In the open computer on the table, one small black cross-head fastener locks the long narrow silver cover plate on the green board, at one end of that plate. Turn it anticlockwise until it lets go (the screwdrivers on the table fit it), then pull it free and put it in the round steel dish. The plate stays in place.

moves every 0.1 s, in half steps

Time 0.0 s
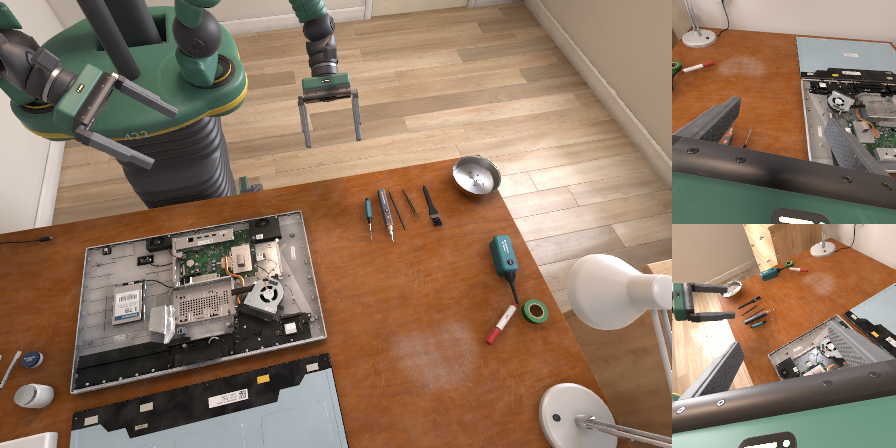C561 R426630368580558489485501401110e327557432 L505669401514553416401512491110e457564456

R497498500 L497496500
L502502501
L509512502500500500460
R497496503 L523526501499500502460
L537542499497498503460
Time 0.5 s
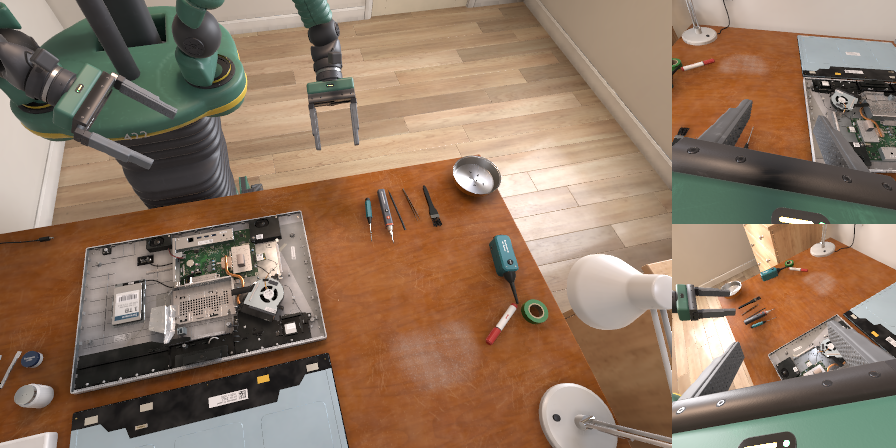C561 R426630368580558489485501401110e327557432 L508673401513552416401511491074e462567456

L548558501499498504468
L557570500499498504500
L560574500497496503500
L562576500497496503500
L562576500499496504500
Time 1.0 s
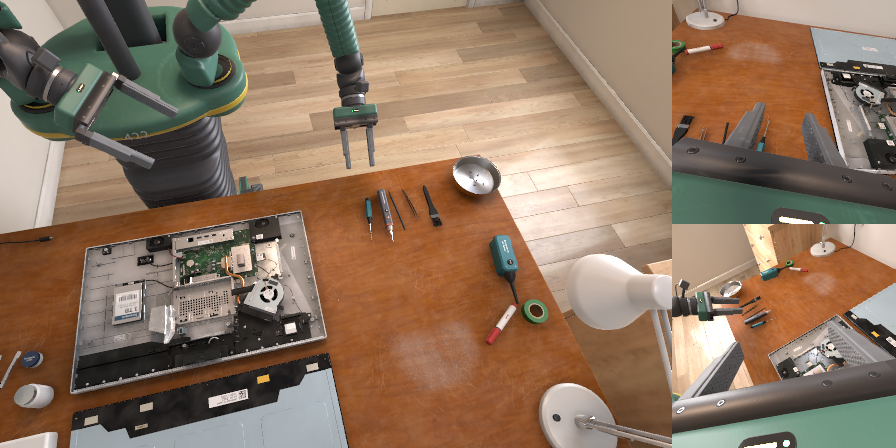C561 R426630369580558489485501401110e327557432 L523691401513551415401506489049e483584457

L561576501499496504500
L561574501499496504500
L561574501499496504500
L557574500497496503500
L548574498497496503500
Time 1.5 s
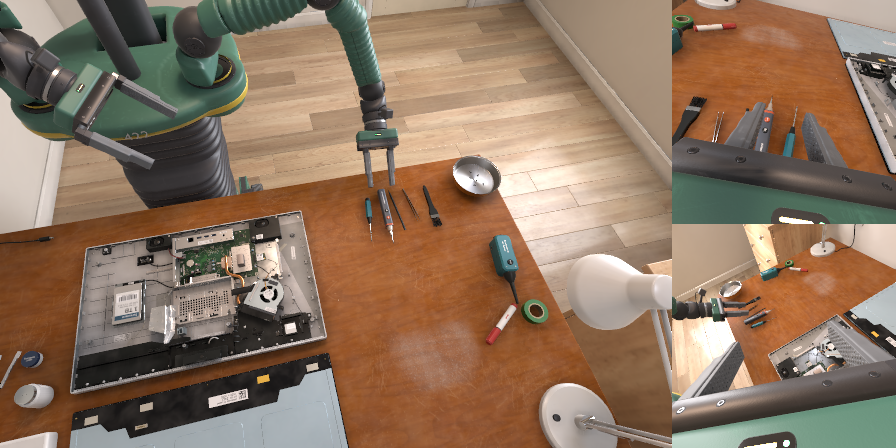C561 R426630368580558489485501401110e327557432 L541714400511550414401501487049e497607457

L534568497
L521560497
L510544498
L501528498
L498512499
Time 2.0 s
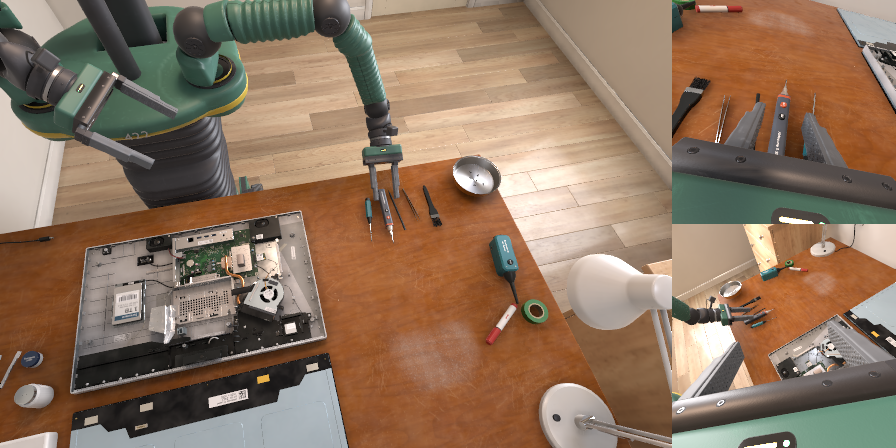C561 R426630368580558489485501401110e327557432 L545727399512550414401500486049e501623457

L499502502
hold
L499496502
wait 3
L496492502
hold
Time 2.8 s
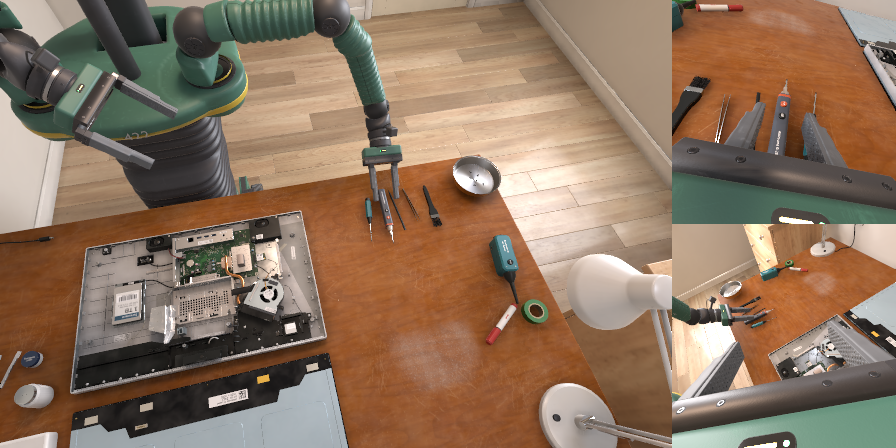C561 R426630368580558489485501401110e327557432 L545727399512550414401500486049e501623457

hold
hold
L497504500500498500486
L497512500500498500480
L497522500
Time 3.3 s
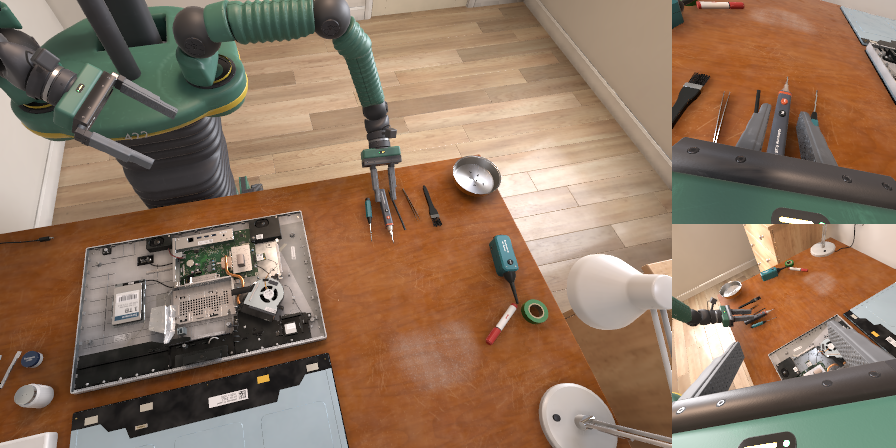C561 R426630368580558489485501401110e327557432 L545729399513550414401500485036e501624457

L498528499500498500500
L498528499
L497524500
L499514502500500500500
L499506502
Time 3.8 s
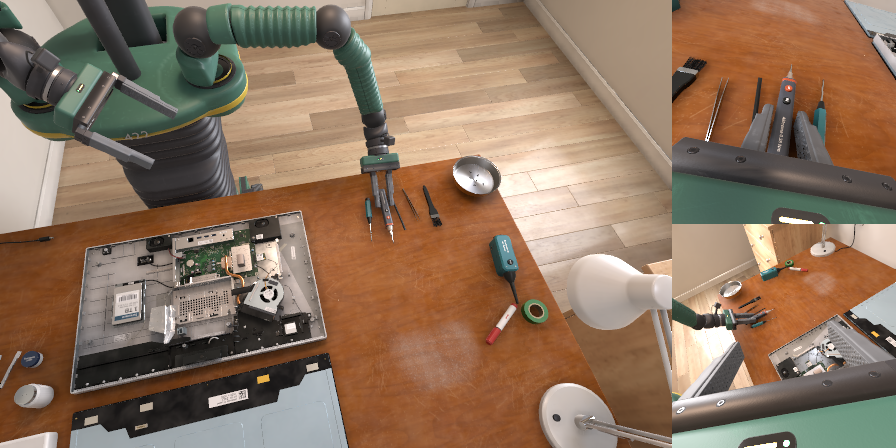C561 R426630368580558489485501401110e327557432 L545736399513550414401500484029e502631457

hold
hold
L497496500500500500470
hold
hold
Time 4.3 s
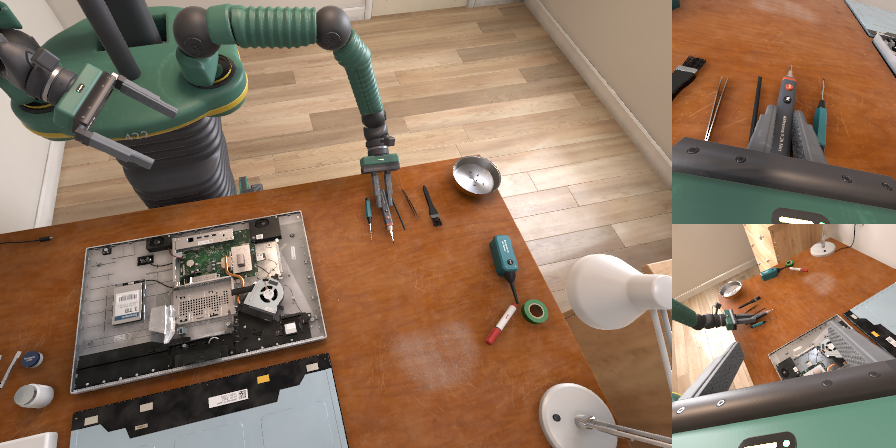C561 R426630368580558489485501401110e327557432 L545737399513550414401500484021e502632457

hold
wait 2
L496484502
L494468501500498503500
L484446497501496511500
L468430494502492520500
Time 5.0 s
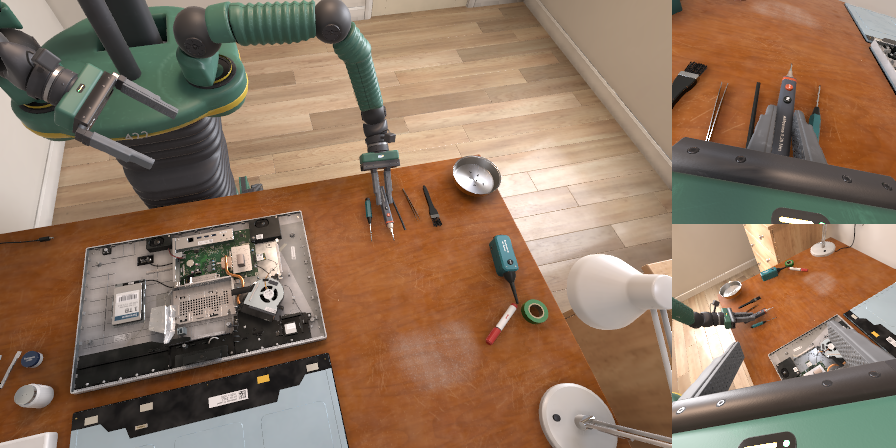C561 R426630368580558489485501401110e327557432 L544731399513551415402496483021e501625457

L449422489501486530500
L432424482502482538500
L416434479504478545500
L404444475507476548500
L397452471506476549500e460424464
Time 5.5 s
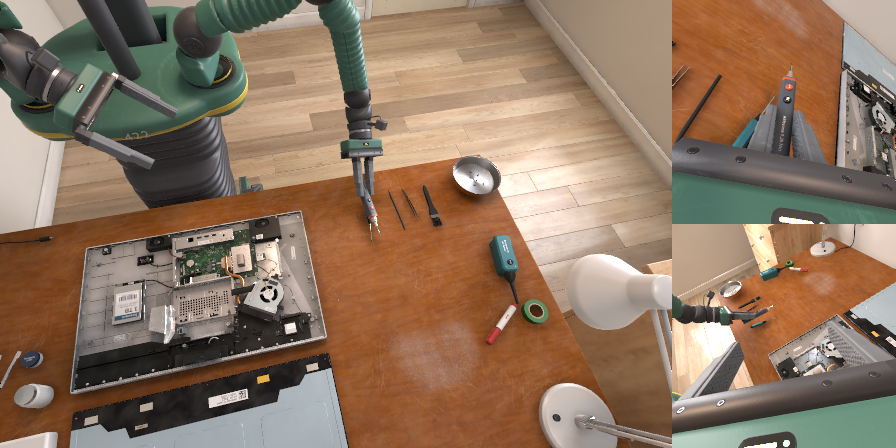C561 R426630368580558489485501401110e327557432 L525714394510559419413465464021e493600452

L395458467506476549500e458434465
L401462459507474548500
L410462451508472546500
L424464442508472546500
R497500500 L436464433510472545500
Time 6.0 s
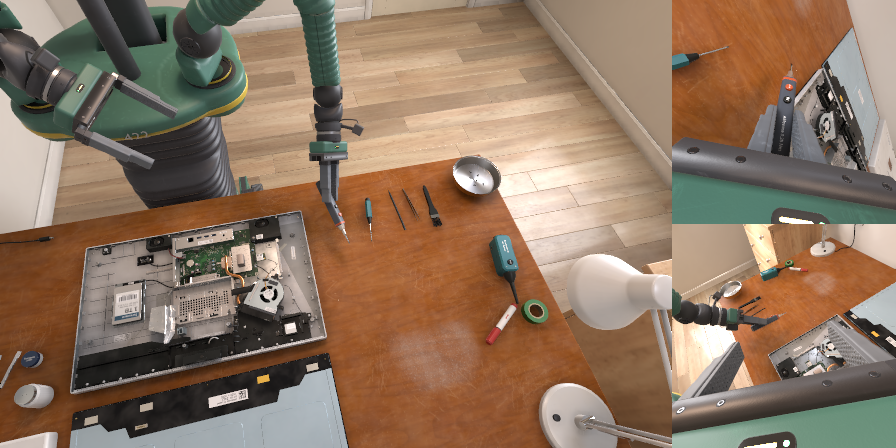C561 R426630368580558489485501401110e327557432 L501705381502566425447437443021e481584443

R498510496500502500500 L444466427511470543500
R496524489500504500500 L444468427511468543500
R497544479500506500500 L436468426511468543500
R497566469500510500500 L427468429511468540500
R495584459498514499500 L414468431512466539500
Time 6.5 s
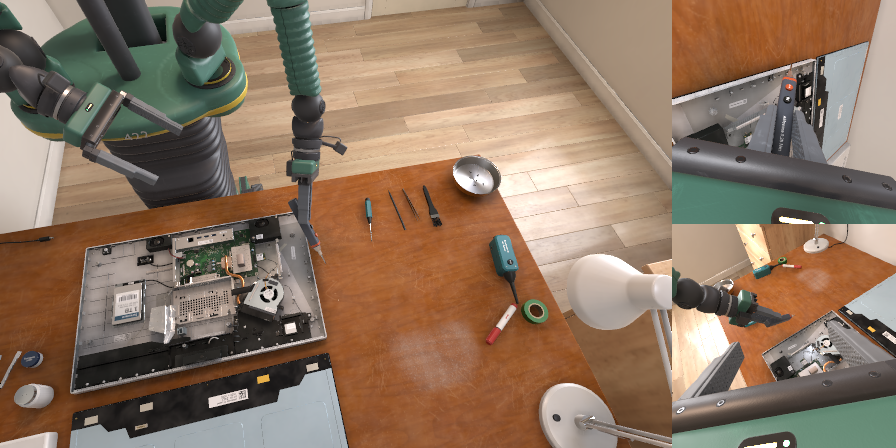C561 R426640364580559485481501402110e332557426 L485697362495574432493432427021e470575434

R493596455498514499500 L404468434514466540500
R491600451499516502500 L398472438515466538500
R493600452499516502500 L397474443515466538500
R490602458498516499500 L398478454515464538500
R487602463498516499500 L400482467516462537500e508506496
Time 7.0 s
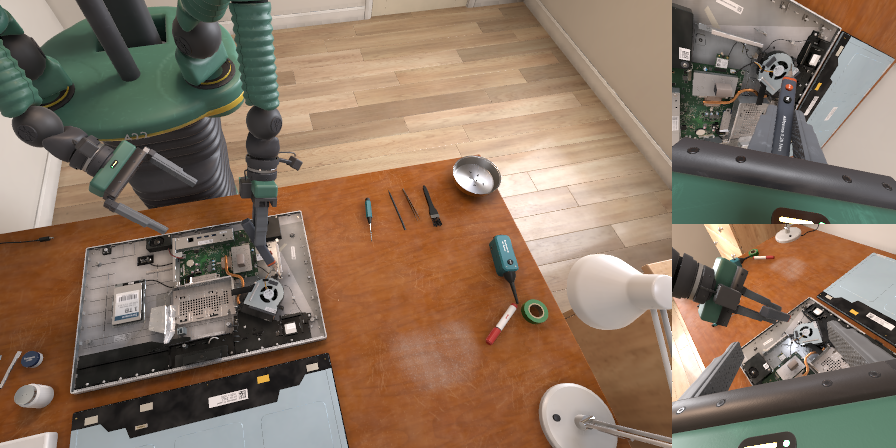C561 R425664352577559476469501405110e346563406 L462691346489579440535446423021e460571429

R484600466497516500500 L401486478517462535500e515510494
R483598470497516500500 L405490486517464535500
R482592475498516499500 L413496492517464535500
R481582476498514499500 L426502495519462534500
R484572479498512499500 L443508500520464529500
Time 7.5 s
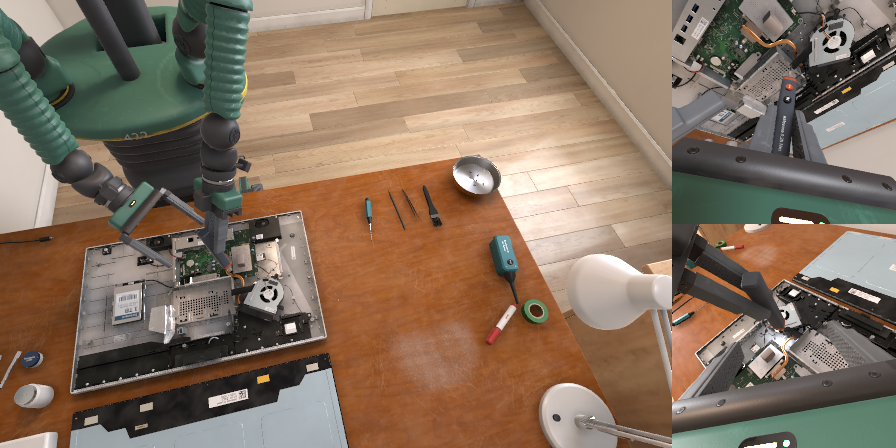C561 R421693343573558464456501410110e362578389 L436690341482584449576480439021e460572425

R487566481498510499500 L457512501518468525500
R490558484498510499500 L472516503513474521500
R490548487498508499500 L482520503508480515500
R492532491498506499500e521534487 L490516502505490507500
R494518495 L493510502
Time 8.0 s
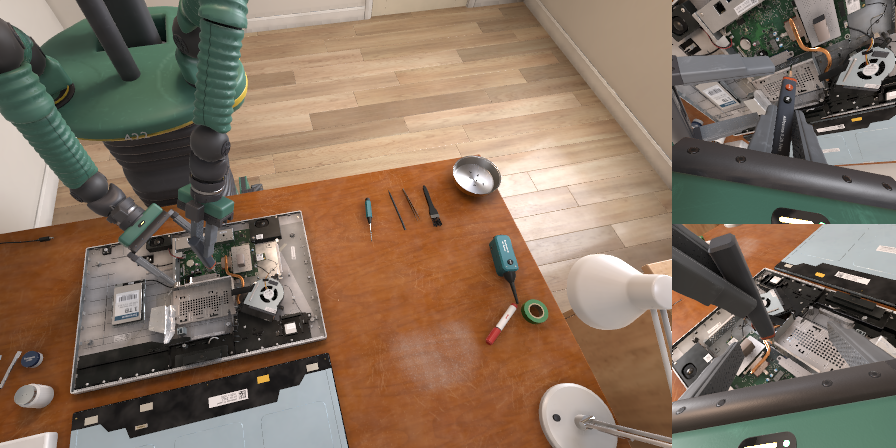C561 R419708339571557458449500414110e369591381 L430695341478587455590500455021e459575419

R497506500500502500500 L497504503500500500500
hold
R497498503
hold
L497496500
hold
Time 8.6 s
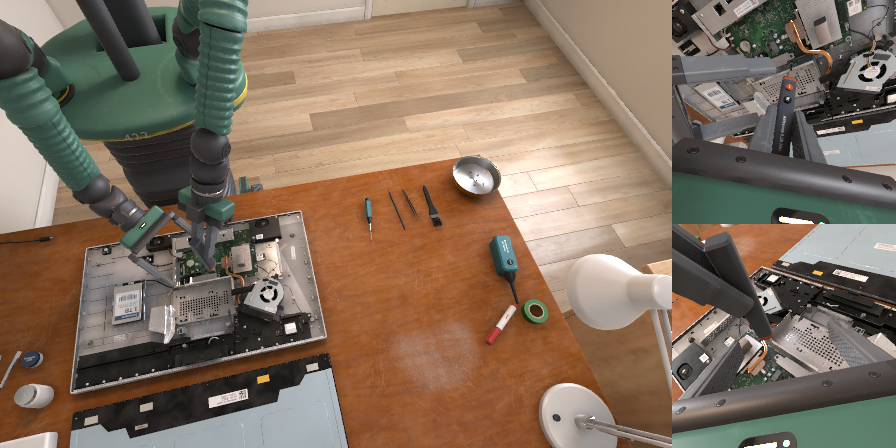C561 R419709338570557458448500414110e370593381 L429696341478587455590500455021e459576418

R496494502
hold
hold
hold
R501500498 L497500503500498500500
R505504494 L496506502
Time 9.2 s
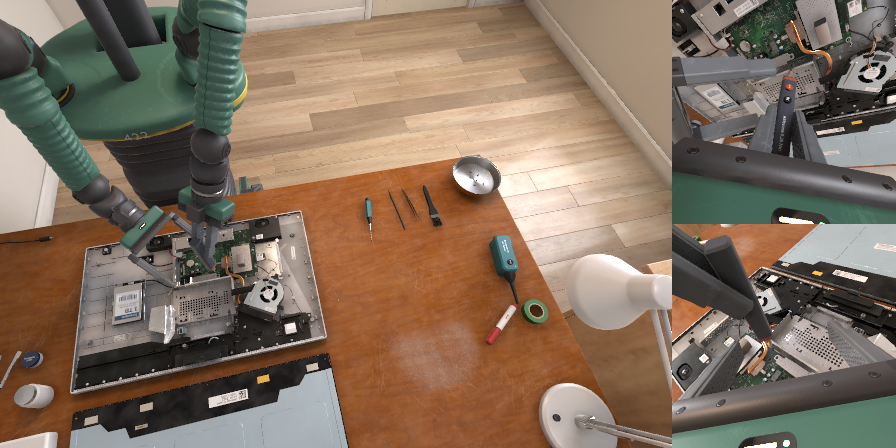C561 R419709338570557458448500414110e370593381 L429697341478587455590500456021e459576418

R510510488 L495510503
R514514483 L496514505
R517516483 L495514503
R518514484 L496510502
R516512487 L497506503
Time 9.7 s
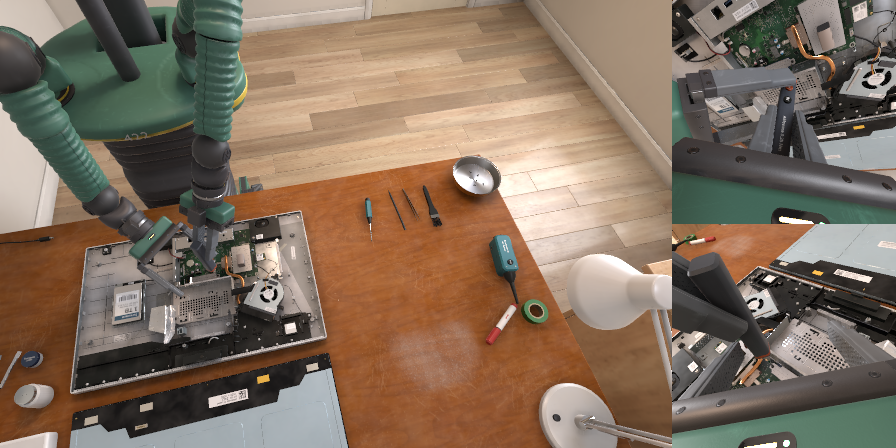C561 R424713333570557458448500414110e372597379 L429701341478587455590500456021e457577414

R510508491 L499502502
L497502503
hold
hold
R499496502
hold
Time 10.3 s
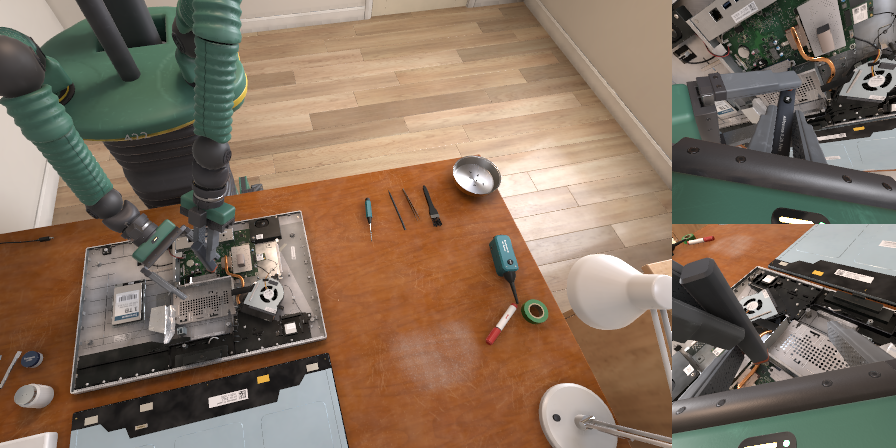C561 R425715332570557458448500414110e373599378 L429702341478587455590500456021e456577414

hold
L497498500
L498498499
L498498499
L498500499
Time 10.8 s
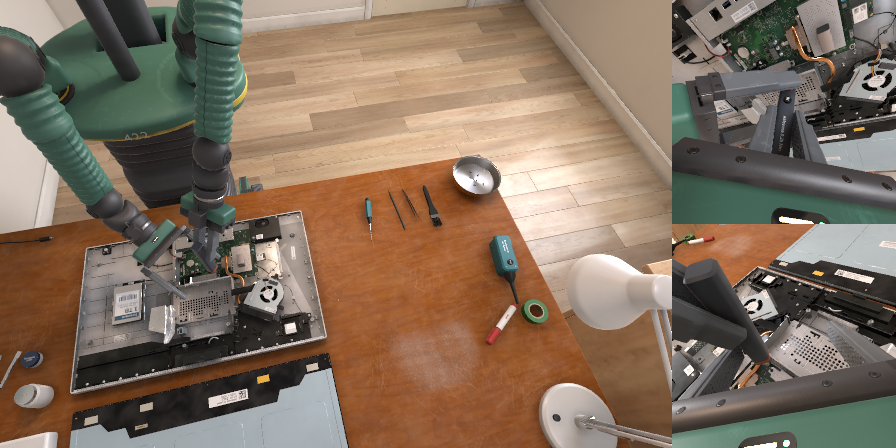C561 R425714332570557458448500414110e373599378 L429702341478587455590500456021e457578413

L498498499
hold
hold
hold
L497498503
hold
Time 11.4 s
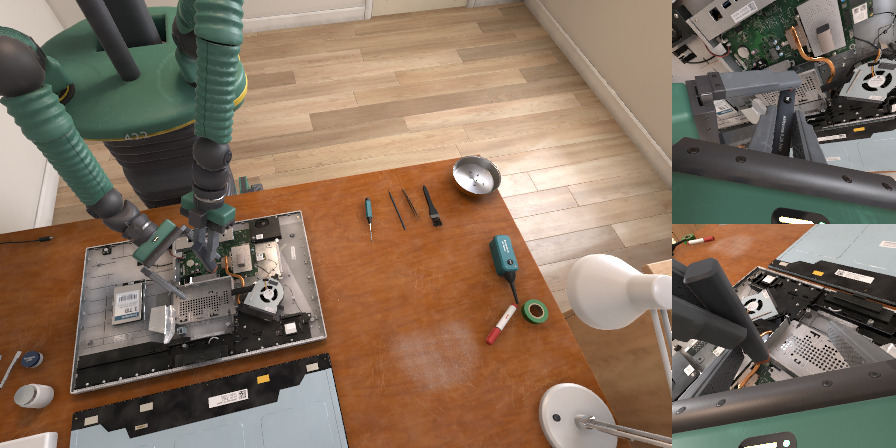C561 R425714332570557458448500414110e373599378 L429702341478587456590500456021e457578413

L497498500500500500500
L497498500
hold
hold
L497500503
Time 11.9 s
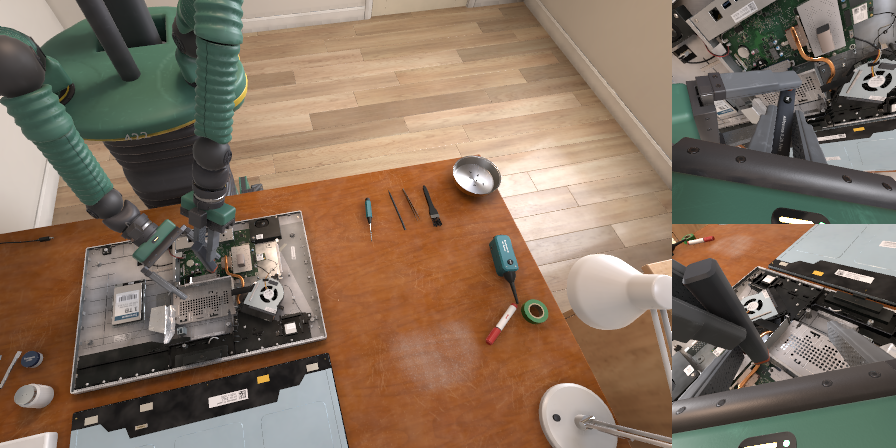C561 R425714332570557458448500414110e373599378 L429702341478587455590500456021e457578413

L499498504
hold
L499498504
L499500504
hold
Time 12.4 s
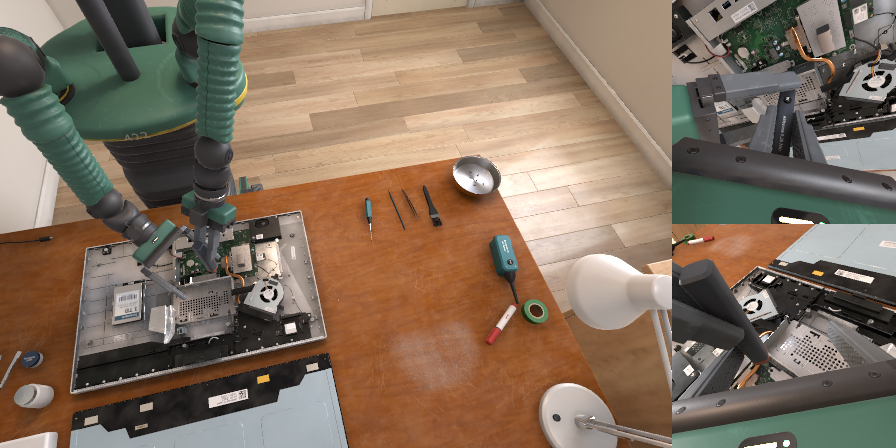C561 R425715332570557458448500414110e373599378 L429702341478586454590500456021e457578414

L499498502
L497498500
hold
hold
hold
R497498500
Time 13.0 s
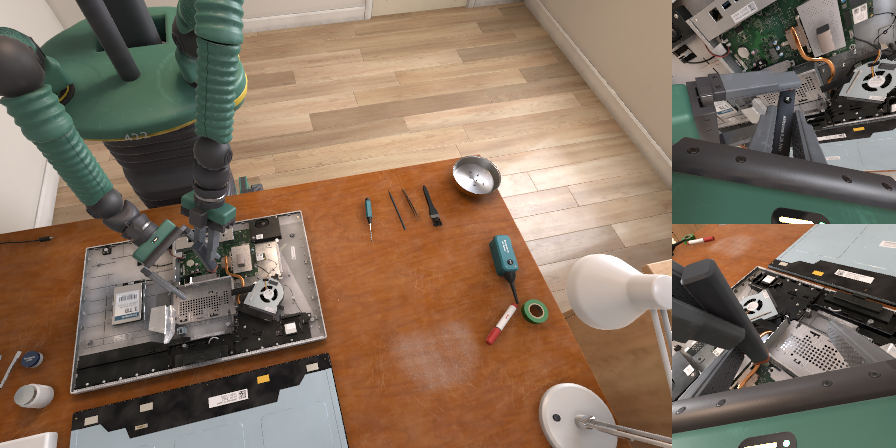C561 R425714332570557458448500414110e373599378 L429702341478586455590500456021e457578414

R494498495
R494498492 L497500500
R494498492
R495498493
L499498502
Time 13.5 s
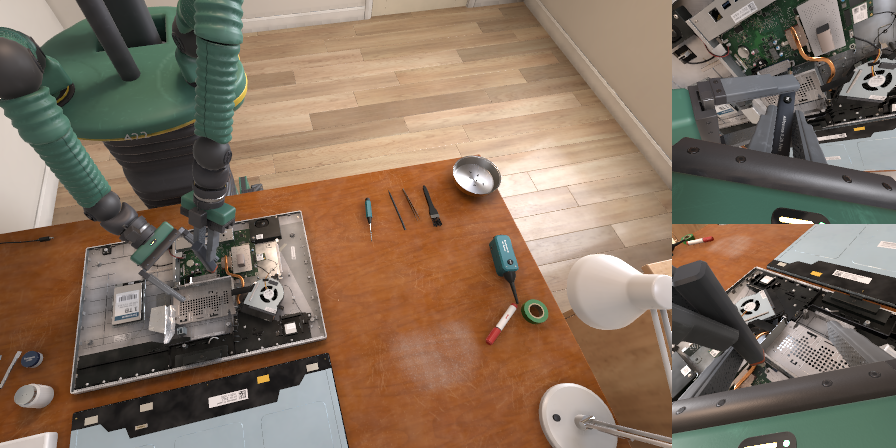C561 R424715331571557458449500414110e372599377 L429702341478587455590500456021e457578413

R495498496
L499500502
hold
R496498499
hold
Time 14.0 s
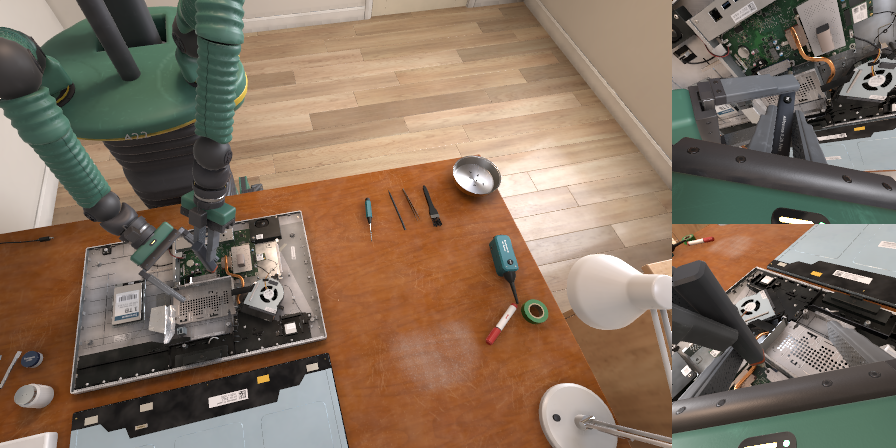C561 R424715331571557458449501414110e372600377 L429702341478587455590500456021e457578413

R495498496 L499498502
hold
hold
hold
R496500499
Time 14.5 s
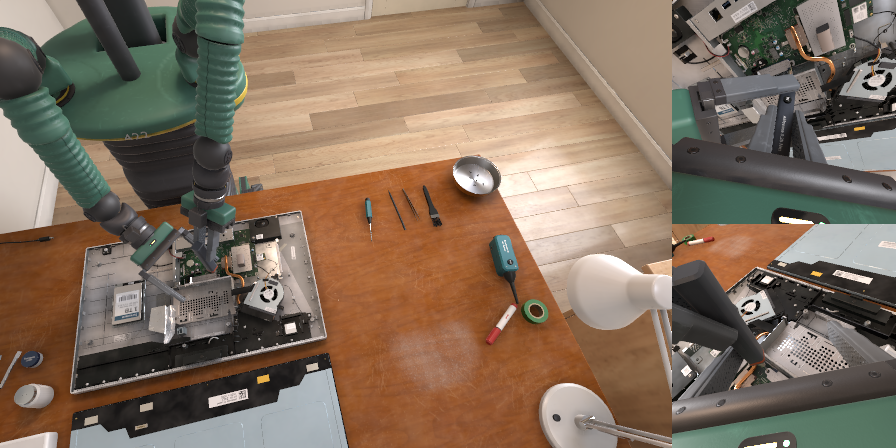C561 R424715331571557458449501414110e372599377 L429702341478587455590500456021e457578414

hold
R495498496
R497498497
hold
hold
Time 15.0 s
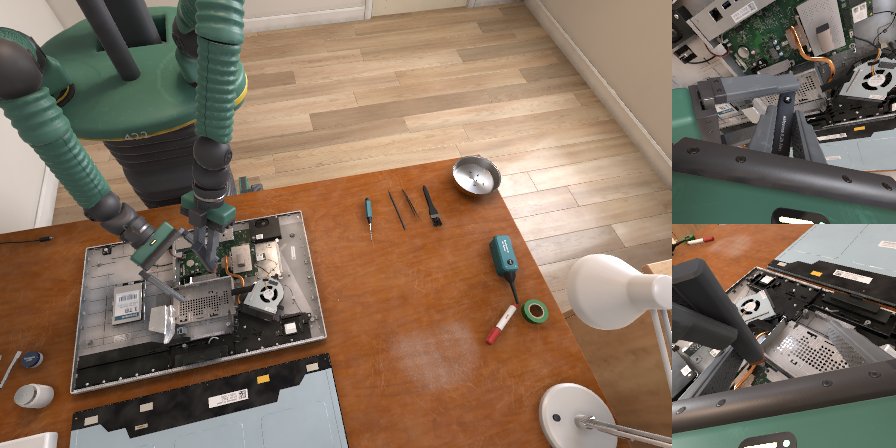C561 R424715331571557458449501414110e372600377 L429702341478587455590500456021e457578414

hold
L499498502
hold
hold
hold
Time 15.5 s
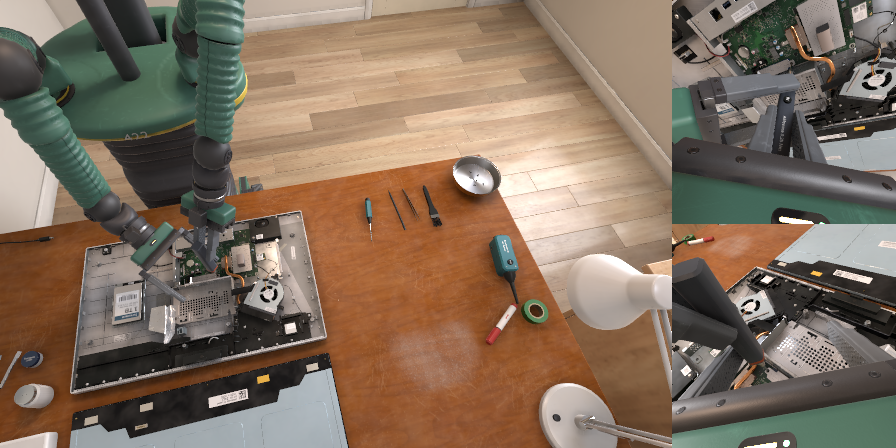C561 R424715331571557458449501414110e372600377 L429701341478587455590500456021e457578414

hold
hold
hold
hold
hold
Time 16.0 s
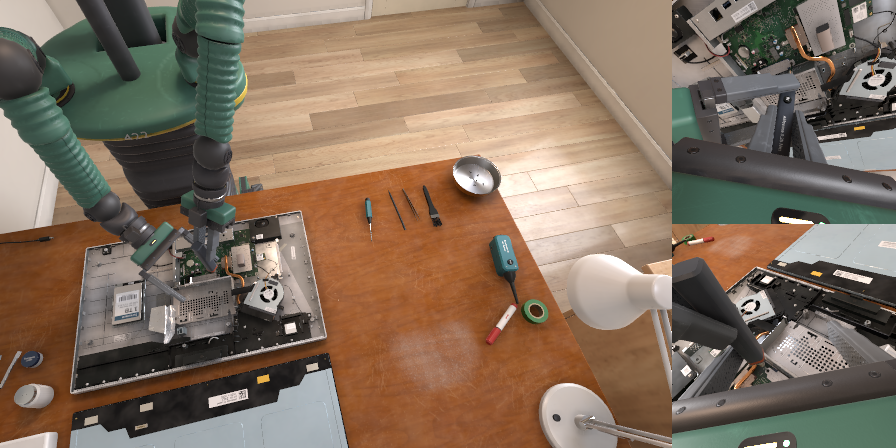C561 R424715331571557458449501414110e372600377 L429701341478587455590500456021e457578414

hold
L499498502
R496498499
hold
hold
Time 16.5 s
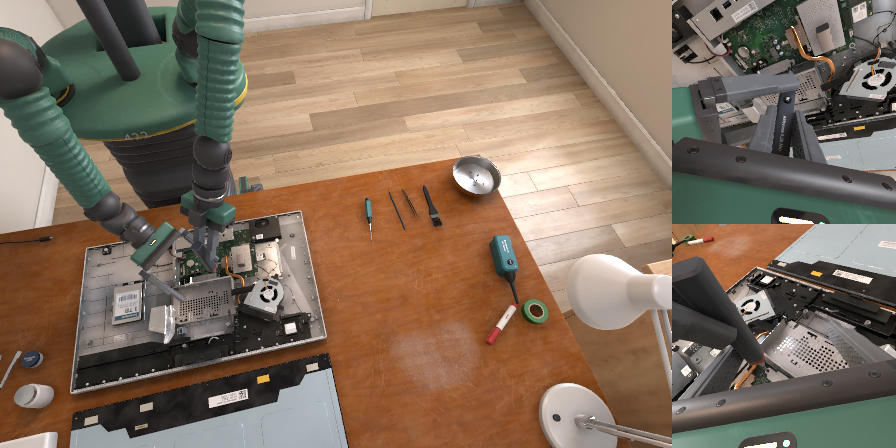C561 R424715331571557458449501414110e372600377 L429701341478587455590500456021e457578414

hold
hold
hold
L497498503
hold
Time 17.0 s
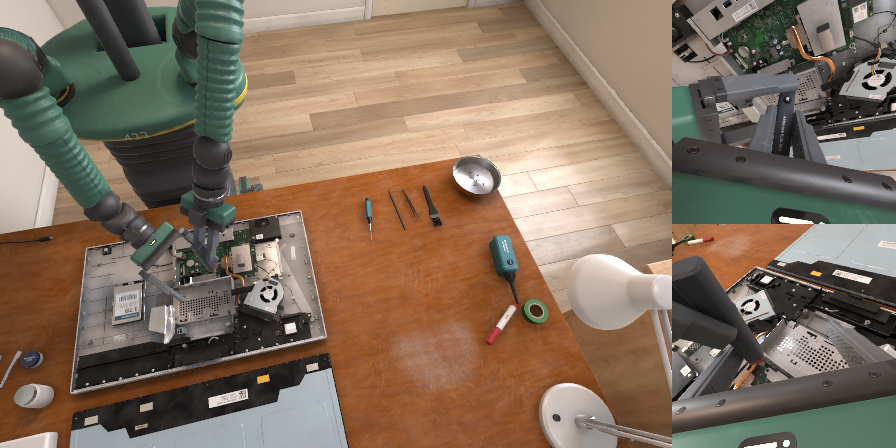C561 R424715331571557458449500414110e372600377 L429701341478586455590500456021e457577414

R497498497
hold
hold
L499500502
hold
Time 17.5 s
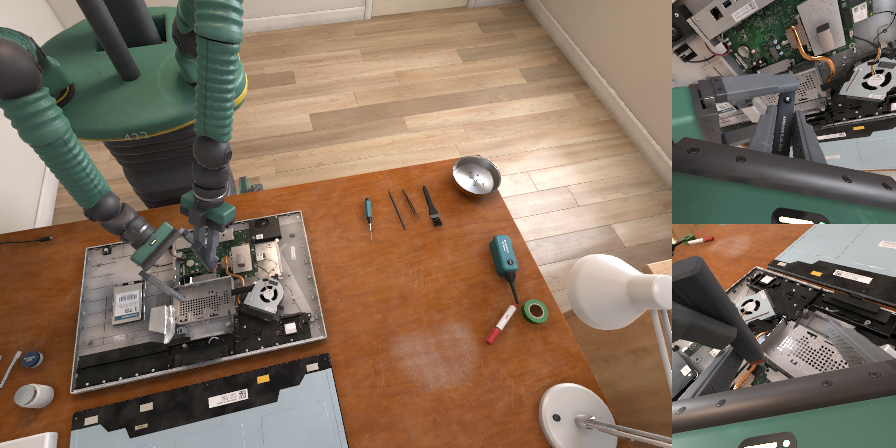C561 R424715331571557458449500414110e372600377 L429701341478586455590500456021e457577414

R497498500
R497498503
R498496506
R491490514 L499498502
R484480523
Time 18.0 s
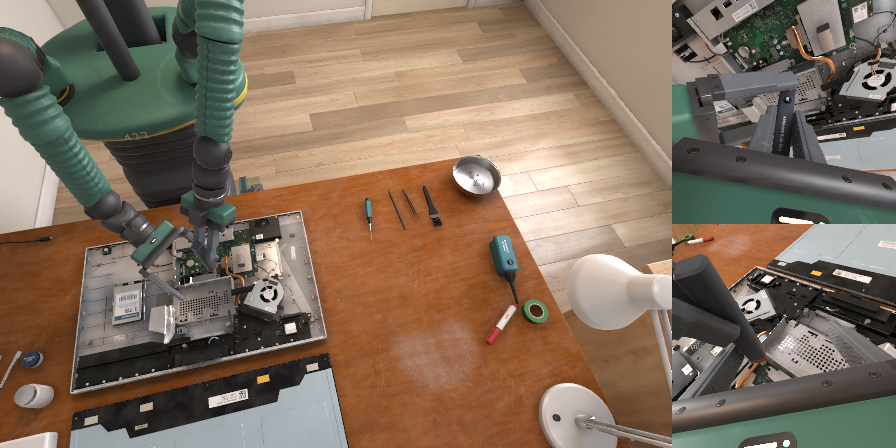C561 R424715332570557458448500414110e372599378 L429701341478586455590500456021e457577414

R471470528 L497492503
R457464529500500500500 L497486503
R442464517505504504500 L499474502500502497500
R430468499509510508500 L501460498497506495500
R420476480515518513500 L510456498492512491500
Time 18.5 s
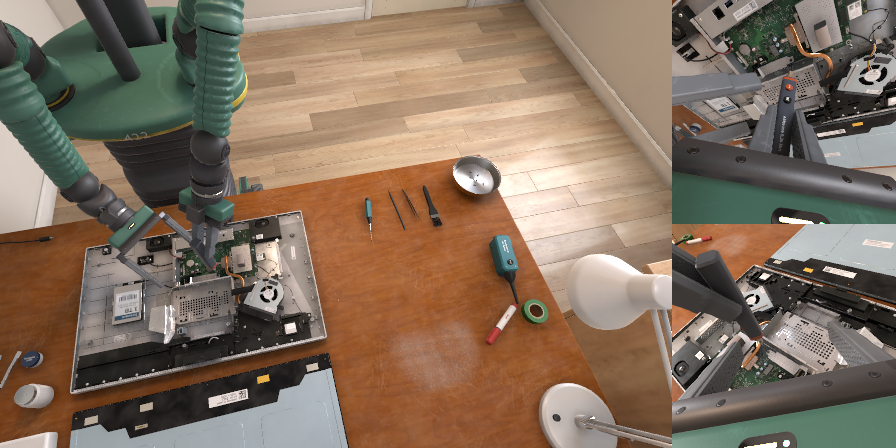C561 R411706337567561457445501416110e365588381 L429697341479587455589498455021e458575418

R412482466520524517500 L517458498489520485500
R405484458520526519500 L530468499484530479500
R403484453520528519500 L541480500481536473500
R405484455520528519500 L557488503480536471500
R406484456519530521500 L572494508480536468500
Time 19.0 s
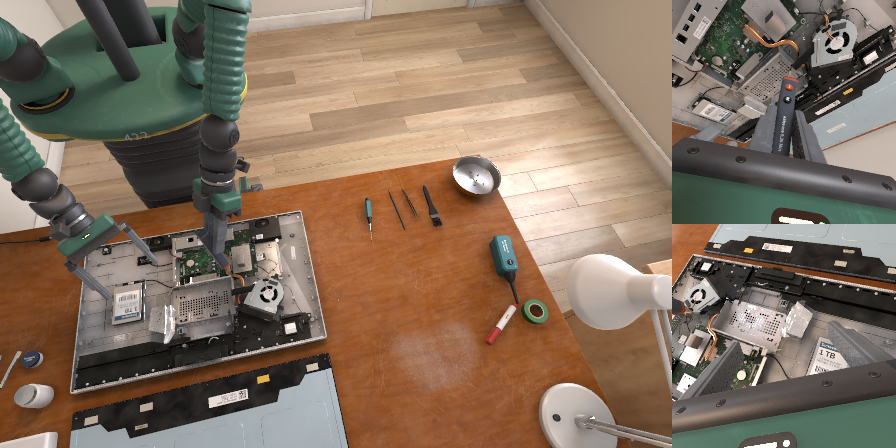C561 R390703327548576456428505430110e352577385 L437690341482584449574477437021e460572425

R408484457517530520500 L582498514481538466500
R413486461514528517500 L591502519481536466500
R429488470511522515500 L596506528483536465500e532508527
R451490480507516511500 L597510539483536465500e528508526
R475492490503508505500 L600516552484534463500e521506522
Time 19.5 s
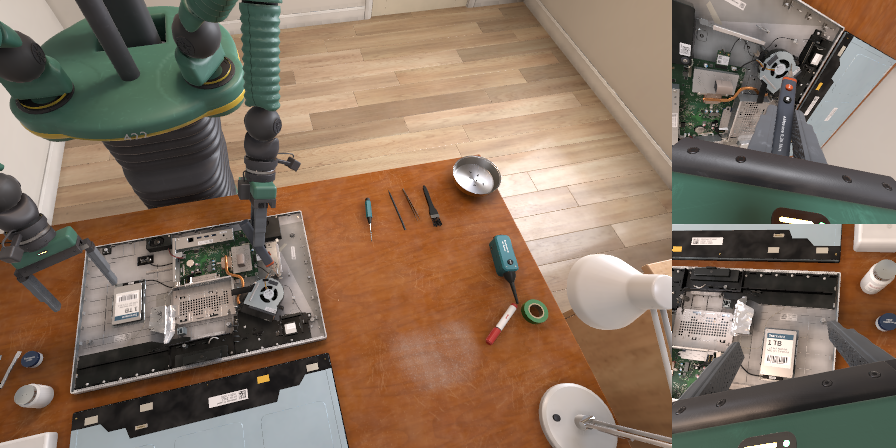C561 R369700316525588459414500450110e337573384 L461692346489579440537447423021e467574433

R491496498 L599520562485534462500
L597520568485532462500
R500498503500500500500 L590522570485532462500
L580522572486532460500
R500498503 L569524573488532459500
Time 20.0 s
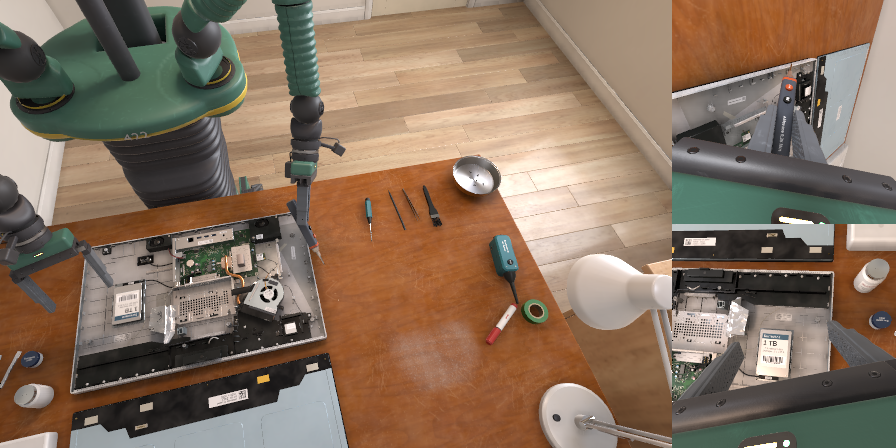C561 R367699315522588459412499452110e335573383 L488699365496572431486431429021e475578440

L557524576489532457500
L550524578489530457500
L551524573489530457500
L557526566490530455500
L570530556490528455500
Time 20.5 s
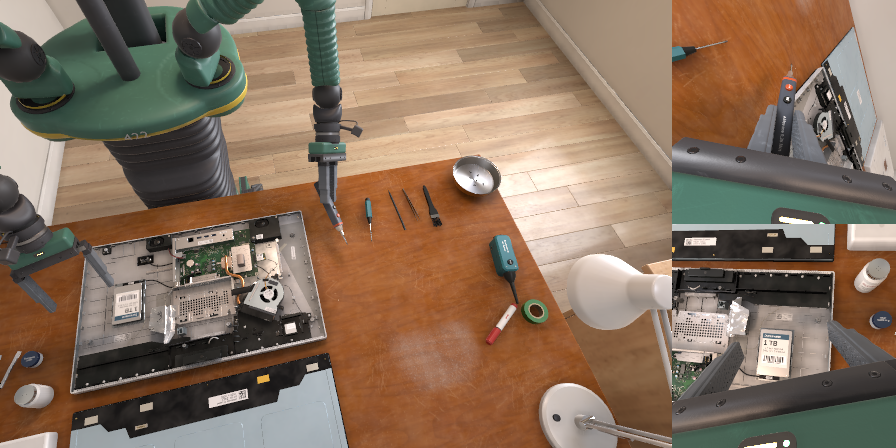C561 R367699316522588459412499452110e335574383 L504706384503565424442439446021e485586449

L583532548492526454500
L593532541492526454500
L598532535492526454500
L597536531493524452500
L592542527493522452500
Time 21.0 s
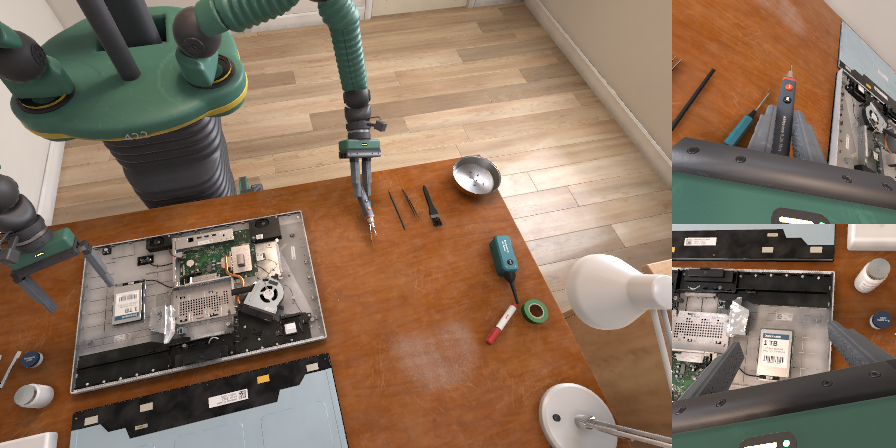C561 R367700315522588459412499452110e335574383 L528716395508557418411468469021e495604456

L579548521493520455500
L564554517495518459500
L546554510496512468500
L529550506498506477500
L513540503500502487500
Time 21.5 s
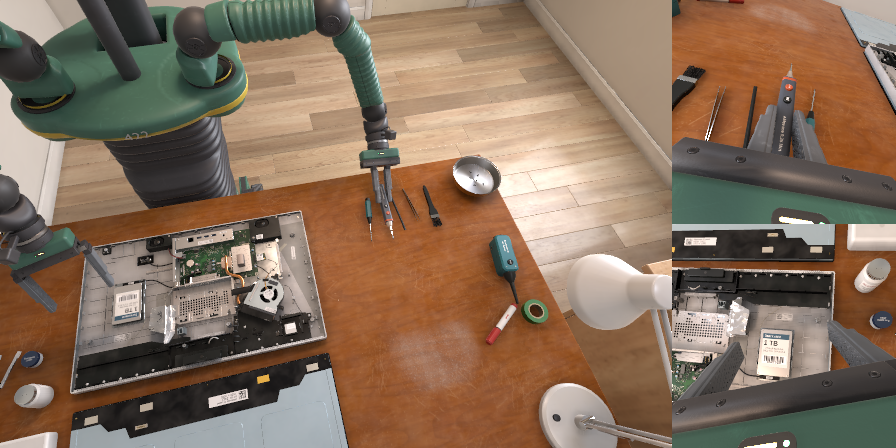C561 R367700316522588459412499452110e335574383 L544732399512550414401497484021e501627461

L504528501
L500516500
L497506500498500499510
hold
hold
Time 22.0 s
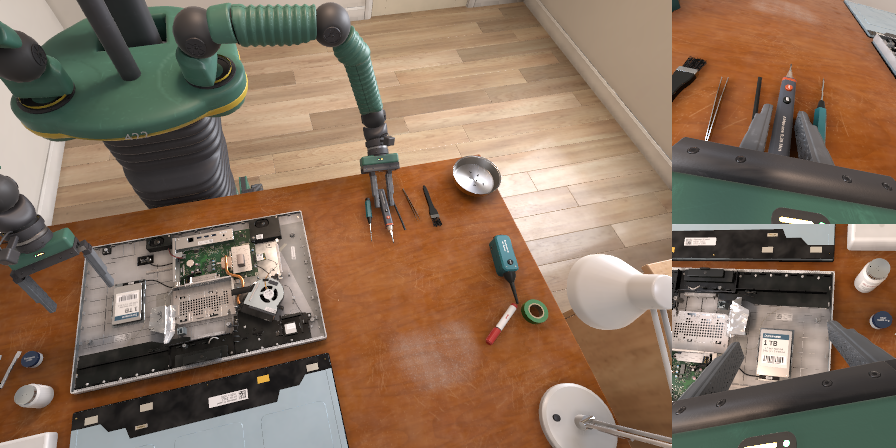C561 R367700315522588459412499452110e335574383 L545737399513550414401500485031e501632461

hold
L497486500
L497474500502500501500
L491458498503500503500
L479446491506500502500
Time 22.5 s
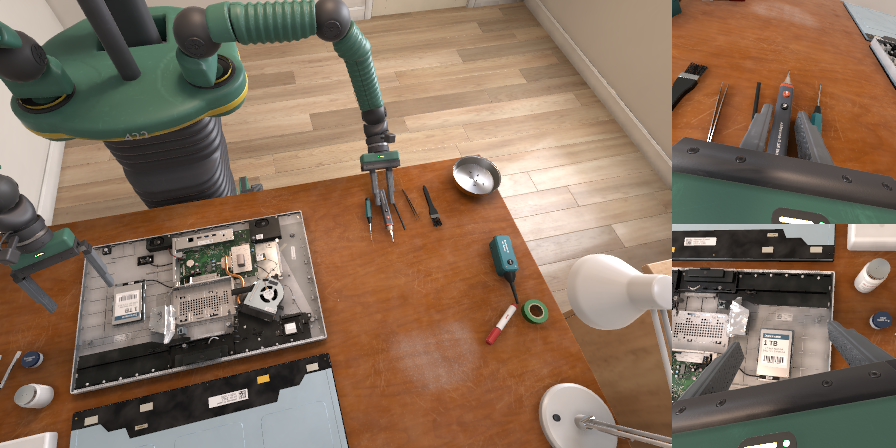C561 R367700315522588459412499452110e335574383 L544732399513551415401499484031e501627461

L458438481516500503500
L438440472525500505485
L415450461532500506500
L401462454535500508500
L392472449535500508500
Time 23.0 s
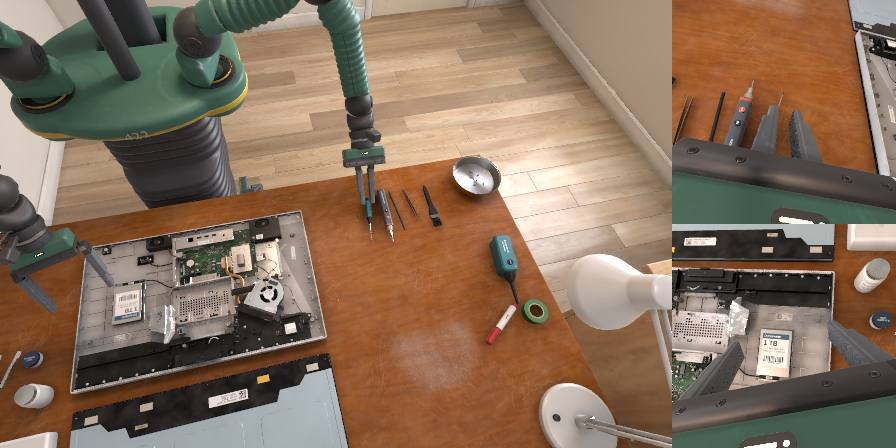C561 R367700315522588459412499452110e335574383 L527719390511569428401499483016e493599450

L387482448533500507500
L384488448532500506500
L384490448529500506500
L384490448526500506500
L386492447526498506500
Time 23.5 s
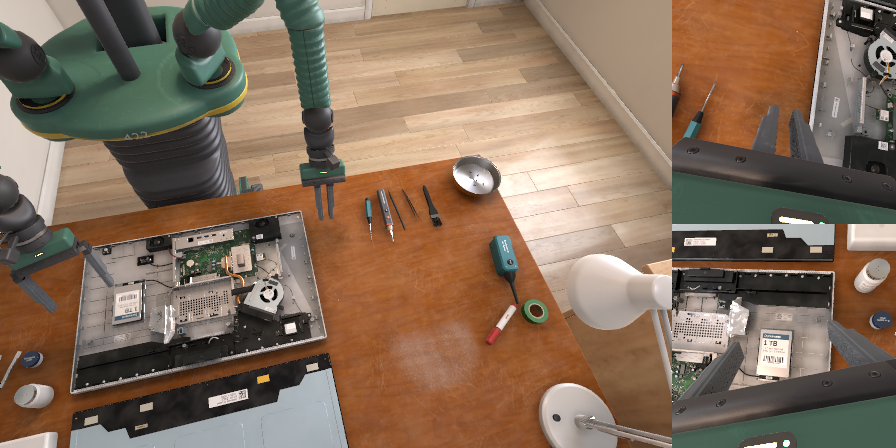C561 R367700315522588459412499452110e335574383 L498716375508586450402498482016e477583430

L386496447525498505500
L386498447523500504500
L386498447522500502500
L386498447520500504500
L386500447522498505500
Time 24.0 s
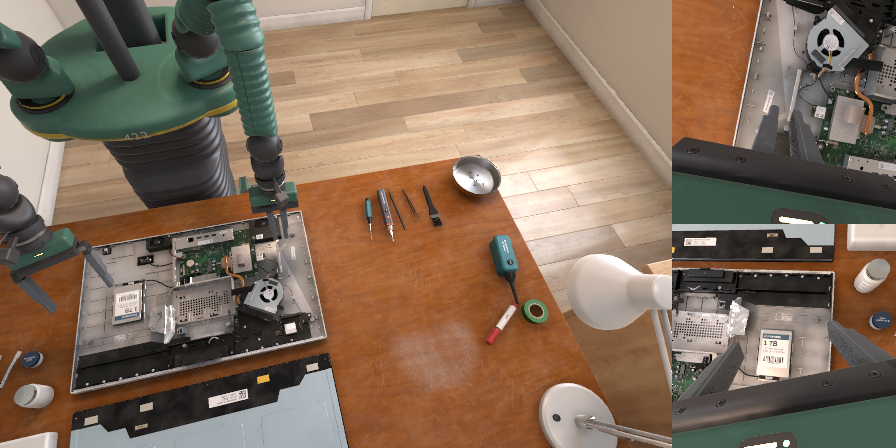C561 R367700315522588459412499452110e335573383 L468716361505595469402498480016e456579411

L387502445522498505500
L389506446523500504500e470530452
L389510449525500505500e484544450
L399516452523498504500e486554444
L411524460522498502500e489562444
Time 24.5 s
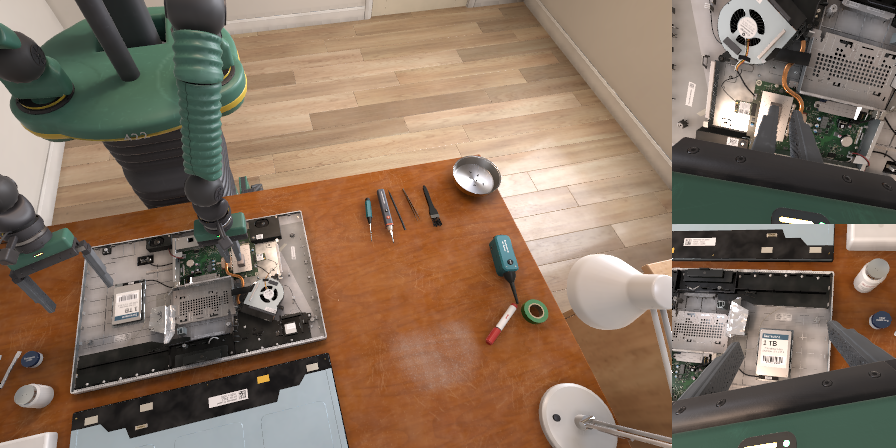C561 R367699315522588459412499452110e335573383 L441718347501599489402499478016e448587397

L433528471516500503500e494562454
L456530481510500503500
L478524492
L493516499502500501500
hold
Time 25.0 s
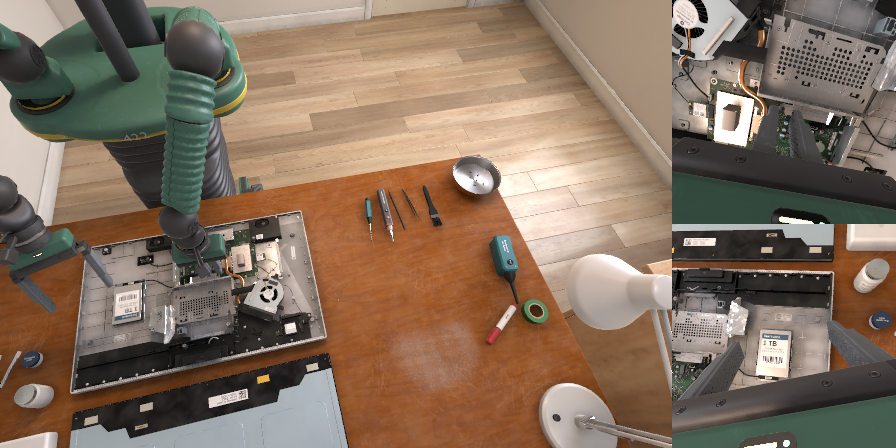C561 R366699315522588459412500452110e335573383 L428726341500600500403500478016e446599389

hold
L500498503
hold
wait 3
L503498503
hold
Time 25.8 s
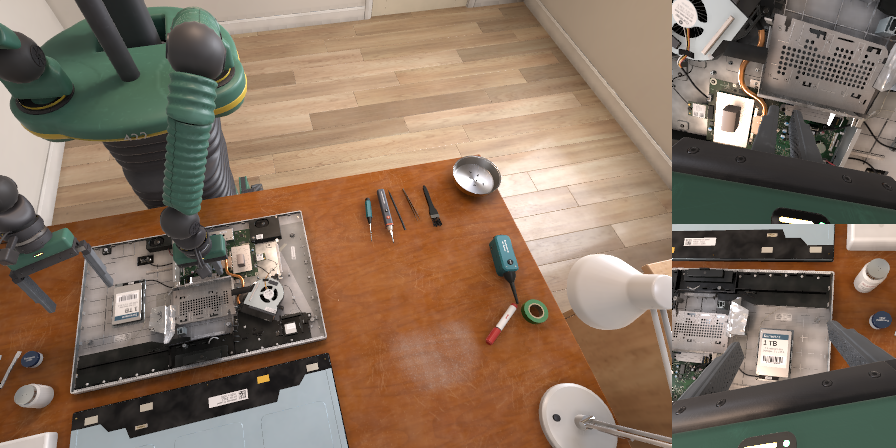C561 R367700315522588459412500452110e335573383 L429727341499600500403499478016e446599389

hold
hold
L497502503498500499497
L497510503
L497514503
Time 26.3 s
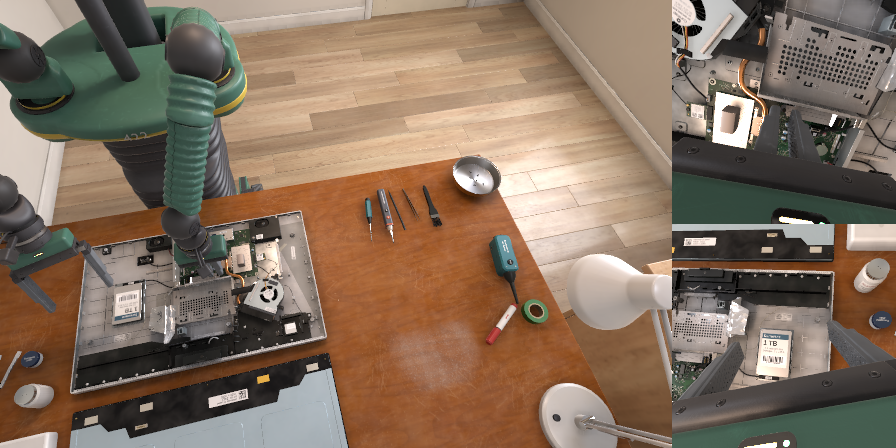C561 R367699315522588459412500452110e335573383 L429729341500600500403500478013e446599389

L499516502
L500514503500502500500
L500512503
L500508503
L500504500
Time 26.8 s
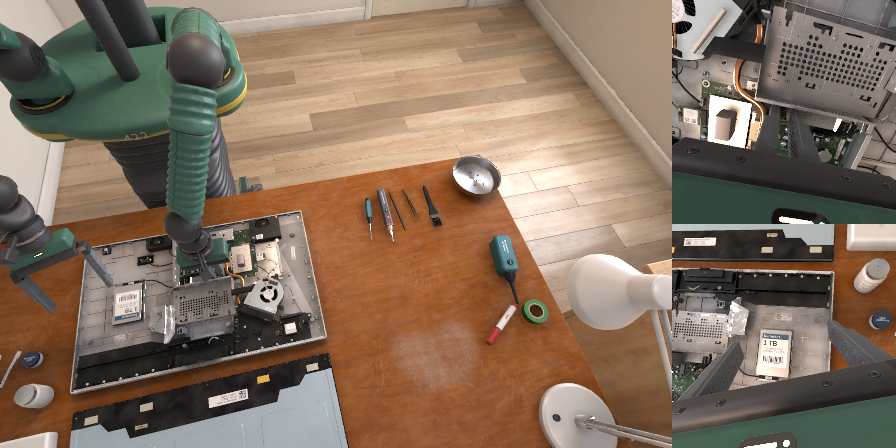C561 R367700315522588459412500452110e335573383 L428732342500600500402500479013e445602387

L500500500
hold
L500498503498500499497
L499498502498500499497
L500498503500500500497
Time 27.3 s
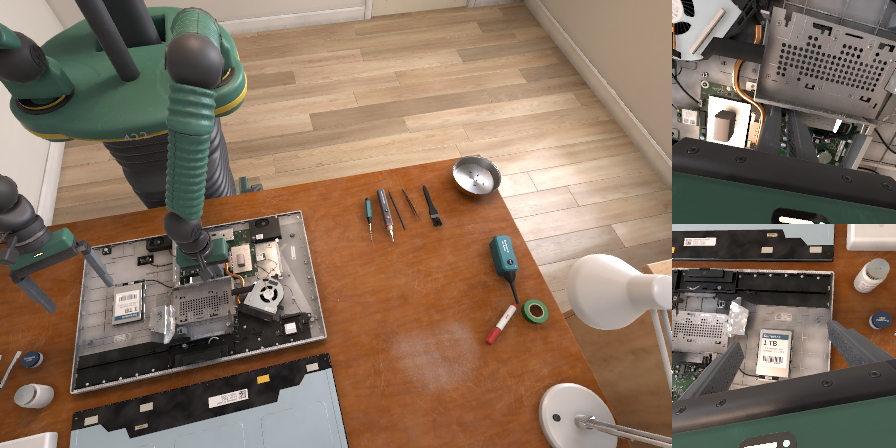C561 R367699315522588459412500452110e335573383 L428733341500600499402500479005e445602387

hold
L502498501500500500497
hold
L499496502
L499494502
L499490502
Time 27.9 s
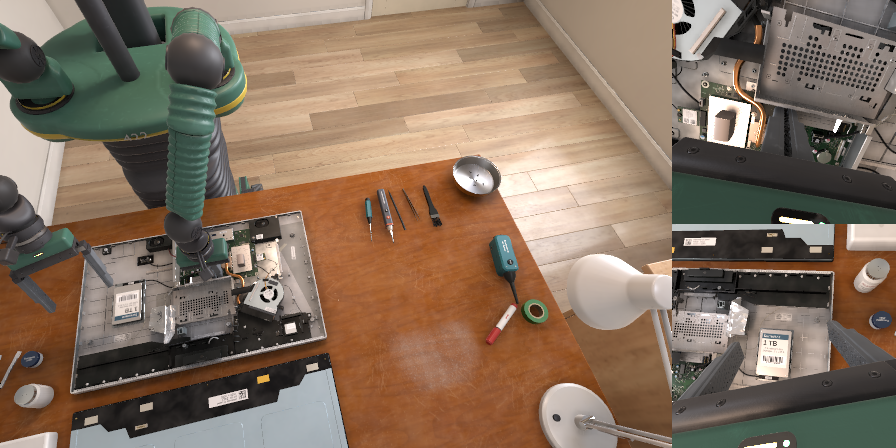C561 R367700315522588459412500452110e335574383 L428733341500600500402500479004e445602387

L500484503500500500506
L500478503
L500474503
L500474503
L500482503
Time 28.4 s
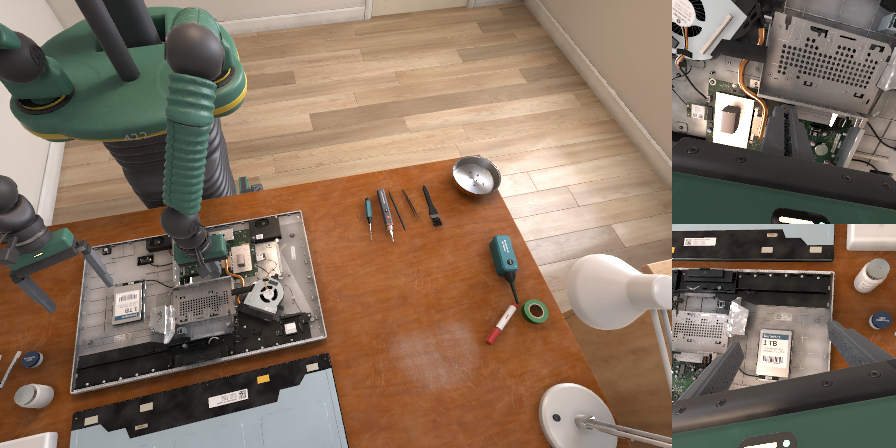C561 R367699315522588459412500452110e335573383 L429728342500600500402500479004e446599389

hold
L500496500
hold
hold
hold
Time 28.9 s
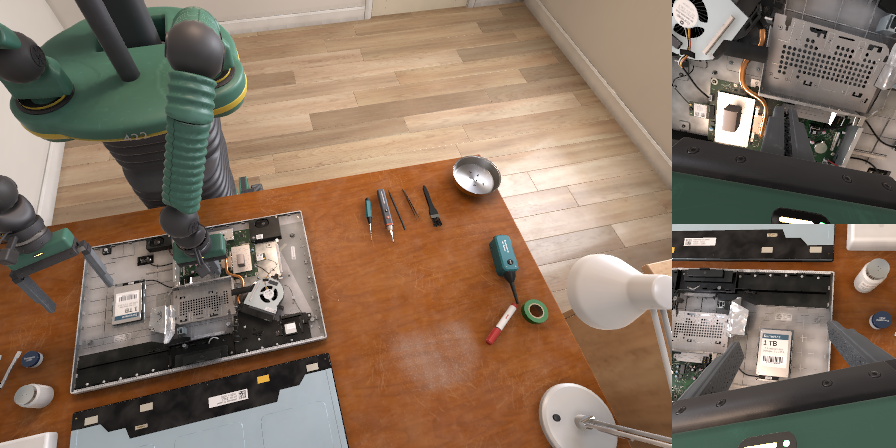C561 R367700315522588459412500452110e335573383 L429727341500600500402500479004e446598389

L506486505500498500500
L517476511498496499500
L540466523498492496500
L564462535499488494500
L590466549498482493500
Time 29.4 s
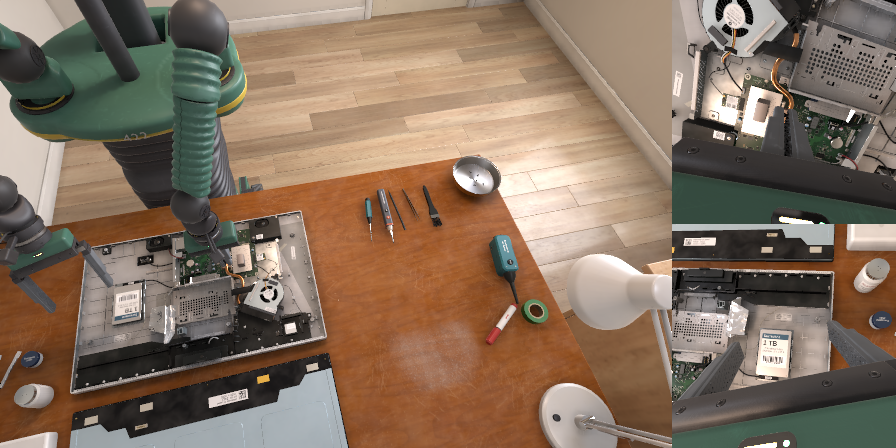C561 R366700315522588459412500452110e335573383 L437721346503600499404502473004e449592395

L610478558495476491500
L621488564493474489500
L624494567493472486500e513472531
L624496567493472486500e510478526
L624496564492472488500e515486523
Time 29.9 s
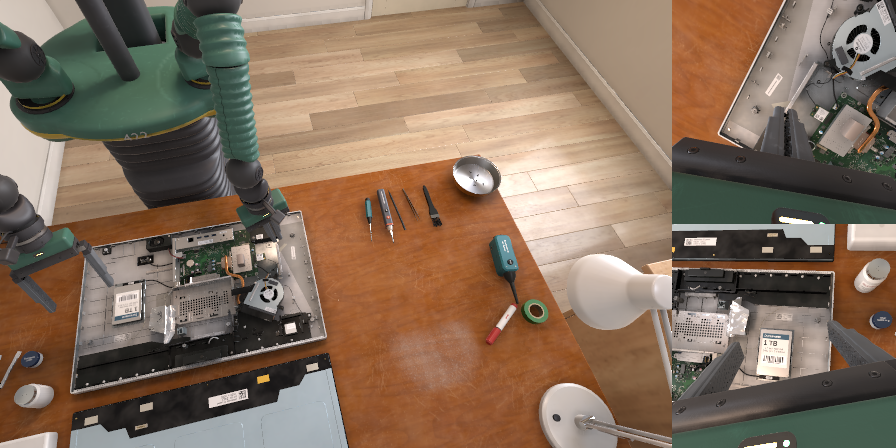C561 R367700315522588459412500452110e335573383 L471718364514599494415509448004e454583405

L625496565492474488500
L625496565492474488500
L622496565491474490500
L622496565491476490500
L622496565491476490500
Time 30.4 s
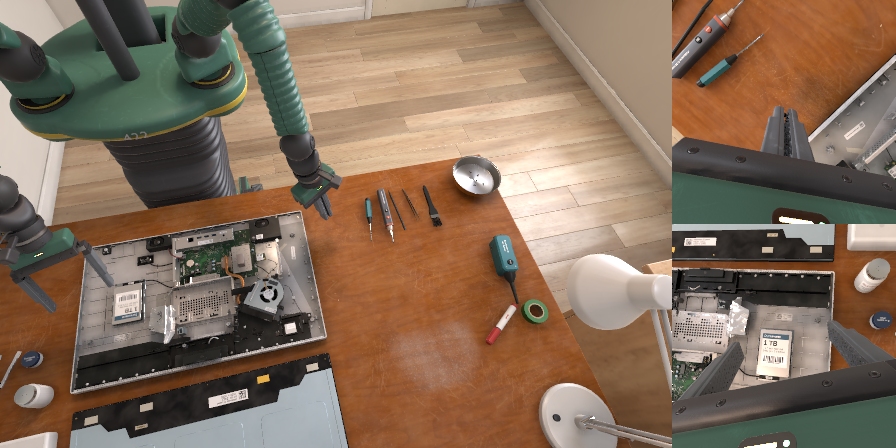C561 R367699315522588459412500452110e335573383 L505718381525596491430511429004e462582412

L624496564489476491500
L622496565489478491500
L622494565489478491500
L622494565488478490500
L624494564488478490500
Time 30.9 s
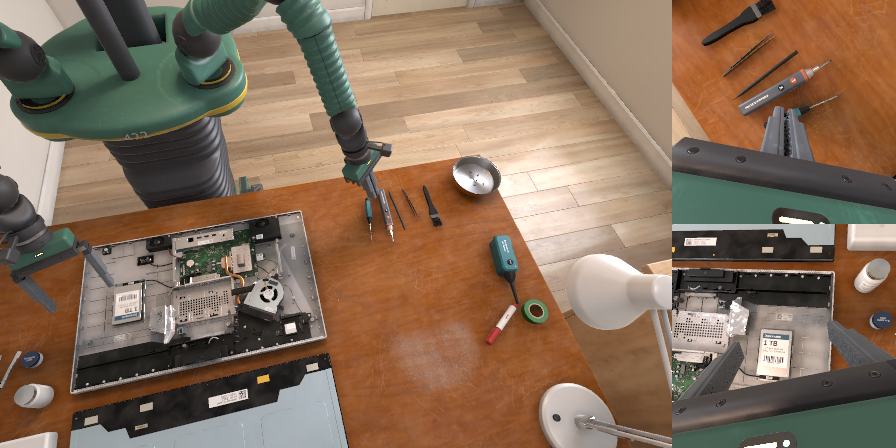C561 R367699315522588459412499452110e335573383 L537718399534593487448508415004e477586426

L622498565489480491500
L621500564488482493500
L621502564489484494500e556554586
L619506563489486494500e549564582
L607506555491488492500e541568573
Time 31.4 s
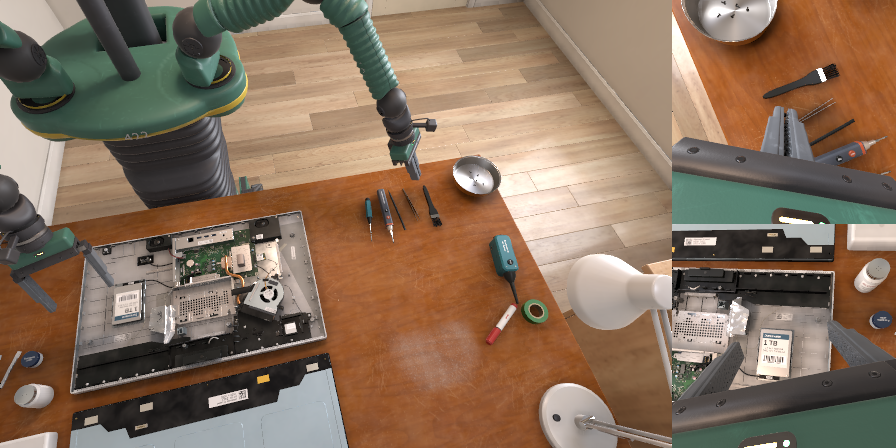C561 R367700316522588459412499452110e335574383 L570720416541590485462502408004e493599449

L590504549492490494500e531564562
L564502535495492496500
L539500519497496497500
L516498506
hold
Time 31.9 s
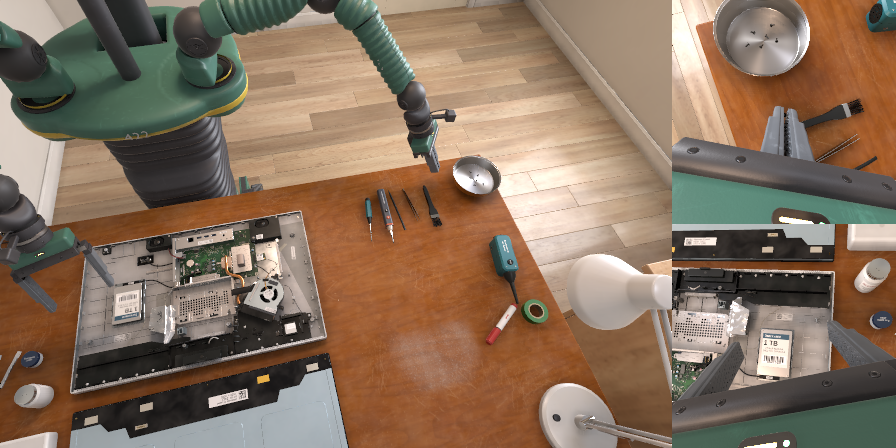C561 R367700315522588459412499452110e335574383 L583721423544589484466500406004e498610459

hold
hold
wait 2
L497496500
L496496499
hold
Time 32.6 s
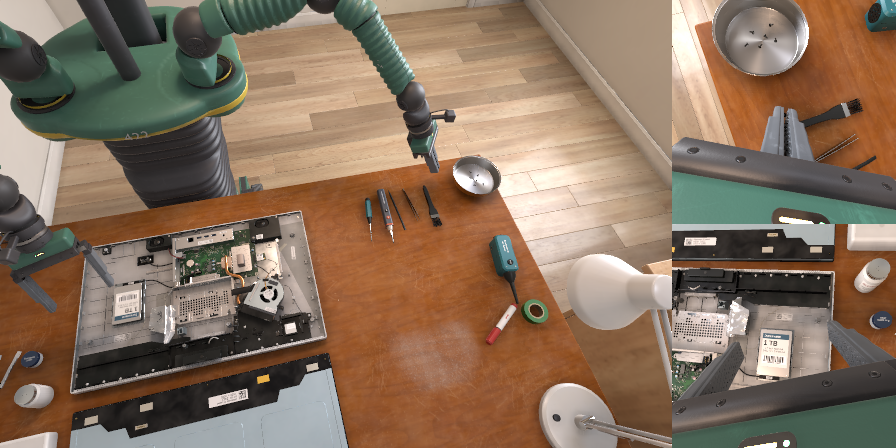C561 R367700315522588459412499452110e335574383 L583721423544588484466500406004e498610459

hold
hold
B500504500
B500517500
B500532500
B500544500
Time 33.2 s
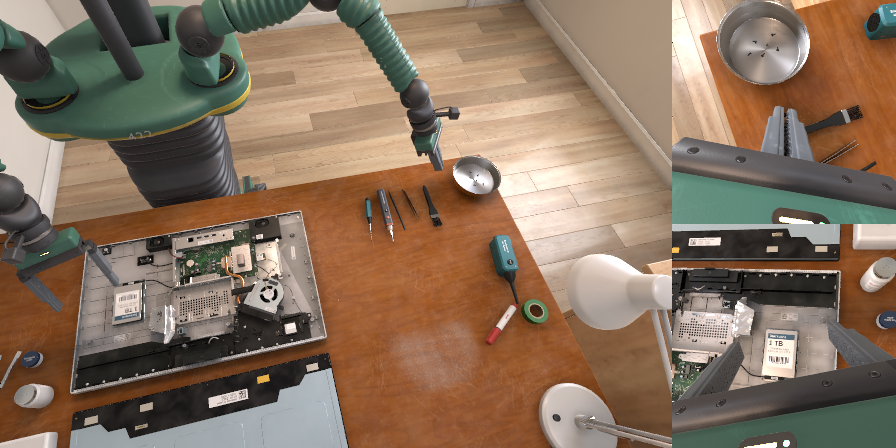C561 R371700317523588459412501452110e342574385 L587719424545588485466501406004e505611461

B500547500
L512510505 B500542500
B500529500
L488484498500500497500 B500511500
hold
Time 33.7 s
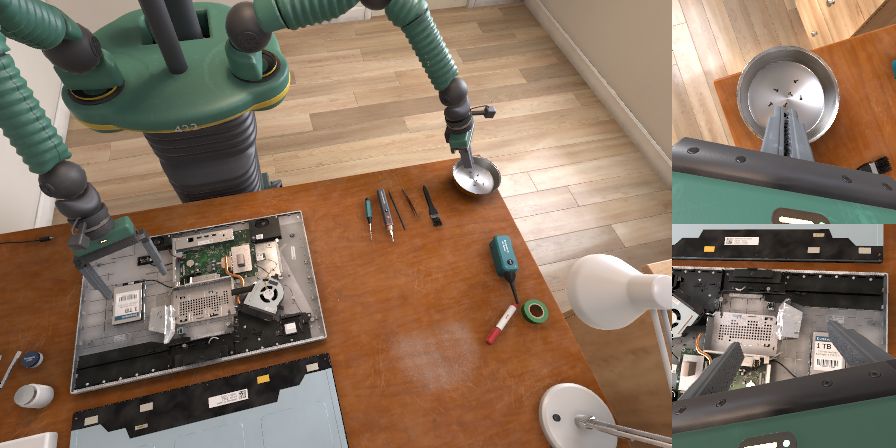C561 R395699322521589458412498452110e360574389 L610724429543589484466499406004e523610465

hold
hold
hold
hold
hold
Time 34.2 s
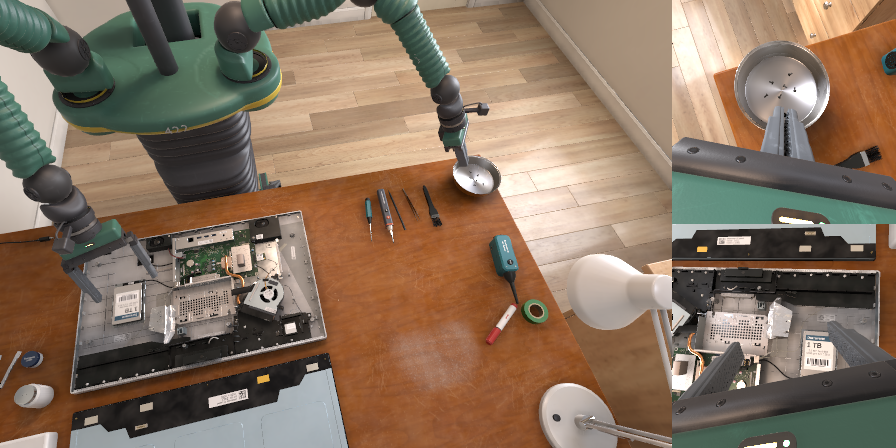C561 R390700321522588459412500452110e359574389 L606720428544588484466500406004e522610465

hold
hold
hold
hold
L507498501500500497500 B500500500
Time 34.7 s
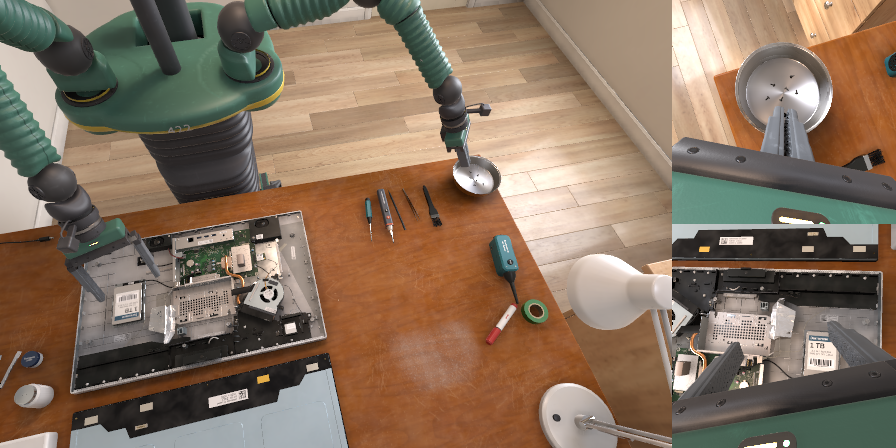C561 R391700321522588459412499452110e359574389 L607721429544588484466500406004e522610465

L523504498498500496500
L541510495496500492500
L558512493496498486500
L563514493494498485500
L559516492494498485500
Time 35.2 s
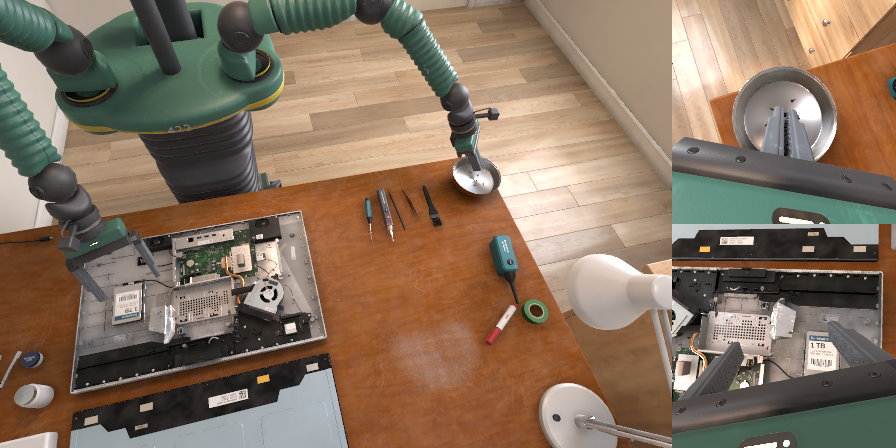C561 R391699322522588459412499452110e360574389 L619725427551584482467500406004e525621464

L544524495496500489500
L527530496499500492500
L511530499499500494500
L503526500
L499516502
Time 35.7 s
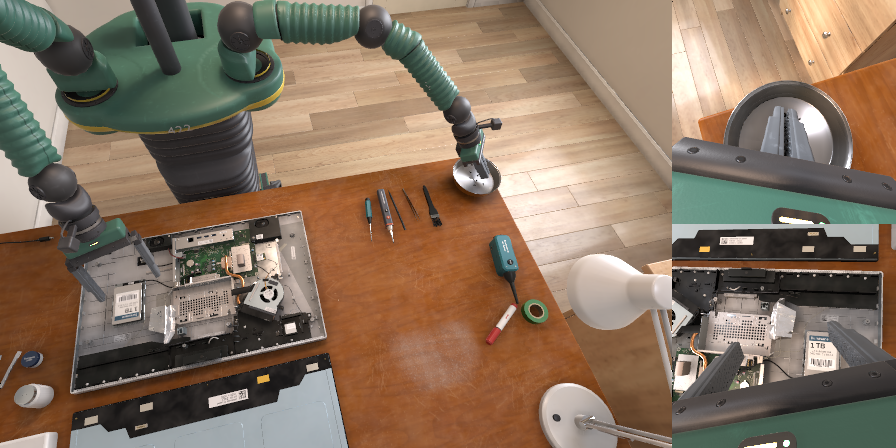C561 R391700321522588459412499452110e359574389 L626733426556581481467500405004e526634462

L497508500
hold
L497496500500500500510
hold
hold
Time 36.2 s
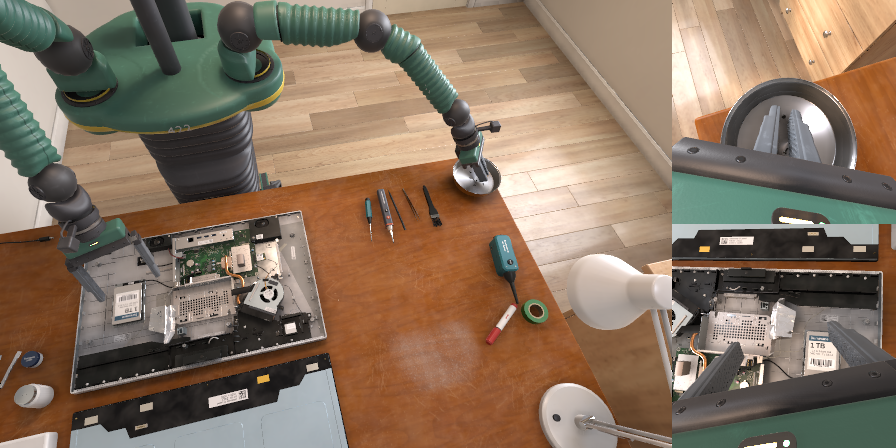C561 R391700321522588459412499452110e359574389 L626734426556581481467500405013e526636462

R499496502
hold
hold
hold
hold
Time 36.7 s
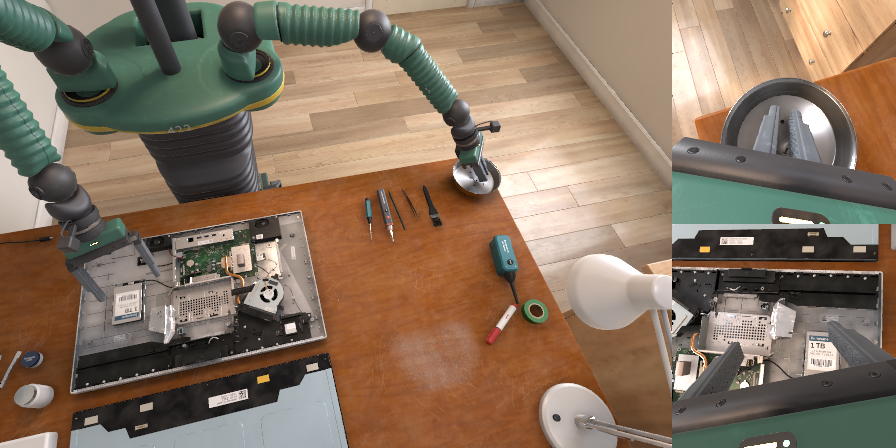C561 R391699321522588459412499452110e359574389 L626734426556581481467500405014e526636462

hold
L497494503
hold
hold
hold
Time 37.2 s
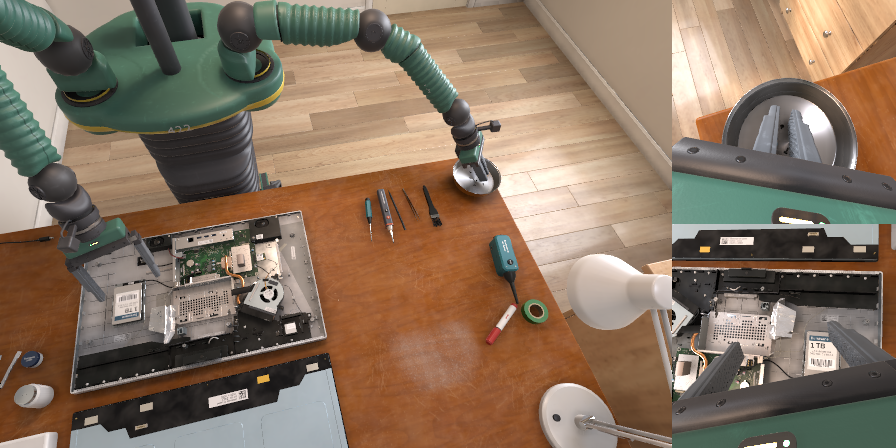C561 R391699321522588459412499452110e359574389 L626734426556581481467500405014e526636462

hold
L496488502
L493476502
L489458504
L482444503500500500540
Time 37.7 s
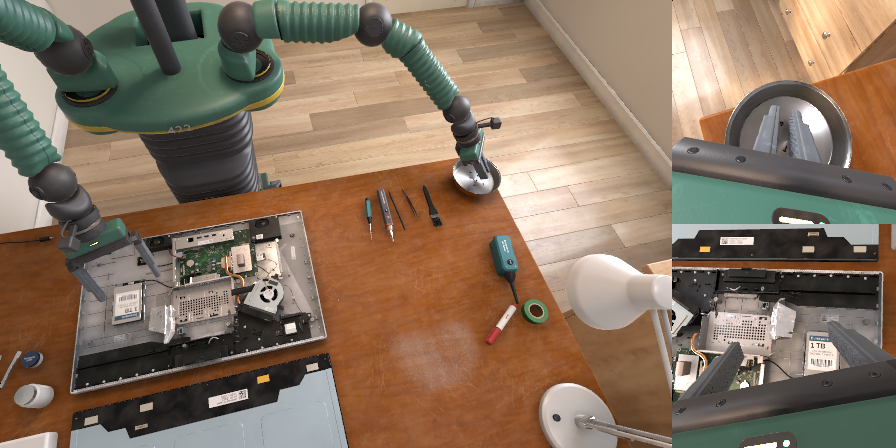C561 R391699321522588459412499452110e359574389 L625732426556581481467500405014e526631463

L469430506500500500540
L457424508500500500540
L447428511499500502540
L447440511499500502540
L458458510499500502540
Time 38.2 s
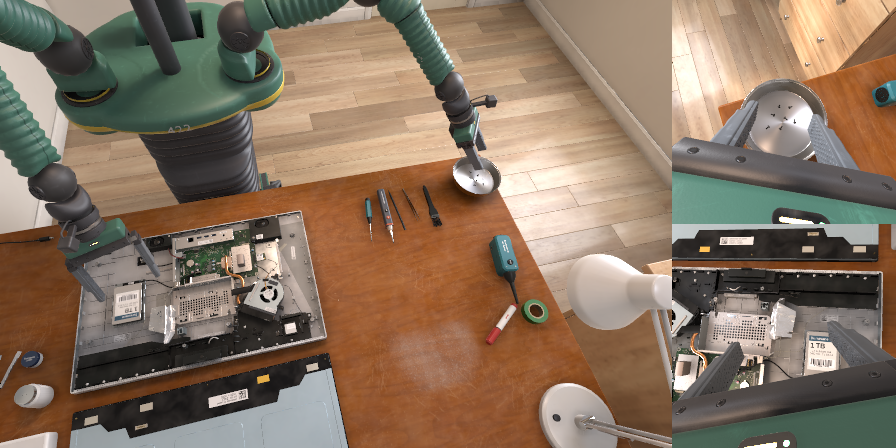C561 R391699321522588459412499452110e359574389 L615713429556580481468500405074e521607463

L472472505500500500536
L485486503
hold
hold
hold
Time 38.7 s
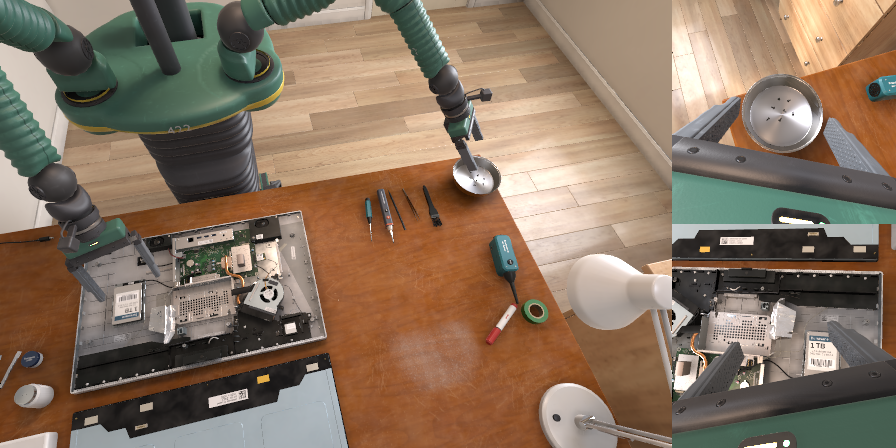C561 R391699321522588459412499452110e359574389 L611710429556580481468500405110e519601462

hold
hold
hold
hold
hold
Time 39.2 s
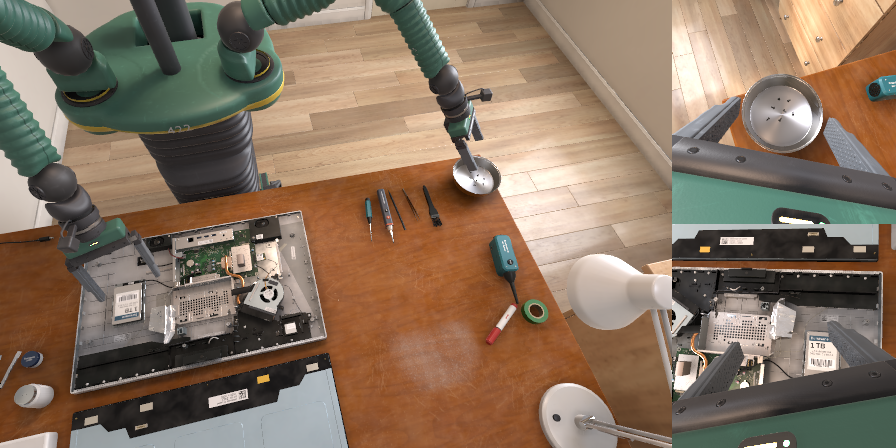C561 R391699321522588459412499452110e359574389 L611710429556581481468500405110e519601462

hold
hold
hold
hold
hold
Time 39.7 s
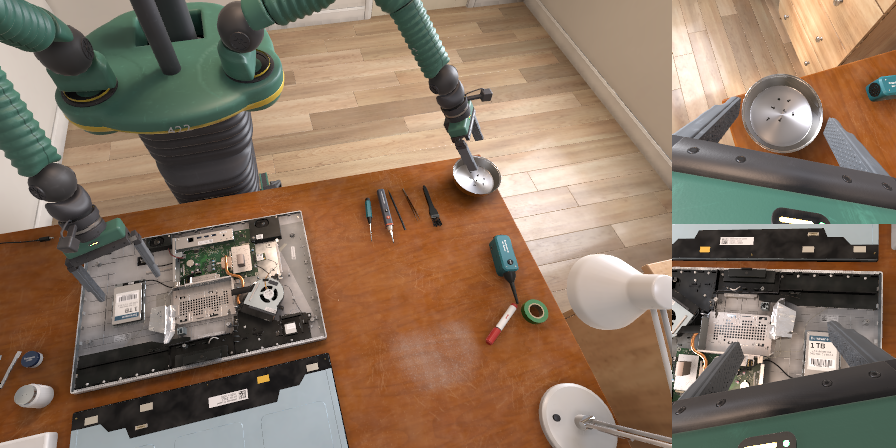C561 R391699321522588459412499452110e359574389 L611710429556581481468500405110e519601462

done
